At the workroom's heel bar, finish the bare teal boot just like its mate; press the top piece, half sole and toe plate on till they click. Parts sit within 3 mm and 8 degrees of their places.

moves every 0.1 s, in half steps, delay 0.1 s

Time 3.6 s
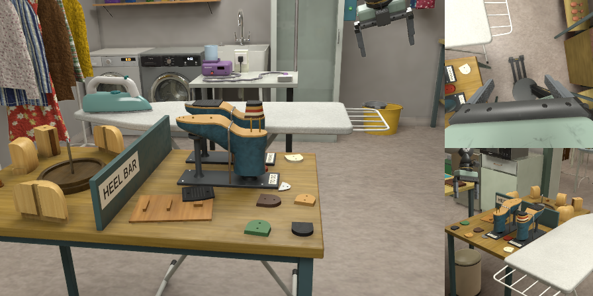C519 R615534537533591525593475472110e648471449

hold
B500496502
B500487508
B500474516
B499461524
B498451530
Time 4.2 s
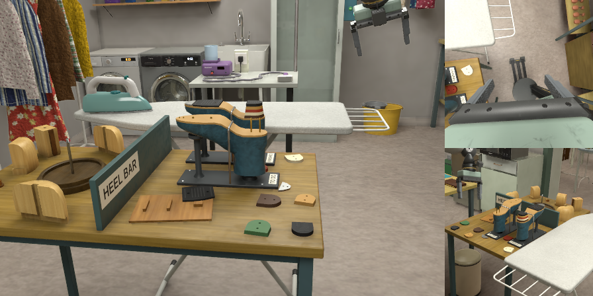C519 R613534542532591527593475475110e649471454

B498444534
B496440537
B493438538
B492440537
B492445534
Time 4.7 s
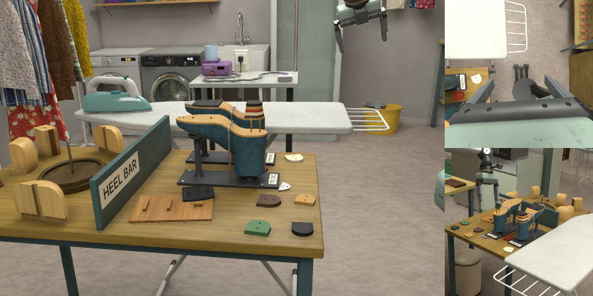C519 R606534568527591531596475489110e655471488

B491453530
B491463524
B494474517
B497486509
hold
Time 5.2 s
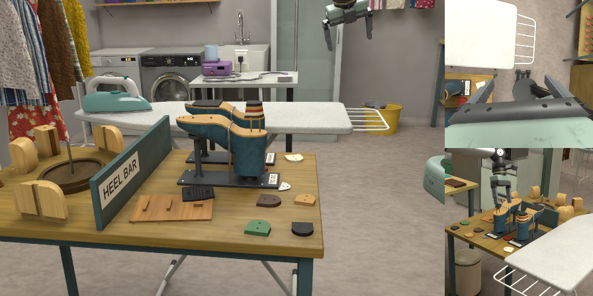C519 R602535582525591533597475497110e657471505

hold
hold
hold
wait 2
R500496500
R500484500e500484500
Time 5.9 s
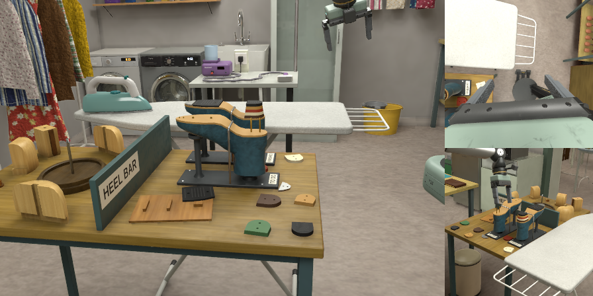C519 R602534581525591533597475497110e657471505

R500466500e500466500
R500454500e500456500
R500448500e500456500
R500452500e500458500
R500458500e500460500
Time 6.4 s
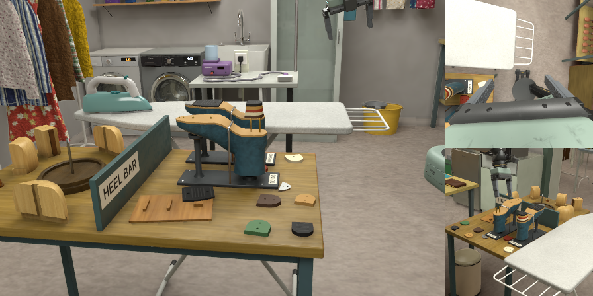C519 R602523581525591533597475497110e658460505

R500462500e500460500
R500468500e500460500
R500484500e499470503
hold
hold
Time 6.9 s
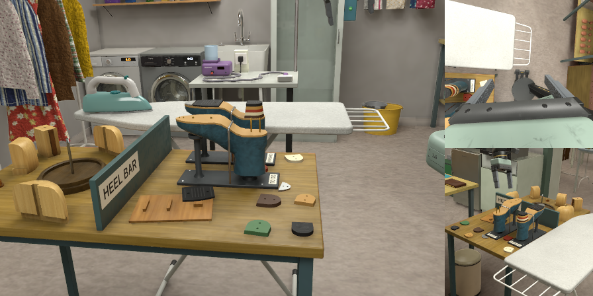C519 R602516581525591533597475497110e657452505

hold
hold
R488506492500506504500
R473514481499512509500
R451526466498522516500
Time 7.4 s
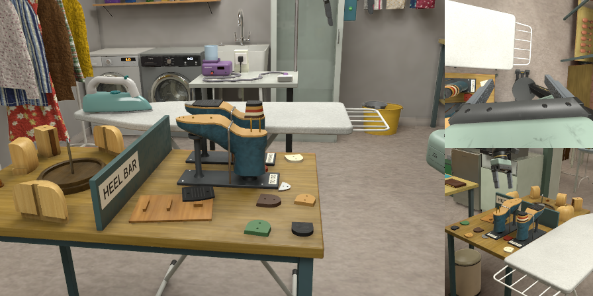C519 R601516580524591532597476495110e657452505

R430536451497532525500
R415544440495540530500
R407548436495542535500
R404548435492540538500
R404546435489538541500
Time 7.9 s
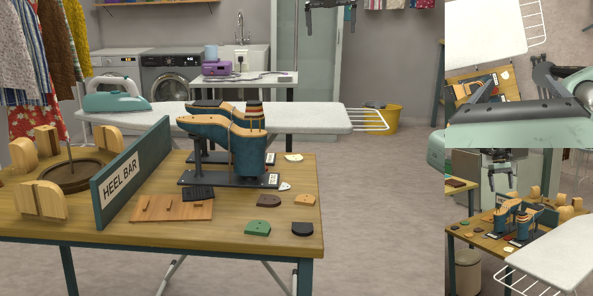C519 R582526567511597524594498466110e653453509

R404546435488538544500
R404546435488536544500
R409542440488532544500
R413538445487530542500
R427530454487524538500
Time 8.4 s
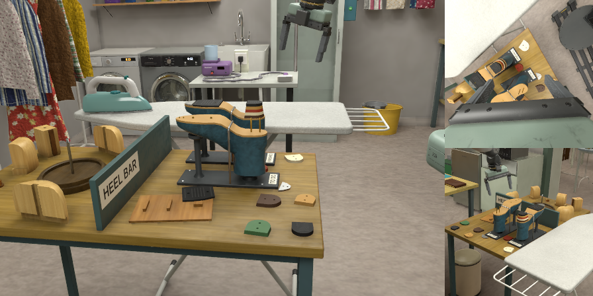C519 R556539549479597514572525435110e649453511

R444524464491518530500
R463514478493512520500
R475508486496506512500
R489504494499502507500
hold
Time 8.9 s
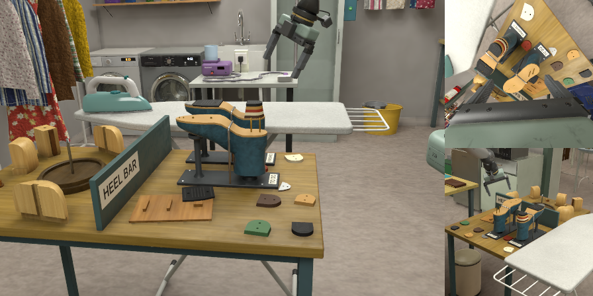C519 R543545540459590512553534422110e646454512

hold
hold
hold
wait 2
R496502484500502500468
R490504465498502501500
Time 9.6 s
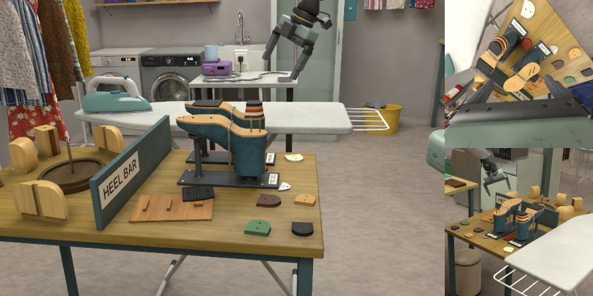C519 R542545539457590511552535422109e647454512

R481514437494508502500
R474528415489516505500e481504501
R471548404483526507500
R473566407478534509500
R473582414475538508500
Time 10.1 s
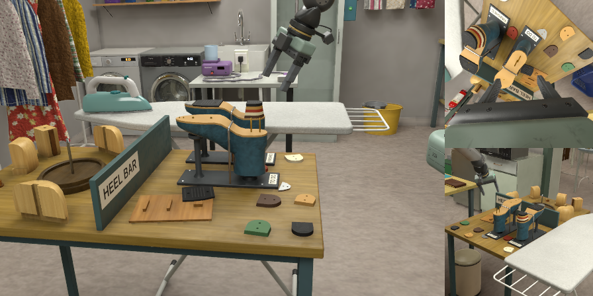C519 R536553519455589509538528412078e642455511

R478592425477540507500
R481596438480540508500
R485598448481538506500
R487598458483538505500
R490598465486538503500
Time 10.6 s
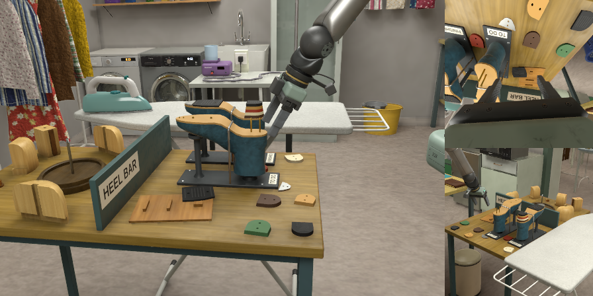C519 R531579501453588508502511401078e623461504

R493600468488534503500
R495602476488532503500
R496596484492526501500
R496582491496516500500
R498562494498508501500
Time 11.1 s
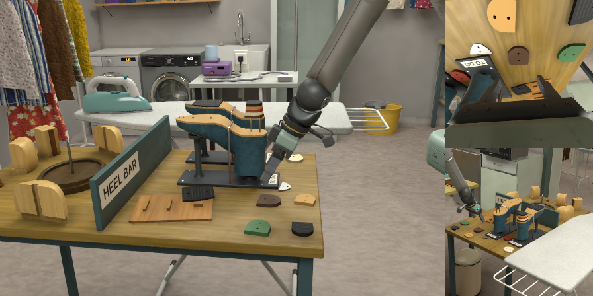C519 R530606495455588513474501403078e604476477

R501540497
R501522497
hold
hold
hold
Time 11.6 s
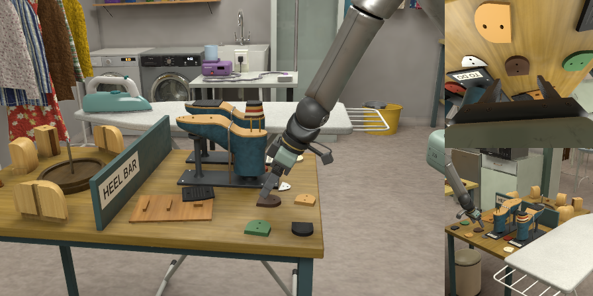C519 R529614494455588513472500404078e599484470

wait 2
R501510502e496510491
R502520504e491518484
R501528502e486524482
R500528500e485526480
R500526500
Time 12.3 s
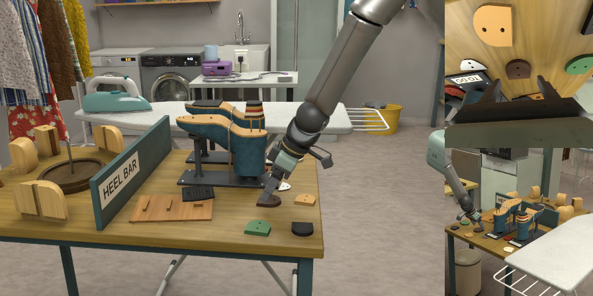C519 R530618495455588513472500404078e597488467

R498516501
R498508501
hold
hold
R500500500500500500467
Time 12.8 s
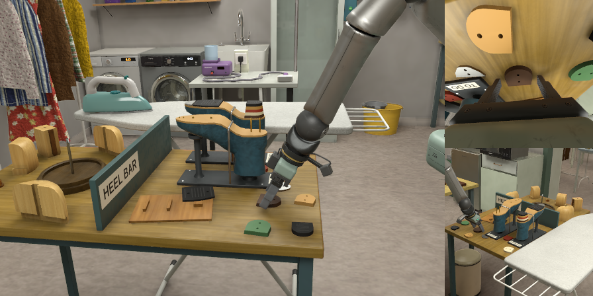C519 R529622495455588513472500404078e595491465

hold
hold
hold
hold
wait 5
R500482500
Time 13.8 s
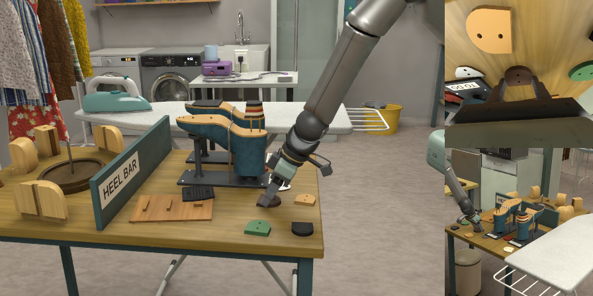C519 R529622495455588513472500404056e595491465

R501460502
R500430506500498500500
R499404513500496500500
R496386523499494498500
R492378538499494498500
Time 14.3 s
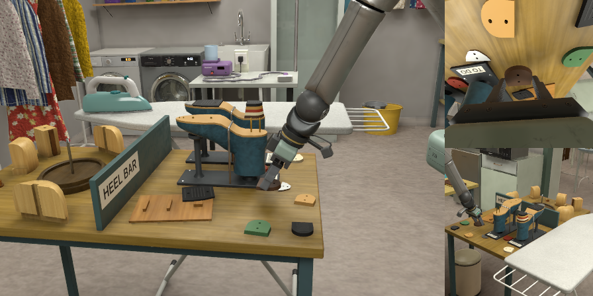C519 R529604497455588512474500403058e605474482

R487378553500492500500e571436627
R489386563500492500500e569454601
R486406573499492498500e556470590
R483426585500492500500e540486581
R484458582
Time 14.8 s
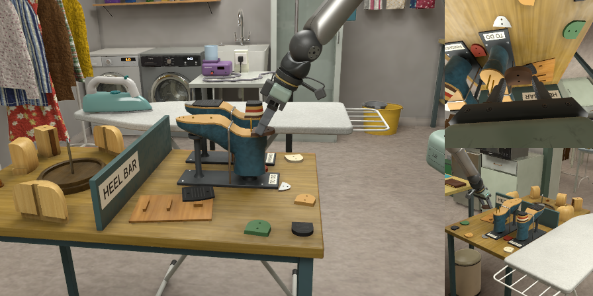C519 R526577511455589510480501402056e619463506

R488484572500498500500
R491502551
R494506533
R497504514
hold
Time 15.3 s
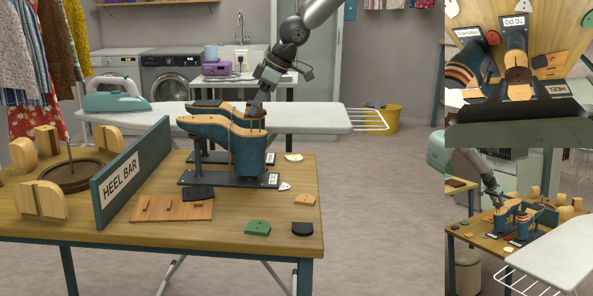C519 R523572527454589508483500402056e621464518

hold
hold
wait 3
R500502500499500503500
R500502500500500506500
R500502500501500508500
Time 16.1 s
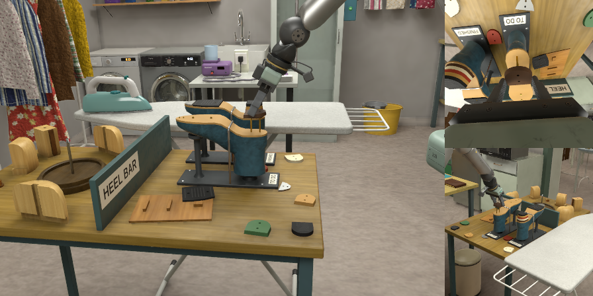C519 R523572528453588508482500402056e621464518

R502506499501500508500
R501510502500500506500
R500514500502500504500
R500522500
R500528500
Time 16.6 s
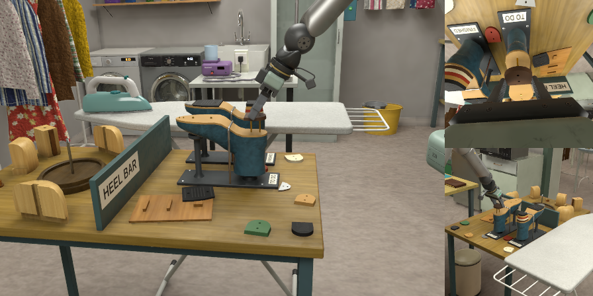C519 R523575528448585509483500402056e621464516

R501534502
R500534500
R502530499
R502522499
R500510500
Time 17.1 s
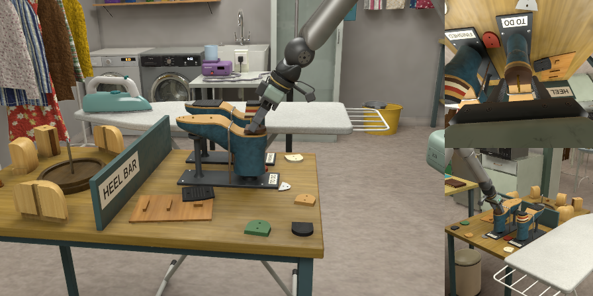C519 R523583528448585509482500402056e615467515

hold
hold
hold
R500500500500500500511
hold
hold
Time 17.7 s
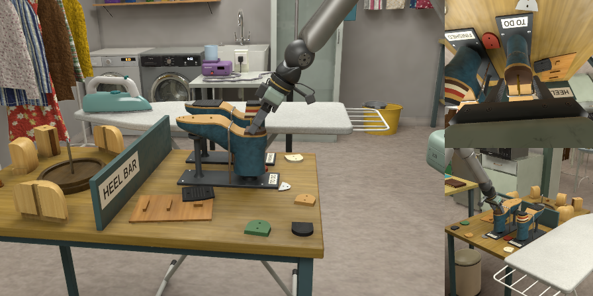C519 R523584528448585509482500402067e614467514

hold
R500494500
R500480500
R506462509500500500509
R516444519500504500500
R533446538500516500500
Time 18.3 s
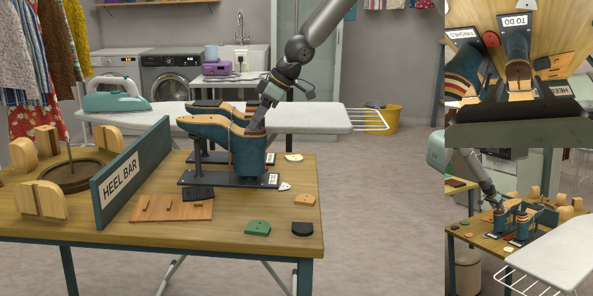C519 R524580528448585510482500402069e618466515

R550460559499530498500
R563482574499544498500
R567504579499554498500
R565524575498556496500
R562542572498558496500
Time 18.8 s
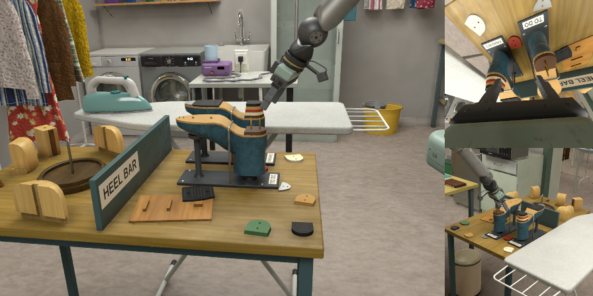C519 R537572545455586525452500412076e627460510

R559558566497558497500
R551568557499558498500
R547576552499558498500
R541582542499558498500
R536586535497552499500
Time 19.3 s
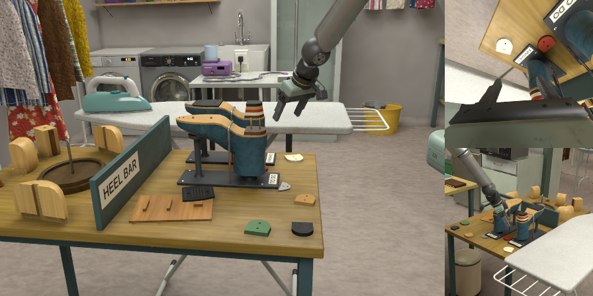C519 R554590563478587543411499455076e608470499

R528586525497544499500
R518580518499532498500
R510568509500518500500
R506550504500508500500
R503532503
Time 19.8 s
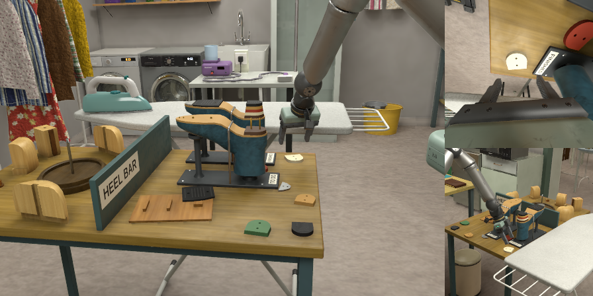C519 R559611569492588547401500485076e592486498

R500518500
hold
hold
R500500500
hold
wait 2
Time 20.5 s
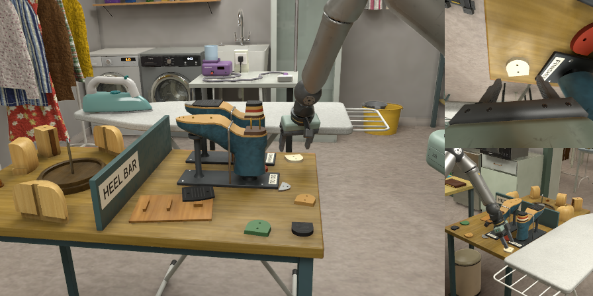C519 R559614569493588547401500485076e590487498

R501508502
R501518502
R501528502
R501530502
R499524503
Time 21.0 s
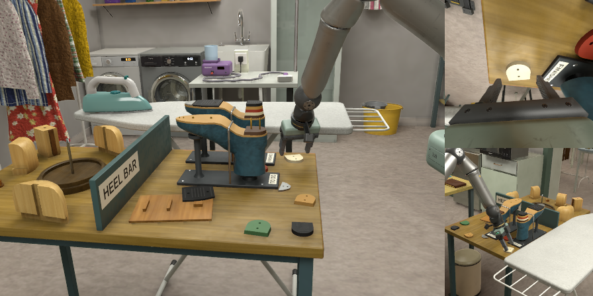C519 R560619569493588547401500485076e588490498

R500516500
R500508500
hold
hold
R500500500500500500467
hold
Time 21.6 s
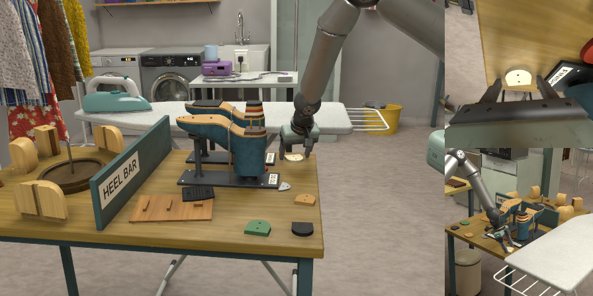C519 R559622569493588547401500485076e585494499

hold
hold
hold
hold
R500486500
R499466498500498500500
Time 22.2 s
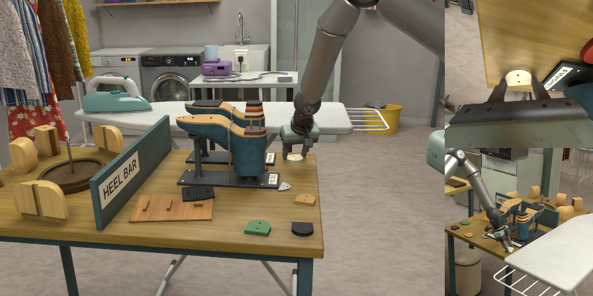C519 R559622569493588547401500485053e585494499

R492440490500488500500
R482418482500476500500
R471410471500462500500
R461412462500448500500
R456418455499440498500e585428539
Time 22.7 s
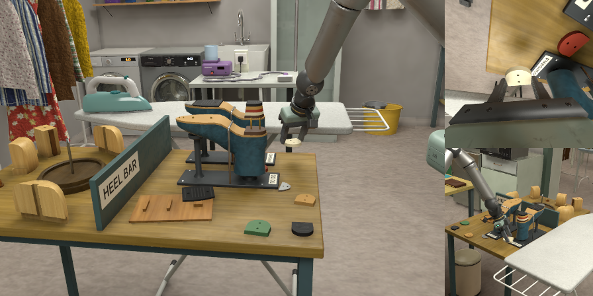C519 R554602564482588544407500463053e602475499

R451422449497440499500
R448426446498440501500
R445432440500438500500
R444436436500438500500
R443442435498440501500
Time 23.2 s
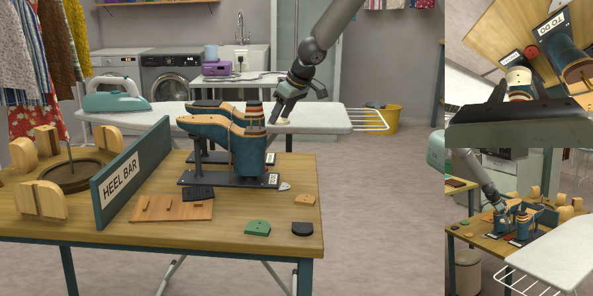C519 R541582549462588527443501418053e622463514

R442450431498446501500
R442460431498454501500
R447476439498468501500
R456492451498482501500
R469502465
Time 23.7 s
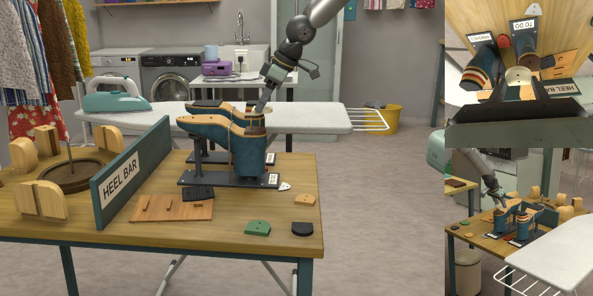C519 R527571533454588510480500402053e625463521

R483506479
R494506490
hold
hold
hold
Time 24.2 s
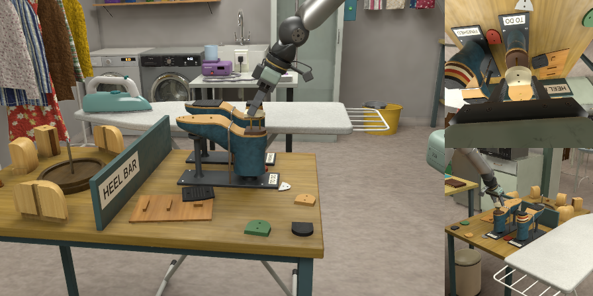C519 R523572528454588508482500402053e621464520

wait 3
R501506502
R501512502
R501516502
R502520499
R502528499
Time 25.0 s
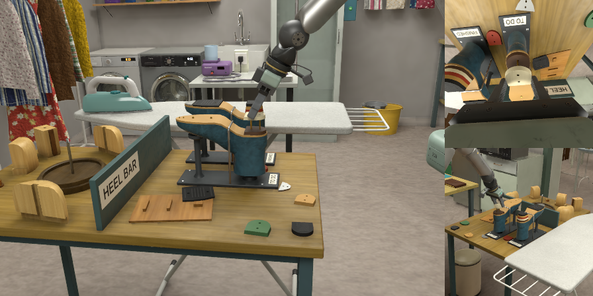C519 R523574528454588508482500402053e620465521

R500534500
R500530500
R500522500502500499500
R500512500
hold
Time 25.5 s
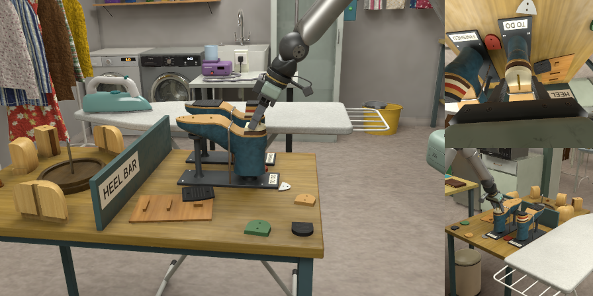C519 R523582528454589508482500402053e616467520

hold
R500500500500500500511
hold
hold
hold
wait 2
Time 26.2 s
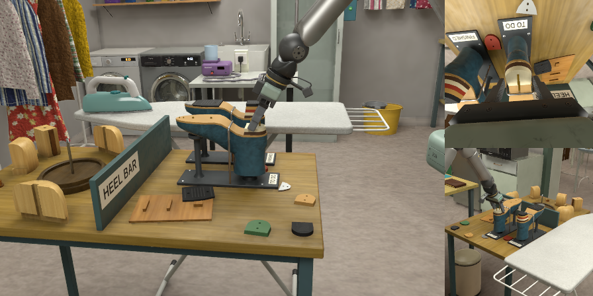C519 R523582528454589508482500402064e615468519

R500498500
R500486500
R501470502500498500500
R507448506498492501500
R514434514499484503500
R527450524502470506500
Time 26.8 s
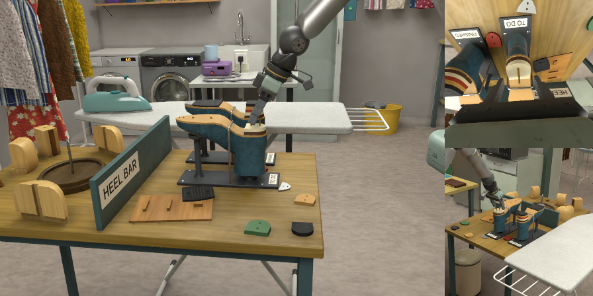C519 R524573529453588506486500401064e624464524

R536480531505454507460e559496565
R539514538510444509460
R541538537515438509460
R534554536522438511476
R527562534526440511500
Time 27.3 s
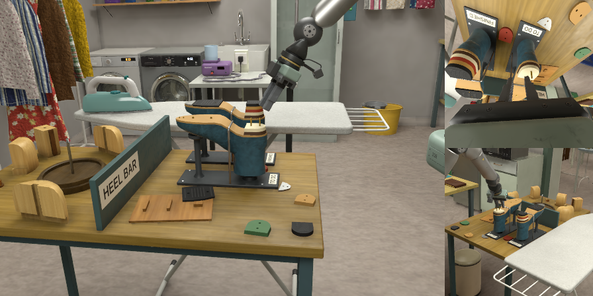C519 R534574538448585491533510406006e635469546

R519568531531442511500
R510572530536446514500
R499572529540450514500
R488570522543452515500
R478568520545456516500
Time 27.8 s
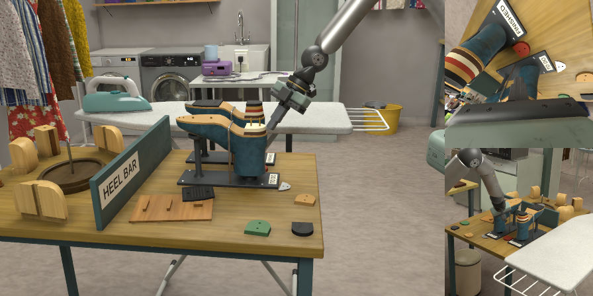C519 R536593546443582490571542443000e628479555

R471562518548462517500e394508425
R459554515546468518500e391520419
R448550515544474517500e395534424
R443542508533482512500
R448532504518492508500
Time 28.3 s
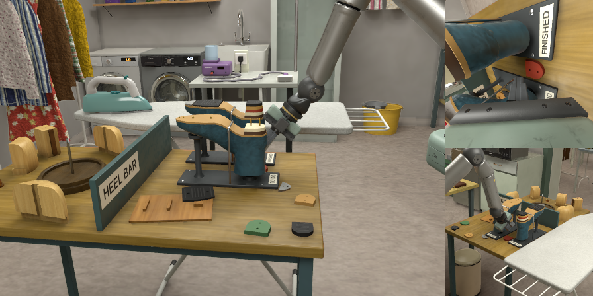C519 R527608550433574500574566487000e606484540

R462522502508498503500
R474514500
R487506499
hold
hold
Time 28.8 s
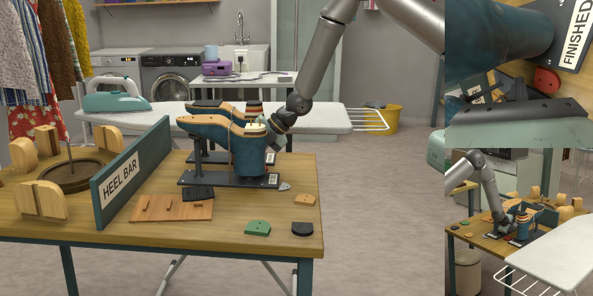C519 R518614550431572504572570496000e597490536

R501508502
R501518502
R500526500
R502530499
R502526499
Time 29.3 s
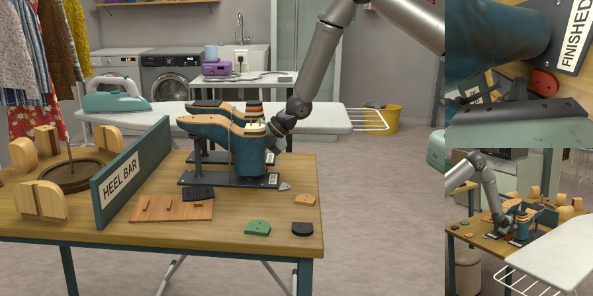C519 R518617550430572504572570496000e595493536

R502516499
R514508498
R528502495
R543500493
R553500491
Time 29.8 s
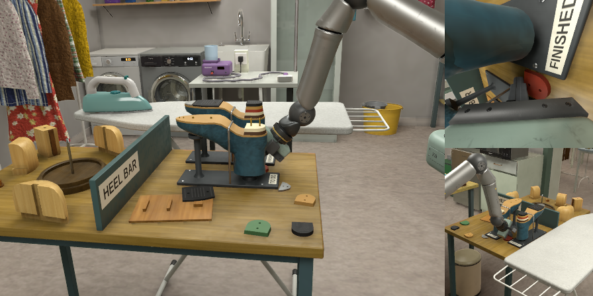C519 R521621549430572504572570496000e593495536

R556502490
R555500491
R556502490
R553502491
R540500492
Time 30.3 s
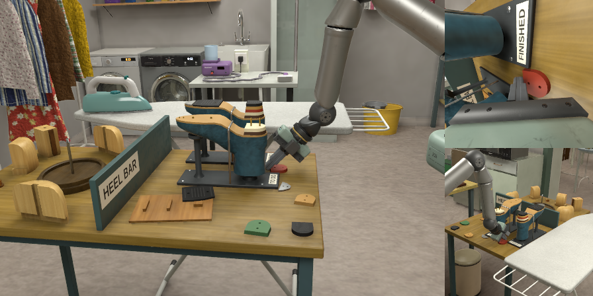C519 R536621547430572504572570496000e596491535

R526502496
R513502499
hold
hold
R499500498
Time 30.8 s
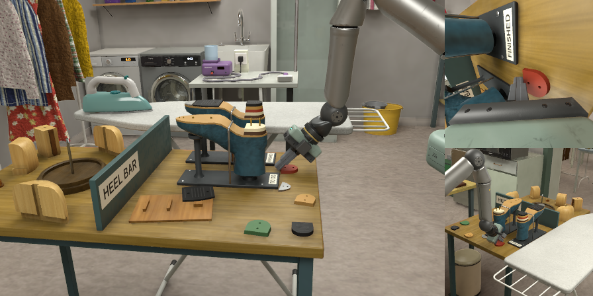C519 R543621546431572504572570496000e597490535

R499498498
R500486500e512488504
R502476499497500499500
R504478500489506494500
R506486498476514488500
R507492497461526484500
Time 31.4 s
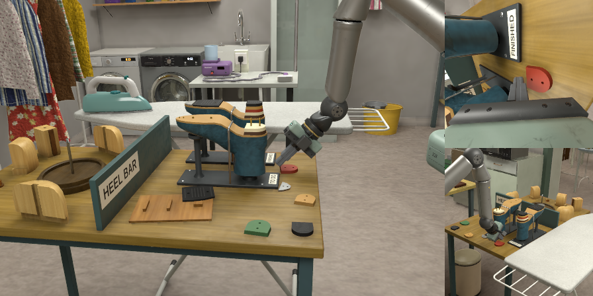C519 R543618546432573502573568492000e601486536

R509496496451536481500
R507496497447542481500
R506496500447546481520
R506494500451552481500
R506494498455556484540
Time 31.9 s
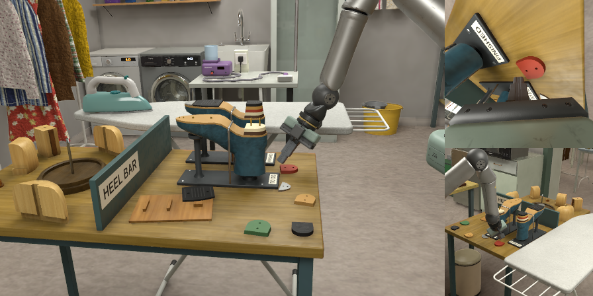C519 R545616545444582489571540442013e616486554

R504494498460560486540
R505494502467564488522
R505494502476564488500
R508496503482562488500
R509496505489552489500
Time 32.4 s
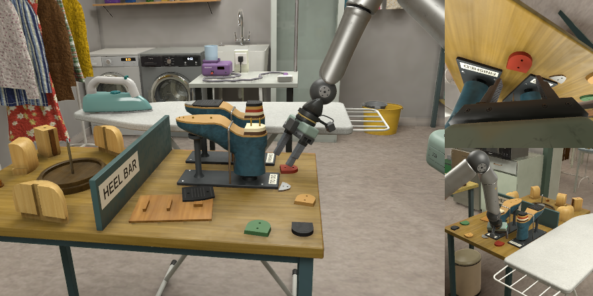C519 R547614545449586491527506404073e619484555

R509496505495540493500
R510500504498526496500
R512504504499512498500
R510502503
R504500500502500499500
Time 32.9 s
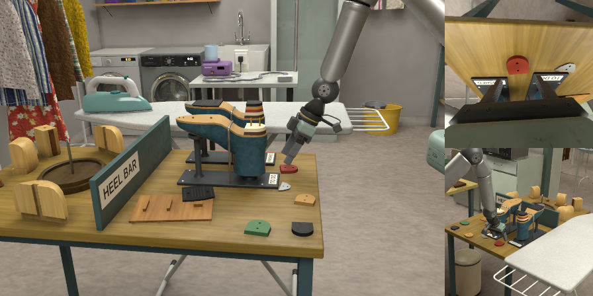C519 R549614547453588502495500400073e614480544

hold
hold
hold
hold
hold
R498510501
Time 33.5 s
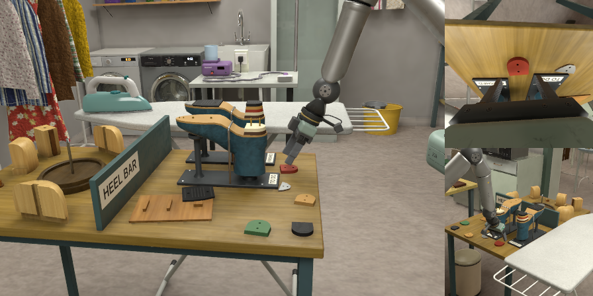C519 R550614547453588503495500400073e613479543

R498520501
R500526500
R502530499
R500524500
R500518500
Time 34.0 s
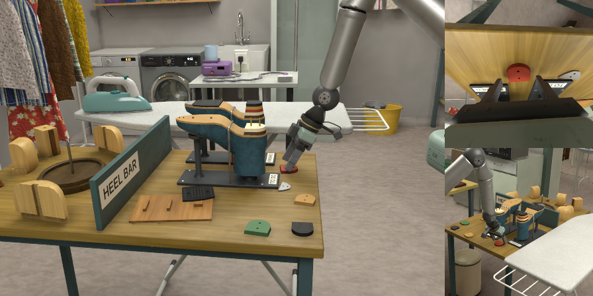C519 R550620547453588503495500400073e610483545

hold
hold
R500500500500500500467
hold
hold
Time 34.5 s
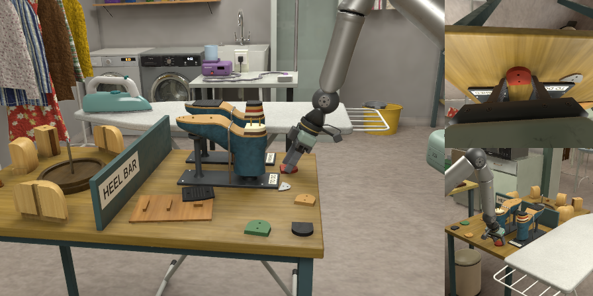C519 R550622547453588503495500400052e608485545

hold
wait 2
R500486500
R500470500
R497442497500502500500
R491420495
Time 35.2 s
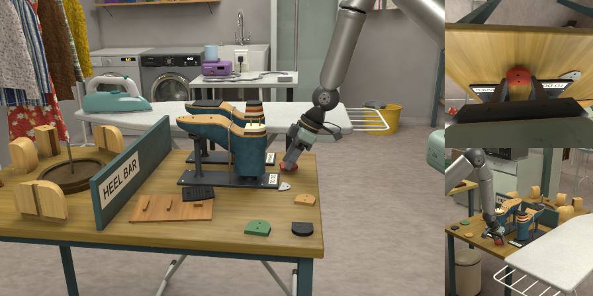C519 R550617547453588503494500400050e612480543

R485400489500504500500
R477392486500506500500
R468390479500506500500
R462394475500508500500
R455398469500508500500
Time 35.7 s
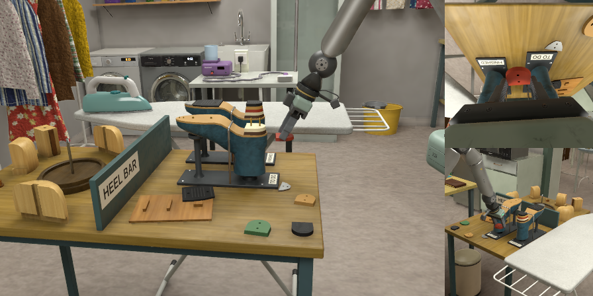C519 R545592543453588505490501400050e624467531

R448406463500508500500
R440426460500506500500
R437450457500504500500
R443480461500504500500
R453504469
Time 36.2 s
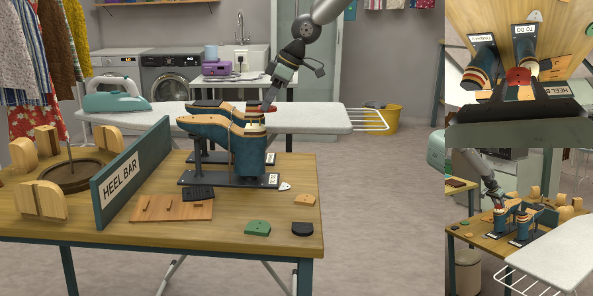C519 R530570533454588508484500401050e626461515

R468516481
R483514490
R494508496
hold
hold
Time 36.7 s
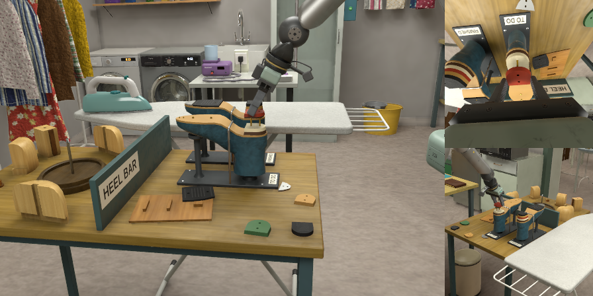C519 R523572528454588508483500401050e620464513

hold
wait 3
R502504499
R503510501
R501514502
R500516500
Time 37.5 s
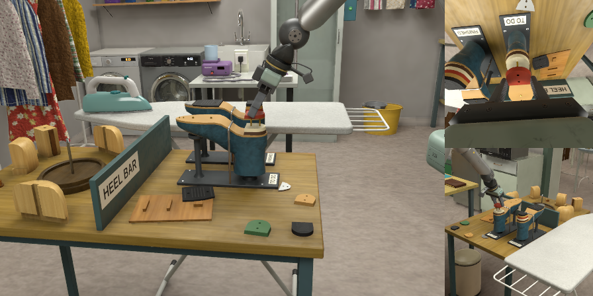C519 R523573528454588508483500401050e619464513

R500522500
R500526500
R500524500
R500516500
R500510500
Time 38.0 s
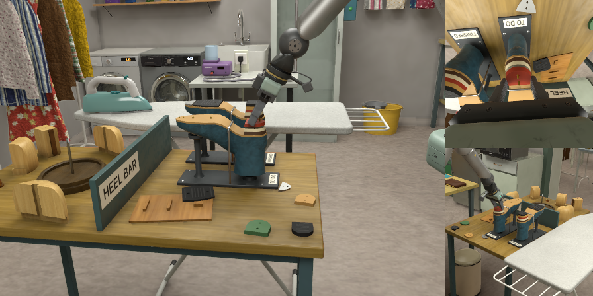C519 R523579528454588508483500401050e616466513

hold
hold
R500500500
R500500500500500500511
hold
hold
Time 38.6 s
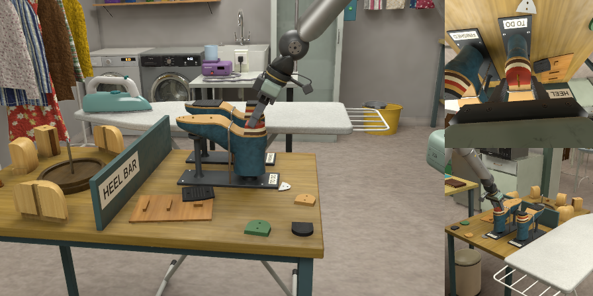C519 R523580528454588508483501401061e615466513

hold
R500498500
R503486497
R507474491500498500509
R525468470500490500500
R542468450500478500500
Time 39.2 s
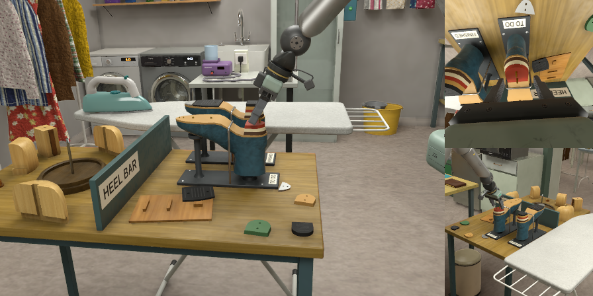C519 R524576526454588508484501401070e618465513

R555482434499458498500
R560504426498442496500
R559526426500436496500
R557538427500434496500
R553552433500432496500
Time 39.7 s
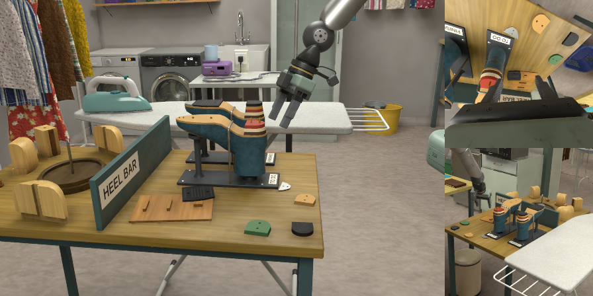C519 R540576508457589487530501405070e629461520

R548564444500434496500
R541576451501434497500
R534584460501434497500
R527588472501440497500
R520586481501448497500
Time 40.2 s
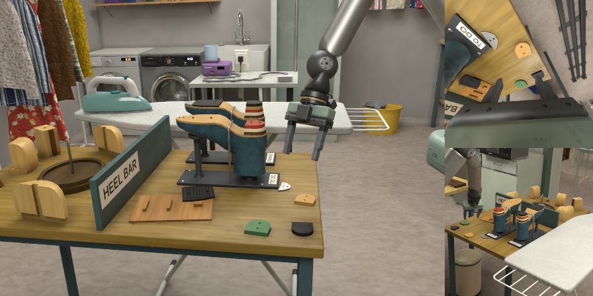C519 R551596494475591467581500441070e620472538

R514578488501464497500
R508566493500480500500
R503546497
R502528499
R503514501502500499500
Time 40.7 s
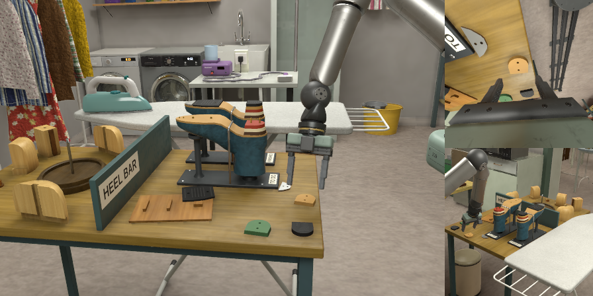C519 R554613492484591462592500461070e607487546

R500504500
hold
hold
hold
R500508500
R500518500
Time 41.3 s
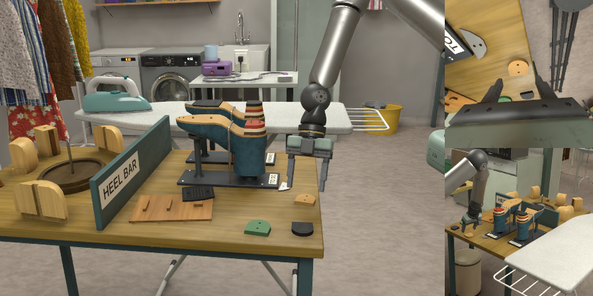C519 R554614492485591463592500462070e606488546

R500526500
R499530498
R500524500
R498516501
R500508500
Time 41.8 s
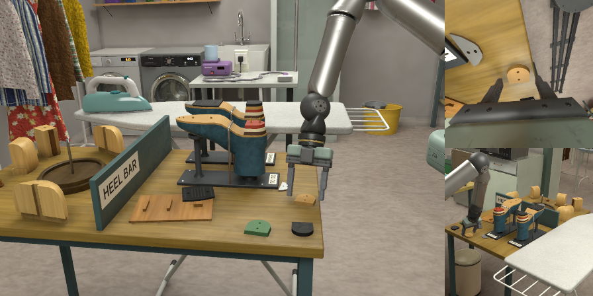C519 R554621492485591462592500462070e602492545

hold
hold
R500500500500500500467
hold
hold
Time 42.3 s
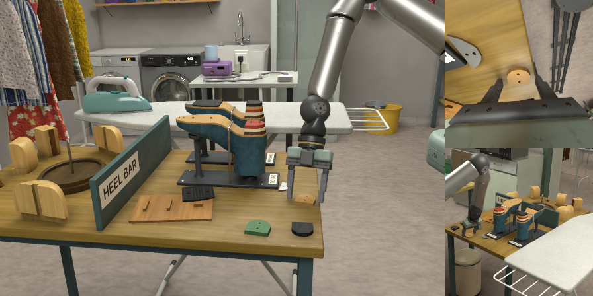C519 R554622492484591463592500462051e601492545

hold
hold
hold
R501484502
R499464503500504500500
R491438510500514500500
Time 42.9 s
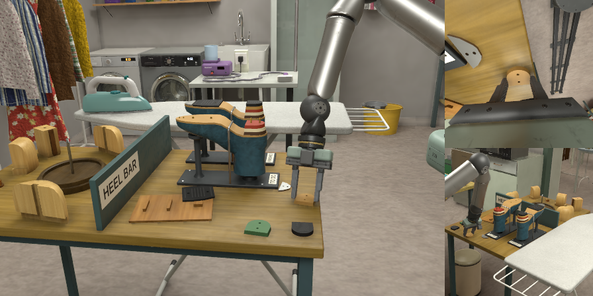C519 R554621492484591463592500462047e602492545

R483418516500526500500
R478410524500542500500
R470412532498556501500
R462416539498562501500
R461420546500564500500
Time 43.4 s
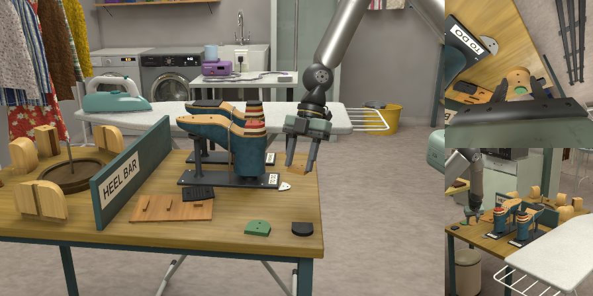C519 R548597498472591471572500430047e618472536

R459424547500564500500
R458428550500564500500
R455432555502564499500
R452434558502564499500
R451442561500560500500
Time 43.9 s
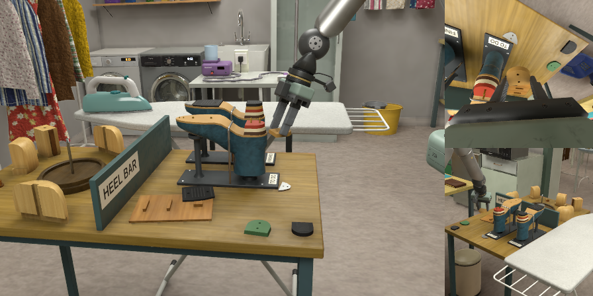C519 R536577512460591492519500402047e626461516

R451456561500552500500
R454478556500536500500
R459500549502520499500
R473512535501510502500
R486516514
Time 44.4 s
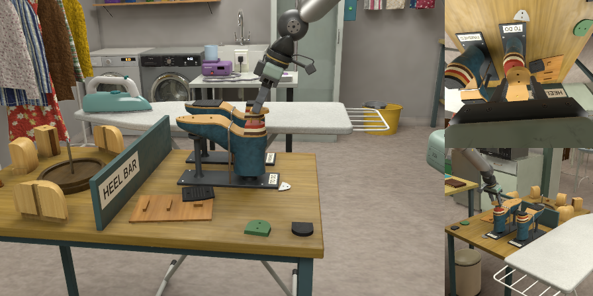C519 R525570526461592506484500401047e621463512

R498510505
hold
R500502500
hold
hold
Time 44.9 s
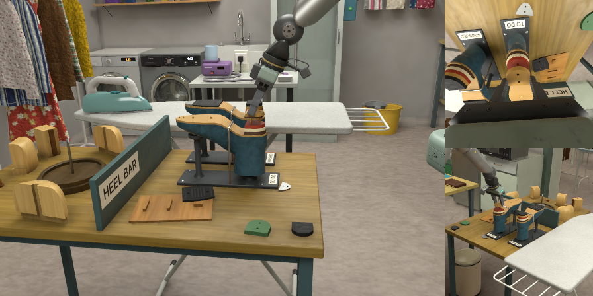C519 R523572528460591507482500402047e618464513

hold
hold
R500506500
R500512500501500497500
R500516500
R500518500500500500500
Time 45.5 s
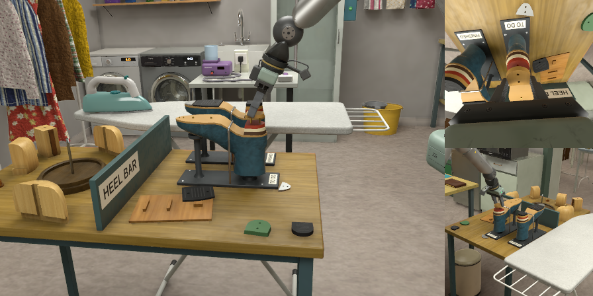C519 R523574528461592507483500402047e617465513

R502518499
R500518500
hold
hold
R500500500
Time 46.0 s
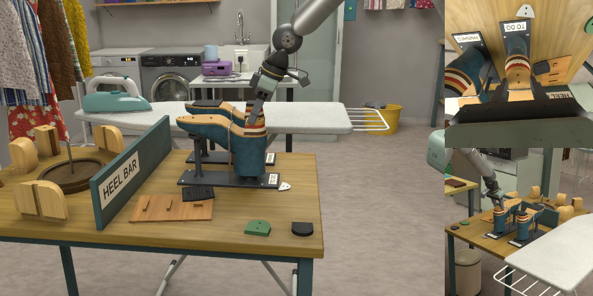C519 R523578528460592507483500402047e615466514

hold
R500500500500500500511
hold
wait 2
R500498500
R501486497
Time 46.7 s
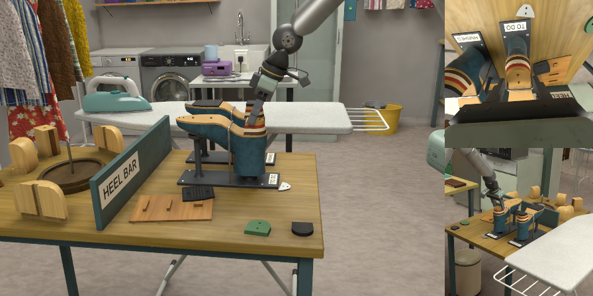C519 R523578528460592507483500402058e615466514

R504472488500502500509
R512466461501510502500
R518470434499520503500
R523488419497536503500e520484433
R525510418497548503500e508494430
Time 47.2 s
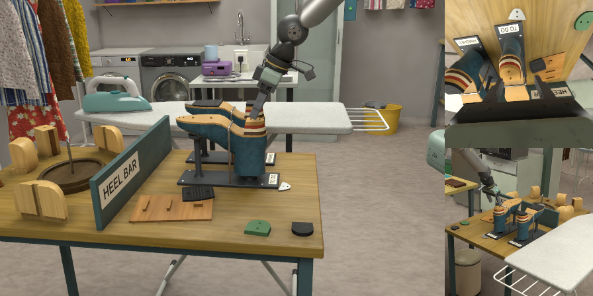C519 R526571518460591511471499404067e621462502

R526526416497556503500
R527536411495562504500
R528544411493564503500
R529548413491564499500
R530552414490566497500
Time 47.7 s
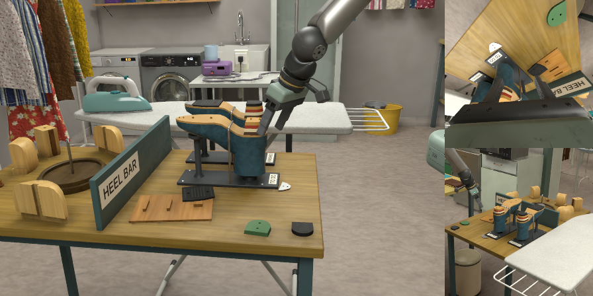C519 R534580494468591527425494434067e618466479

R530558414491566495500
R529564417491564495500
R528566421493564492500
R528570426493560492500
R525574429494552491500
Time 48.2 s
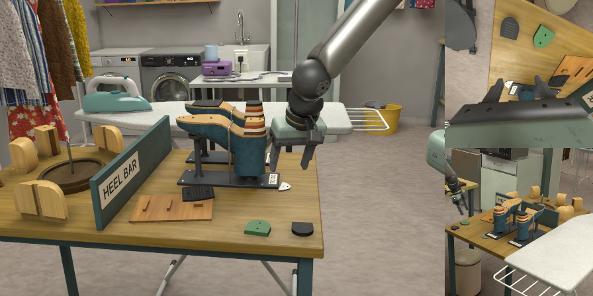C519 R542596472493594533401496490067e610479460

R522570442495536493500
R515564457497520497500e473544476
R509550475499510498500e479532485
R504534488
R500518496
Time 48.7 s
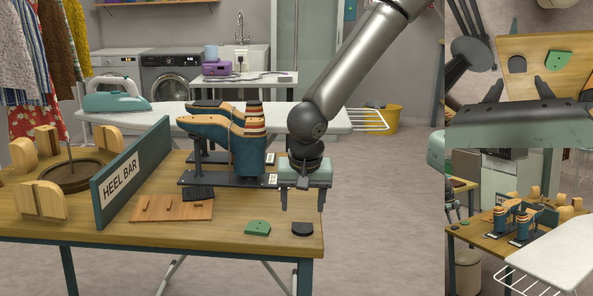C519 R546612460504595531401500514067e604490454

hold
R500500500
hold
hold
R501508502
R502518504
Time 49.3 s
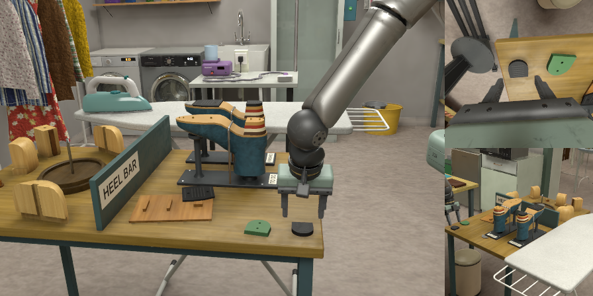C519 R547615460504595531401500514067e603491453

R501528502
R501530502
R500524500
R500516500
R500508500
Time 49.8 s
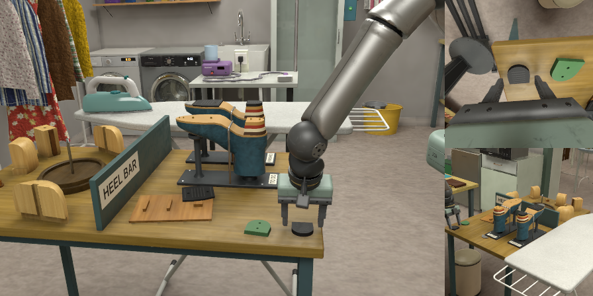C519 R547621460504595531401500514067e600495451

hold
R500500500500500500467
hold
hold
hold
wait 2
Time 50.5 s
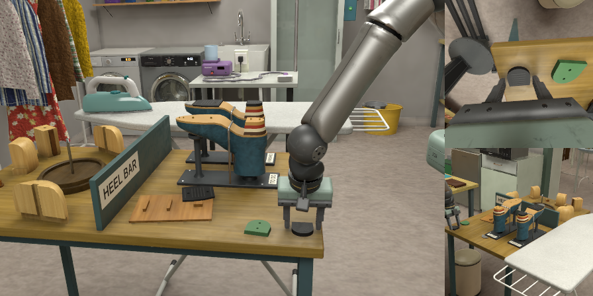C519 R547622460504595531401500514048e600496451

hold
hold
R498484501
R498464505500498500500
R495436519500488500500
R488414535500476500500
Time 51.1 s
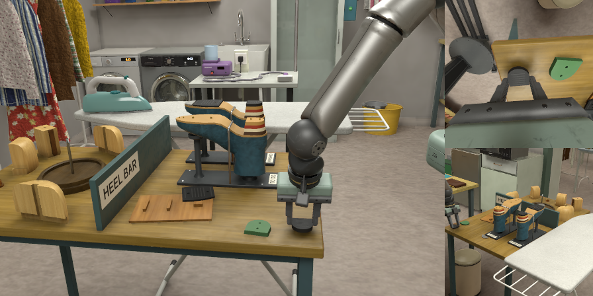C519 R547618460504595531401500514045e601493452

R482410551500460500500
R476418564500446500500
R473424571500438500500
R473430576500436500500
R472436579502436499500
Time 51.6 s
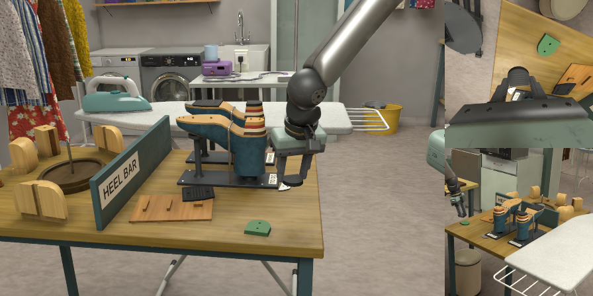C519 R541596475491595529404500473045e610476467

R470440579502436499500
R470444581500438500500
R471450583500438500500
R470454586500436500500
R469458588500436500500
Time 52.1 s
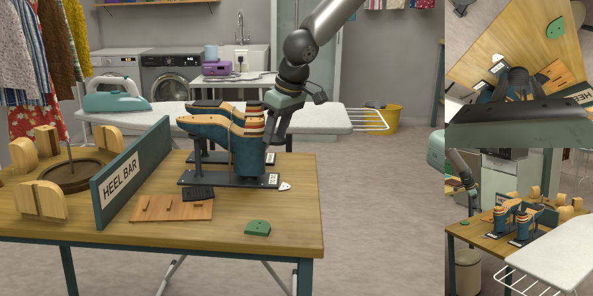C519 R532578499475595518441500419045e617464493

R468464591500442500500
R470474590500450500500
R475486582500466500500
R480496568501482502500
R485504547
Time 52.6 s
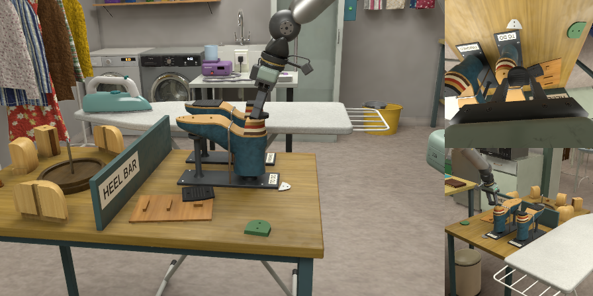C519 R525571521470595506479500402045e617465510

R492506529
R497504514
hold
hold
hold
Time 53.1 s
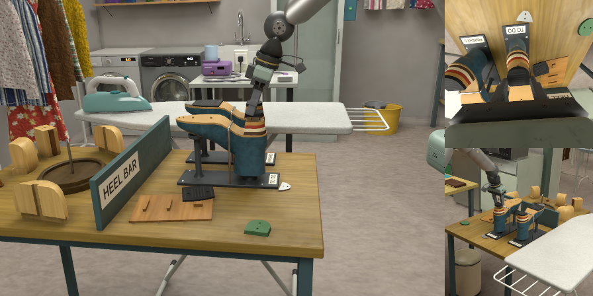C519 R522572528469595505482500402047e616466514

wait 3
R502508499499498498500
R502514499
R501518502
R500516500
R500510500
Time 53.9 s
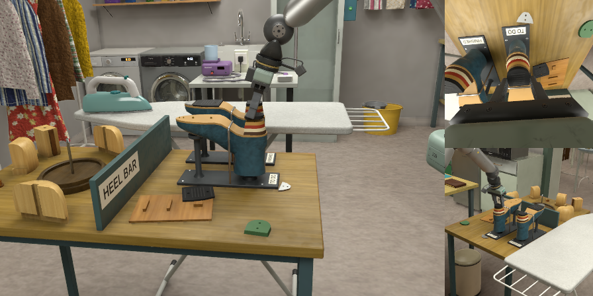C519 R523575528470595505483500401048e614467515

hold
hold
R500514500
R500524500
R500532500
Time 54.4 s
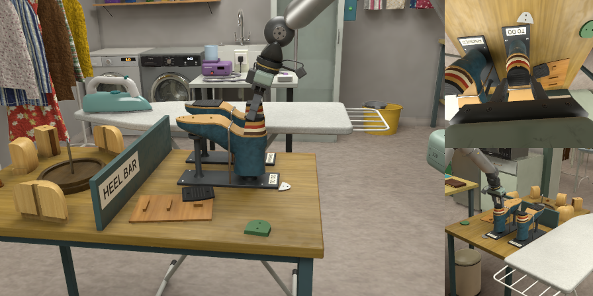C519 R523575528469595505483500401048e614467515

R500540500
hold
R500540500
hold
hold
R500526500
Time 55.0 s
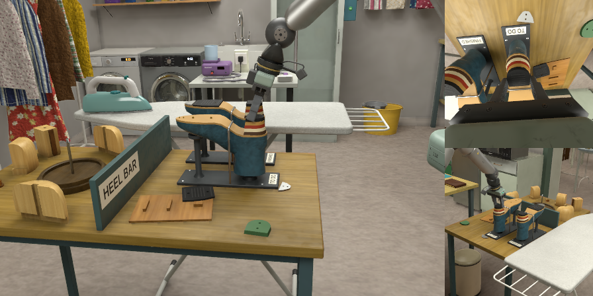C519 R523576528468595505483500401048e614467515

R500514500
R500504500
R500496500
hold
hold
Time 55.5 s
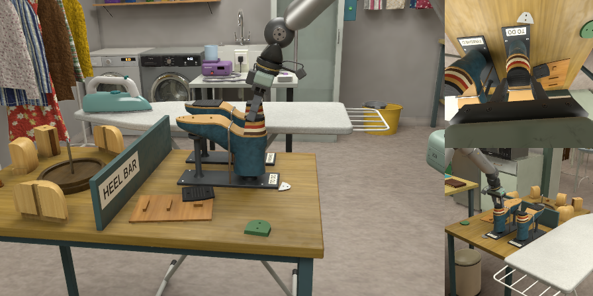C519 R523576528469595505483500401048e614468515

R500500500
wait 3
R500500500500500500511
hold
hold
R499488498
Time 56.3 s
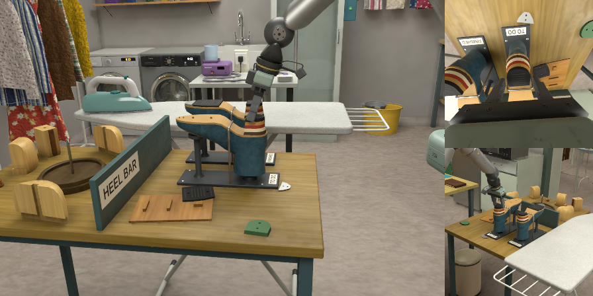C519 R523576528469595505483500401059e614467515

R493474494500500500540
R473468481501506502540
R451468464502514504515
R434478449501528508500
R426490441501544513500
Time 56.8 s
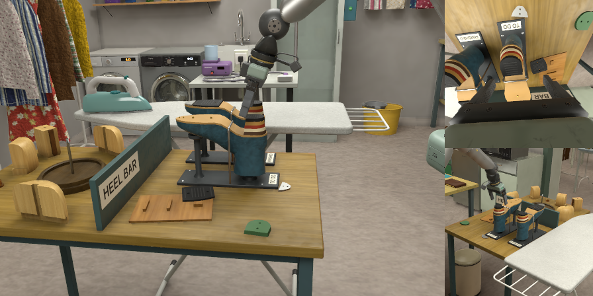C519 R517569524468595507478500402104e613467511

R423506438503552512500
R424518440503554512500
R429532447503556512500
R434544454502558510500
R440560464503558507500
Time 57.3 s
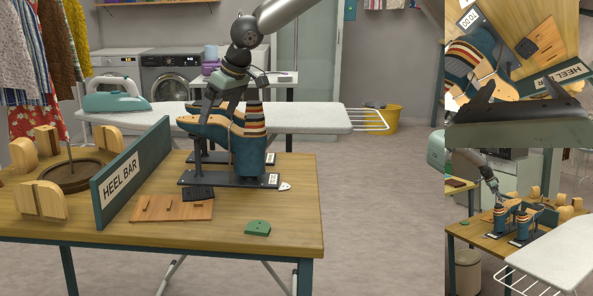C519 R495573507467591527432497427104e595483486

R447574476503556503500
R460586492503556501500
R473592507504556498500
R484590519506548498500
R493588525503540497500
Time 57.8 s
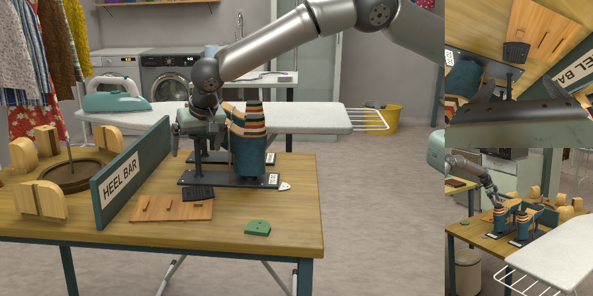C519 R485592503483589542406498467104e580509477

R499576529501526497500
R502562525502514499500
R503542518
R501524513
R501512508
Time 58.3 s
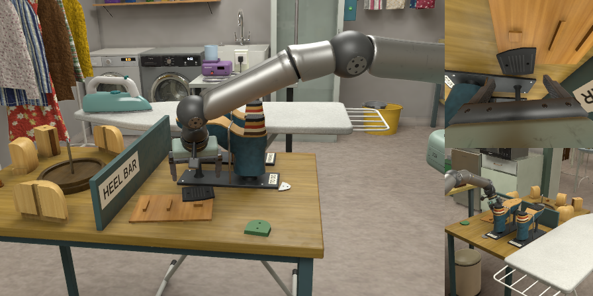C519 R484611509495588547401500489104e573530480

R501504502
hold
hold
hold
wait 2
R500510500
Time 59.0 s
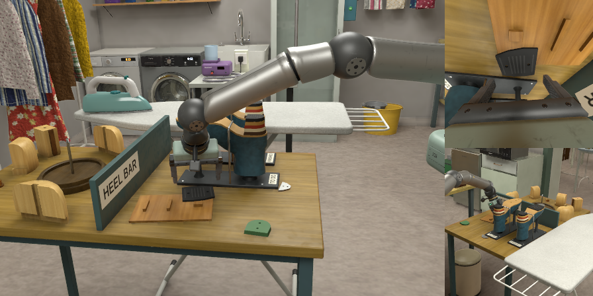C519 R484613510494588547401500488104e572530481

R501520502
R501530502
R500530500
R500526500
R500518500
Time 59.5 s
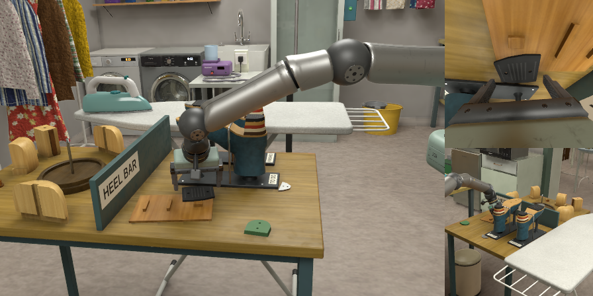C519 R484619510494588547401500488104e572534481

R500508500
hold
R500500500500502500467
hold
hold
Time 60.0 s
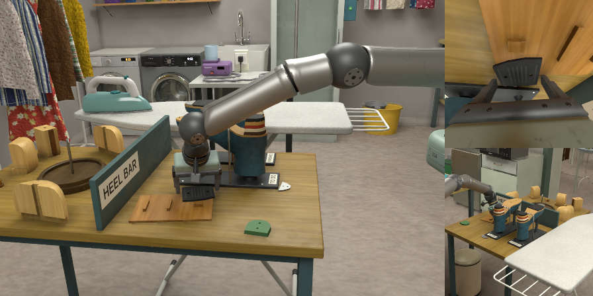C519 R484621510495588547401500489085e572535481

hold
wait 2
R499486498
R498468494500496500500
R494444485500482500500
R492430475499464498500
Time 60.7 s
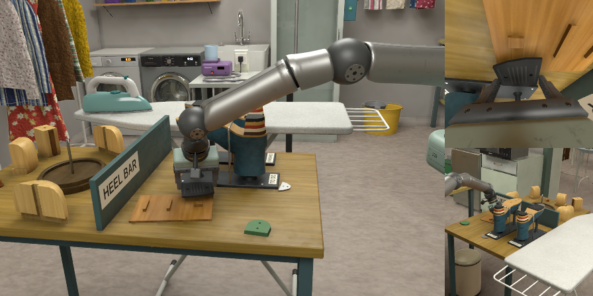C519 R484616509493588546401500486085e572533481

R491430471499448498500
R490438476500436500500
R490444480500432500500
R490446480500432500500
R491450484500430500500
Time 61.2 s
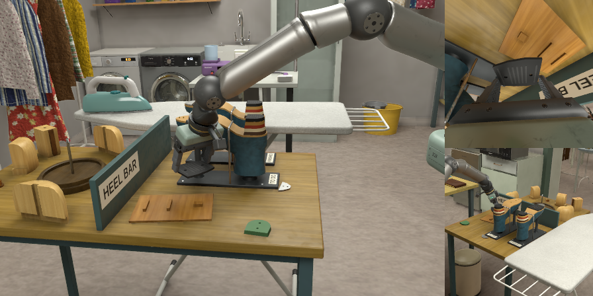C519 R481598503471588536423500437085e579509479

R493448488500430500500e528432564
R494448491500430500500
R495448493497430499500
R498448496497430499500
R502448504500430500500
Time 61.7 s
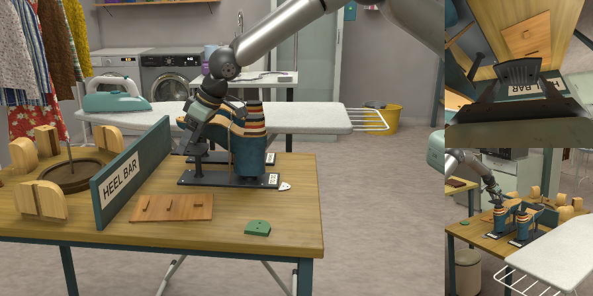C519 R480584500455589510479500402085e586493496

R502452510500430500500
R502456516499430498500
R506462526499430498500
R508468531498430501500
R511474537498430501500
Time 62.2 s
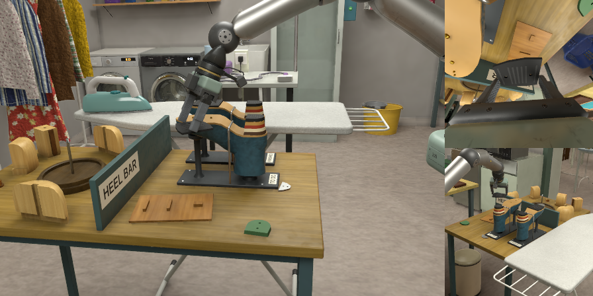C519 R481571505459589478549501413085e591493527

R513480542500430500500
R514488544500430500500
R515494548500430500500
R515502552499434498500
R514508557500442500500
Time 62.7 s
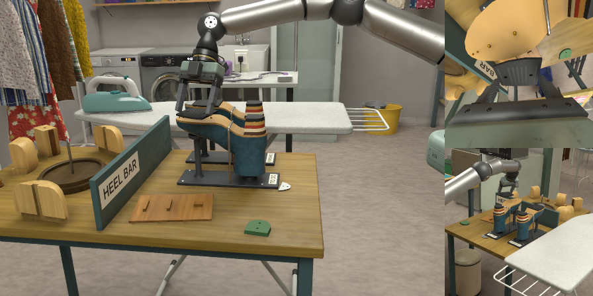C519 R484568516479588458590500456085e588506539

R514514557500458500500
R513516553500474500500
R508514540
R504512524
hold
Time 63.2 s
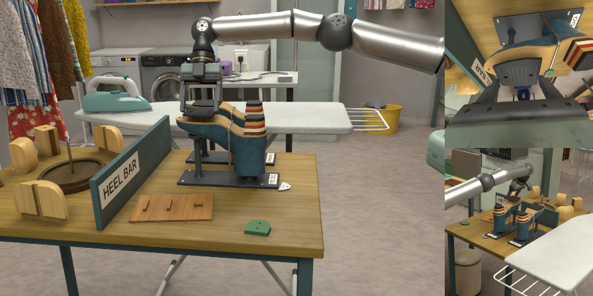C519 R487571529491588454598500482085e581522538

R500502504
R500500500
R500500500500498500500
hold
hold
hold
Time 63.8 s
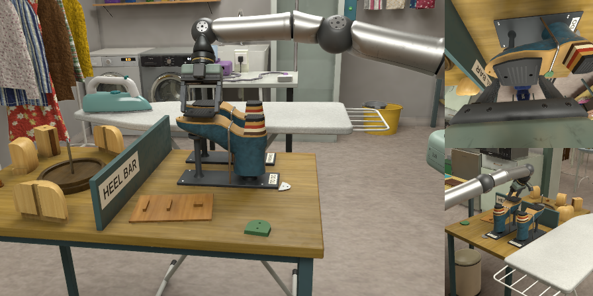C519 R487572530492588454598500483085e581523538

R502506499
R503514501
R503516501
R500514500
R500508500
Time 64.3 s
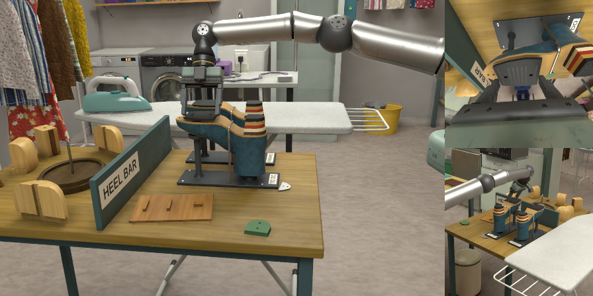C519 R488574530492588454599500483085e581523539

hold
hold
R500514500
R500524500
R500532500
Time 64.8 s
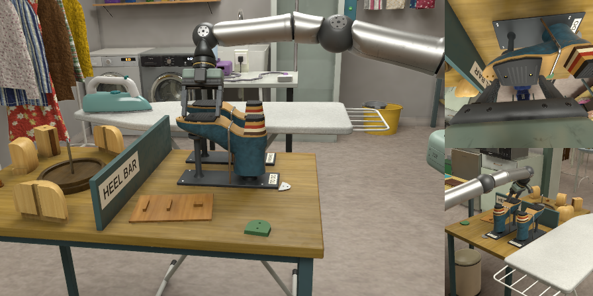C519 R488575530491588454598501483085e581523540

R498538501
R498538501
hold
hold
R498526501
R498514501
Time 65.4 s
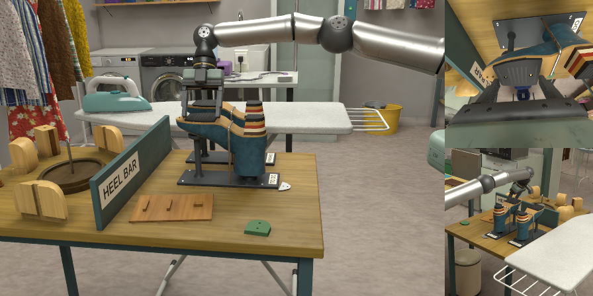C519 R488575530491588453598501483085e581524540

R500506500
R500498500
R500496500
hold
hold
R500500500500500500500
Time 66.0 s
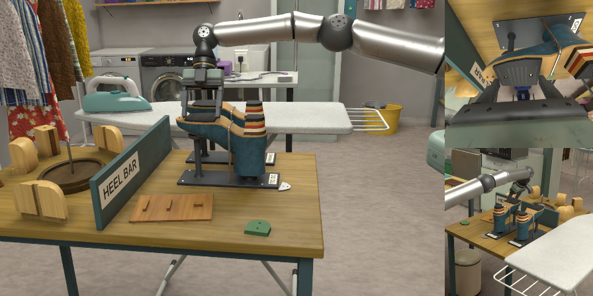C519 R488575530491588454598501483085e582523540

hold
hold
hold
R500500500500500500511
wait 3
R500496500
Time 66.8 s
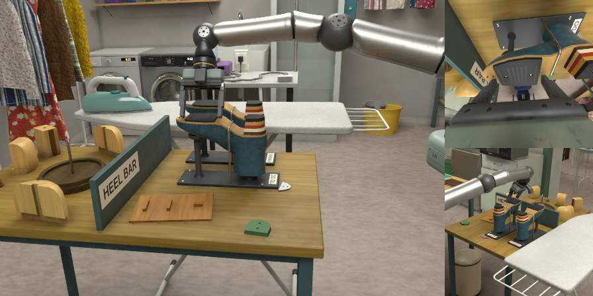C519 R488575530491588454598501483096e582522541

R504486498
R512474493501502497500
R532470483501506497500
R550470473500510500500
R564472467500520500500
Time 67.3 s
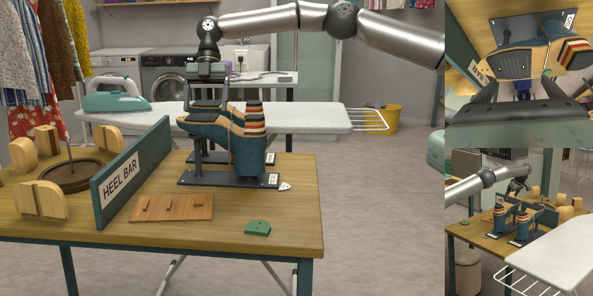C519 R493570528491589455598500480096e586515543

R571476462500528500500
R578480458500536500500
R585482454500546500500
R587488449499552498460
R587498449499554498460
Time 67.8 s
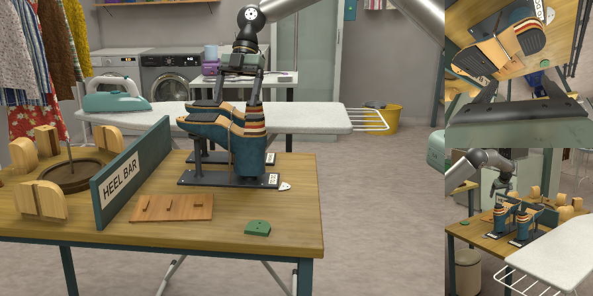C519 R513564517475589461585501447096e611485547

R585510450499552498460
R586522452500552500460
R580542457500554500460
R567562464499554498485
R548572476499550498500
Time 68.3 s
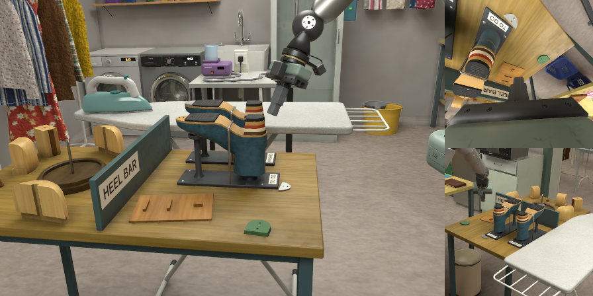C519 R536570505459588478548501412000e630463528

R528570489500542500500
R516568496500538500500
R507572501500536500500
R499574507500538500500
R493576514500538500500
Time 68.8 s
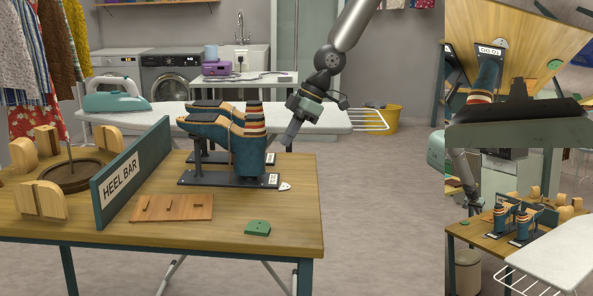C519 R542590503453588495510500401000e622462511

R486582519502536499500
R481586523502530499500
R480580521500520500500
R482564518500510500500
R486544512500504500500
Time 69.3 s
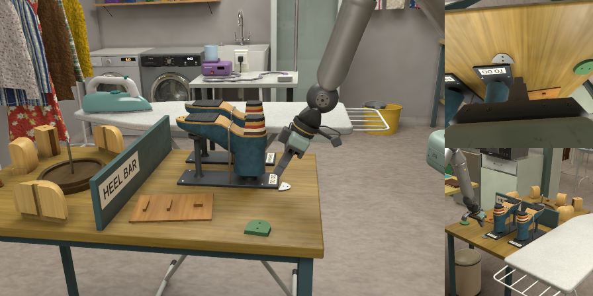C519 R537611508454588508484500401000e602475500

R492528507
R497512503
hold
R500500500
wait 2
R501512502
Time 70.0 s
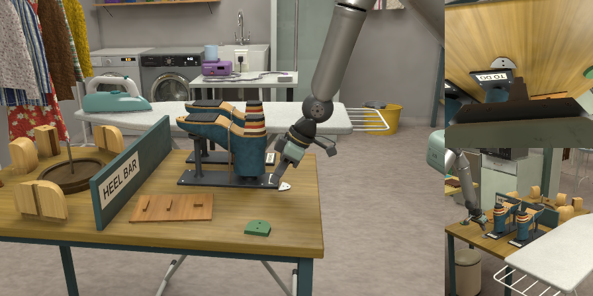C519 R536616509454588508483500401000e596481501

R501524502
R501528502
R502522499
R510514494
R519504488
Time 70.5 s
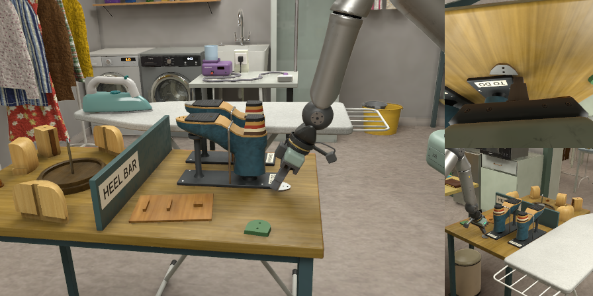C519 R536622510454588508483500401000e593484502

R531500485
R539500490
R543500500
R544502508
R540504518
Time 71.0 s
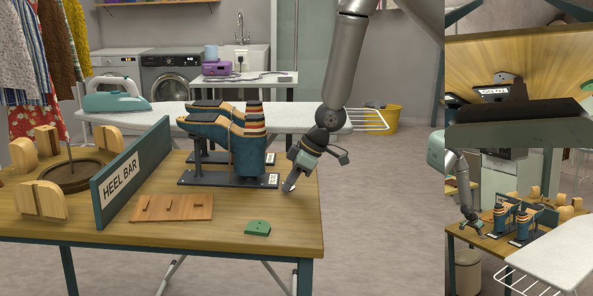C519 R544622507454588508483500401000e594482501

R535502527
R529502534
R521500537
R515500541
R509500544
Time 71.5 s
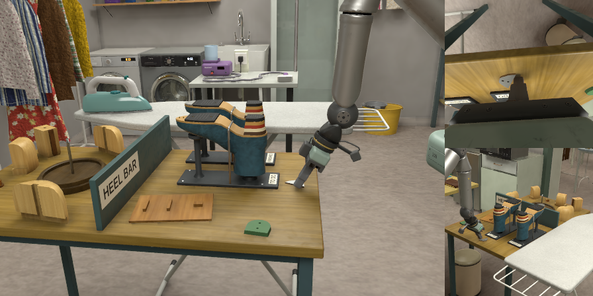C519 R553622515454588508483500401000e596481509

R505500543
R502500542
R498502544
R496502543
R495504535
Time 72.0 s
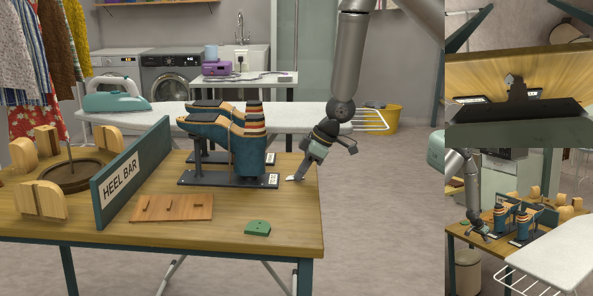C519 R554622527454588508483500401000e598481519

R495504524
R498502501500500500510
R499500503500500500505
hold
hold
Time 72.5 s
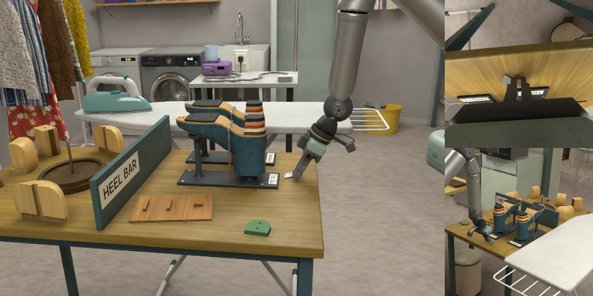C519 R554622530454588508483500401000e599481522

hold
R500500500500500500514
R502500506
R504500509
R505500511
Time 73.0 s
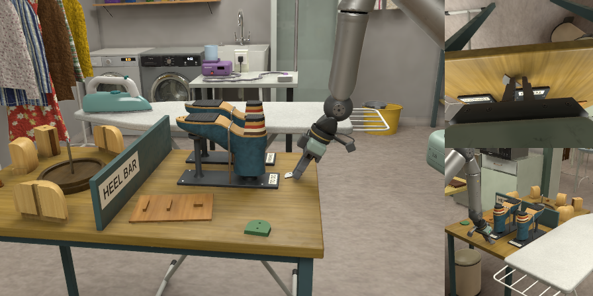C519 R554622531454588508483500401014e600481523

R503500512
R503500512
R503500512
R503502512
R502502510
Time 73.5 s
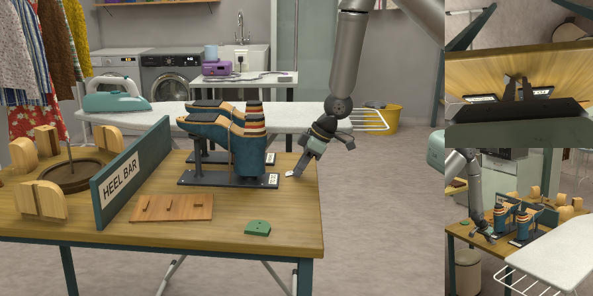C519 R555622533454588508483500401014e600481525

R503502512
R505502511
hold
hold
R500502500
hold
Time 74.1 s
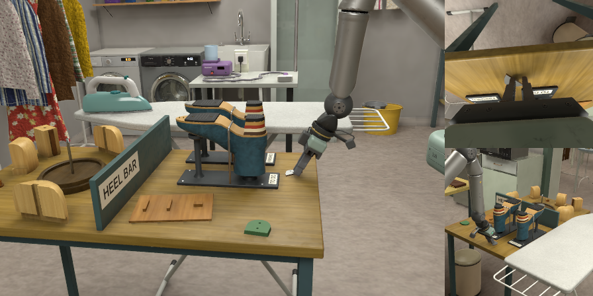C519 R556622536454588508483500401014e601481527

R500502500500500500532
hold
hold
hold
R498498501
R498486501
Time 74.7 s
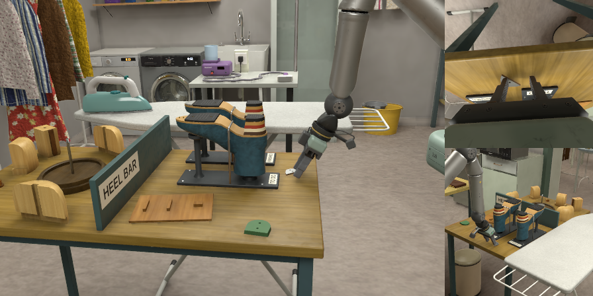C519 R556621536454588508483500401046e601481527

R497476503500510500525
R497480508501528502500
R496488510502546504500
R497490514502562506500
R499490513502570506500
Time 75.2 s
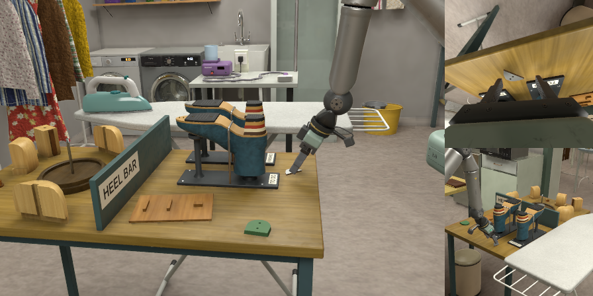C519 R555617538457587523452500412071e600478514

R502490514504572505500
R502490514505566502500
R500492511505554502500
R497496510503540503500
R494500511503524501500
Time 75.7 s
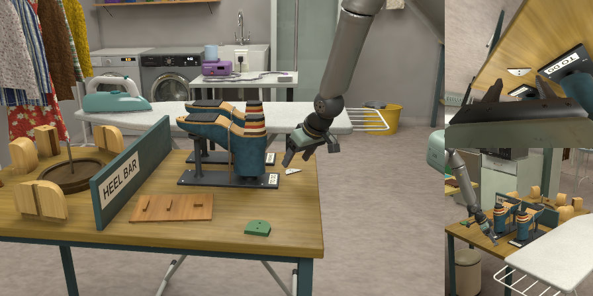C519 R555615541473585545413500450071e595483485

R493502509502512499500
hold
hold
hold
hold
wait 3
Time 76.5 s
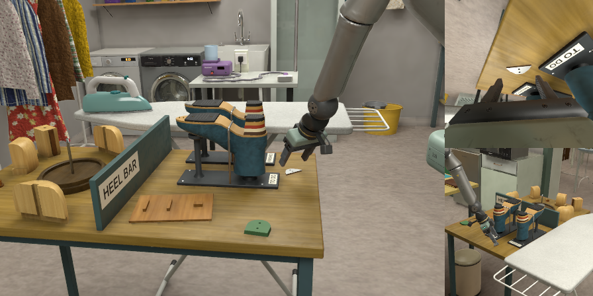C519 R554615543476585547411500454071e594486480

R500508500500498500495
R499518498500496500500
R498528496500496500500
R498530496500496500500
R499526498
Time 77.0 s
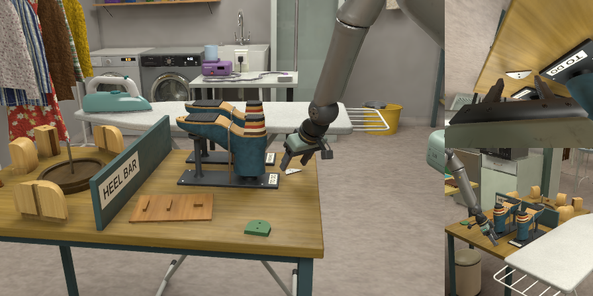C519 R554620542475585547412500452066e592487483

R500516500
R500508500
hold
hold
hold
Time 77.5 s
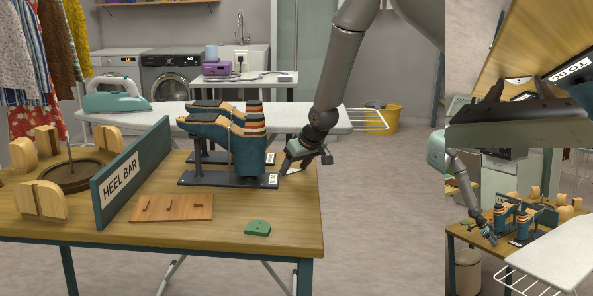C519 R554622542474585547412500452066e590489487

R500502500500500500490
hold
hold
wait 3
R500488500
R500470500
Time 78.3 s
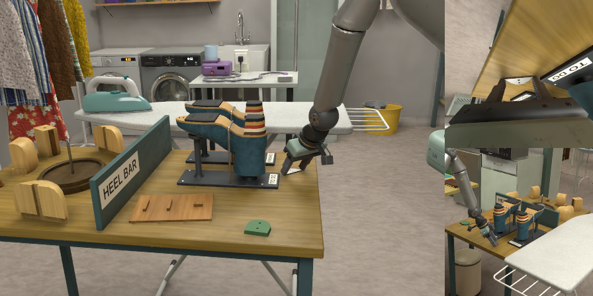C519 R554622542474585547412500452058e590489486

R499440498500496500500
R497416499500488500500
R493398499500478500500
R488388498500468500500
R483384496500462500500
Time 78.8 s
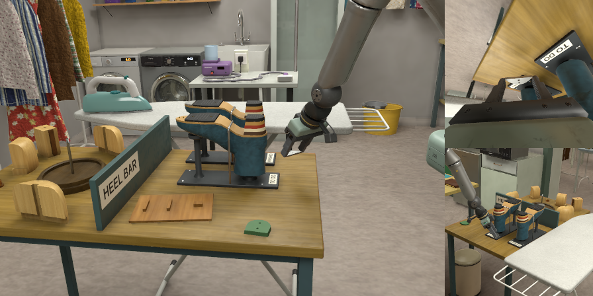C519 R553604542470585544417500444058e602477482

R477386496500460500500
R462392496500460500500
R446402494500460500500
R424418494500460500500
R407436495500458500500
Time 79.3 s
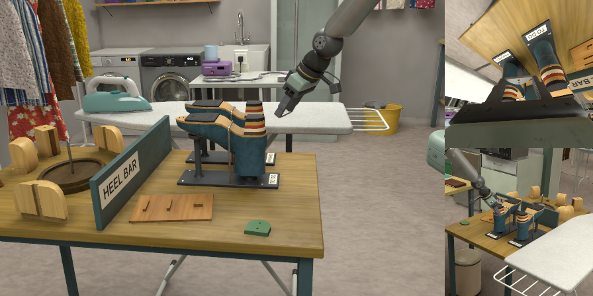C519 R542572540455585528447500415058e625461489

R392462494500458500500e465514540
R387482492501462502500
R380496491501468502500
R380506493498478501500
R380516493498488501500
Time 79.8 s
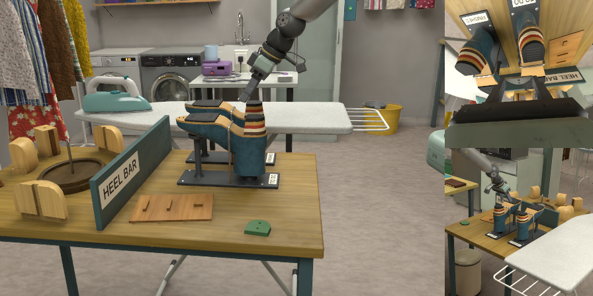C519 R515564538448585513477500403058e614466497

R381522494
R390524495
R401524495
R419520496
R436518498
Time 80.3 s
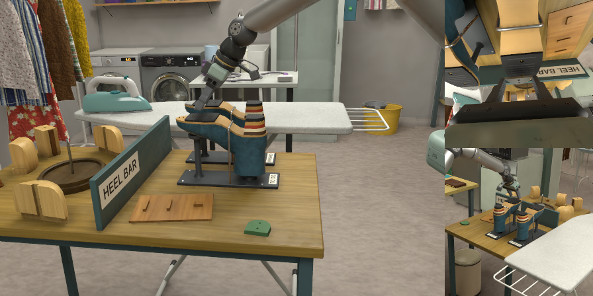C519 R485569537448585509482500402058e592485498

R456512498
R474508500
R489504500
hold
R499500498
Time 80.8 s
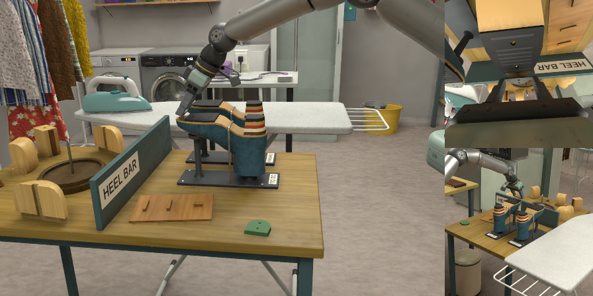C519 R474572536448585509482500402058e585494499

hold
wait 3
R501506502
R502512504
R501514502
R500512500
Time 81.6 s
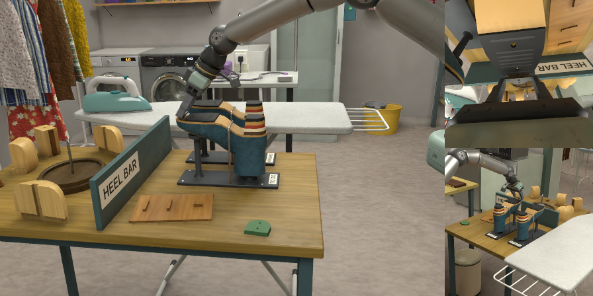C519 R475574537448585509482499402058e585495499

R500508500
R500504500500500500497
R500500500
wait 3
R500500500500500500507
hold
hold
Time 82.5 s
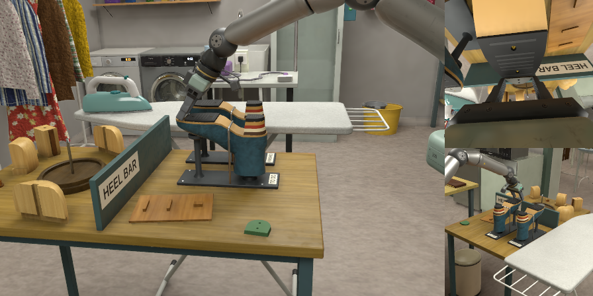C519 R475575536448585509482500402064e585495499

hold
R498494501
R494482500
R489478500
R485488500502498499500
R487496499
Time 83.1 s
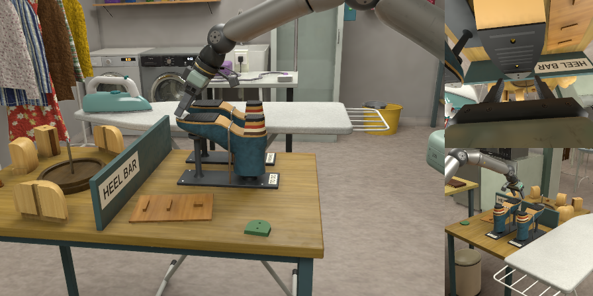C519 R473572537448585509482500402065e584496499

R494500500
hold
hold
R500500500500500500460
R500500500500500500460e498502494
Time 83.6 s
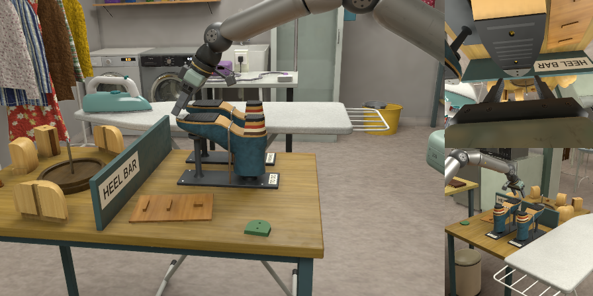C519 R472572537448585510483500401065e583497499

R500500500500500500463e498502494
Re499500498
hold
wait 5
R500506500
R500510500
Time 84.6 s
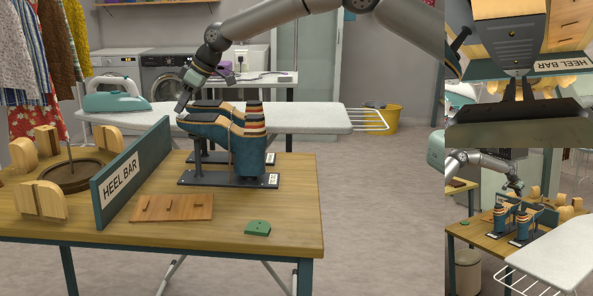C519 R472572537448585510483500401013e583497499

R500514500
R500516500
R500520500
R500528500
R499536498
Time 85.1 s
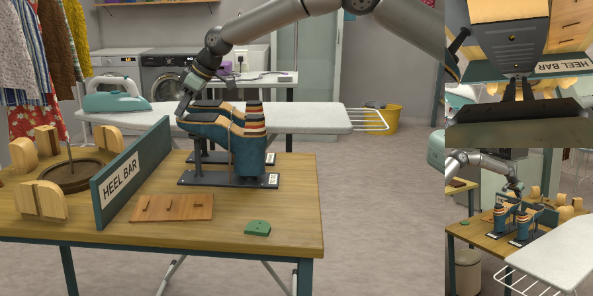C519 R472574537447584510483500402013e583498499

R499540498
R499542498
hold
R500540500498500494500
hold
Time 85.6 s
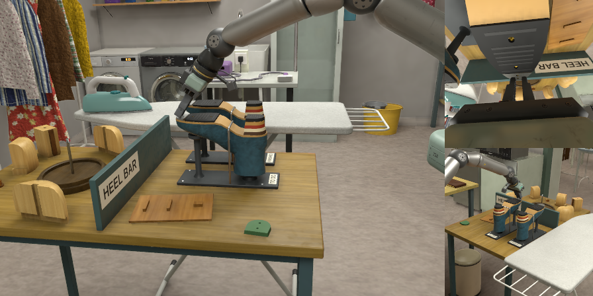C519 R472574537446583510483500402013e583497499

R498536501
R498520501
R500500500
R500486500
R504468498500500500540
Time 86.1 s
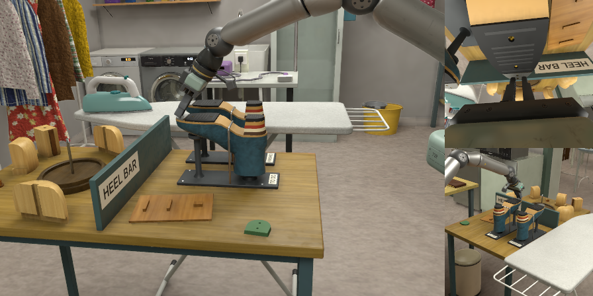C519 R472574537447585509483500402013e583498499

R517444495500500500540
R536428492500500500540
R557426487500500500540
R576434484500500500540e567424473
R584448483500500500517
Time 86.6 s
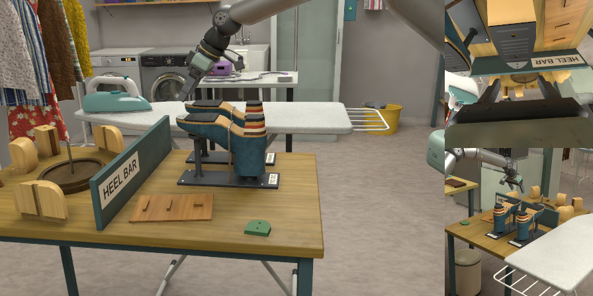C519 R479559535447584509483500402093e591486497

R586462482
R576474484499500498500
R562484488
R540494492
R526498494
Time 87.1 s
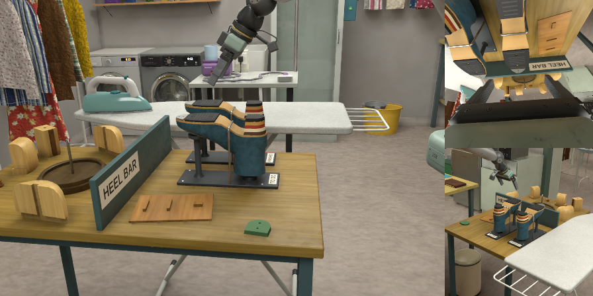C519 R501549531447584509483500402110e611468492

hold
hold
hold
hold
hold
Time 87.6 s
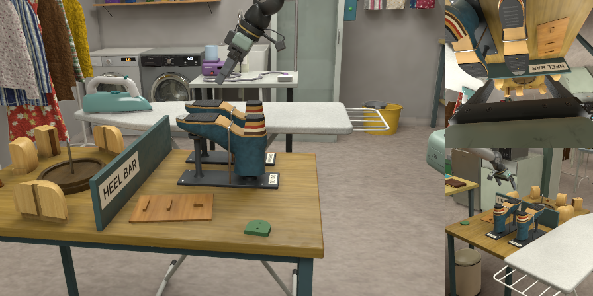C519 R503549530448585509483500402110e612468492

hold
hold
hold
hold
hold
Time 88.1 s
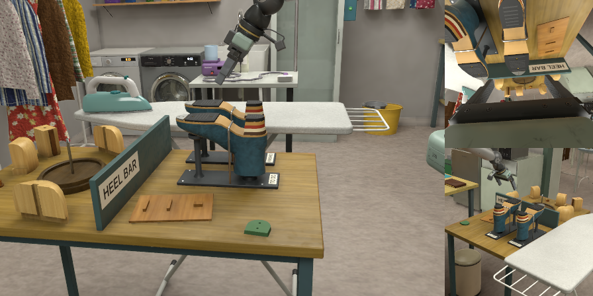C519 R503549530448585509483500402110e612468492

hold
hold
hold
hold
hold
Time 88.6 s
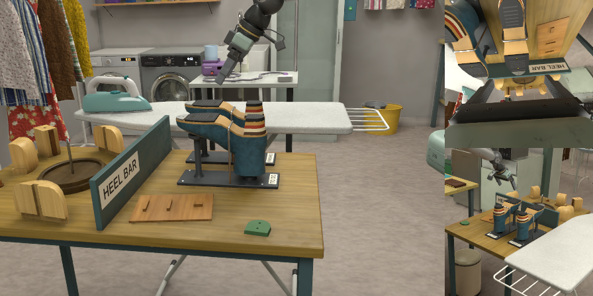C519 R503549530448585509483500402110e612468492

done
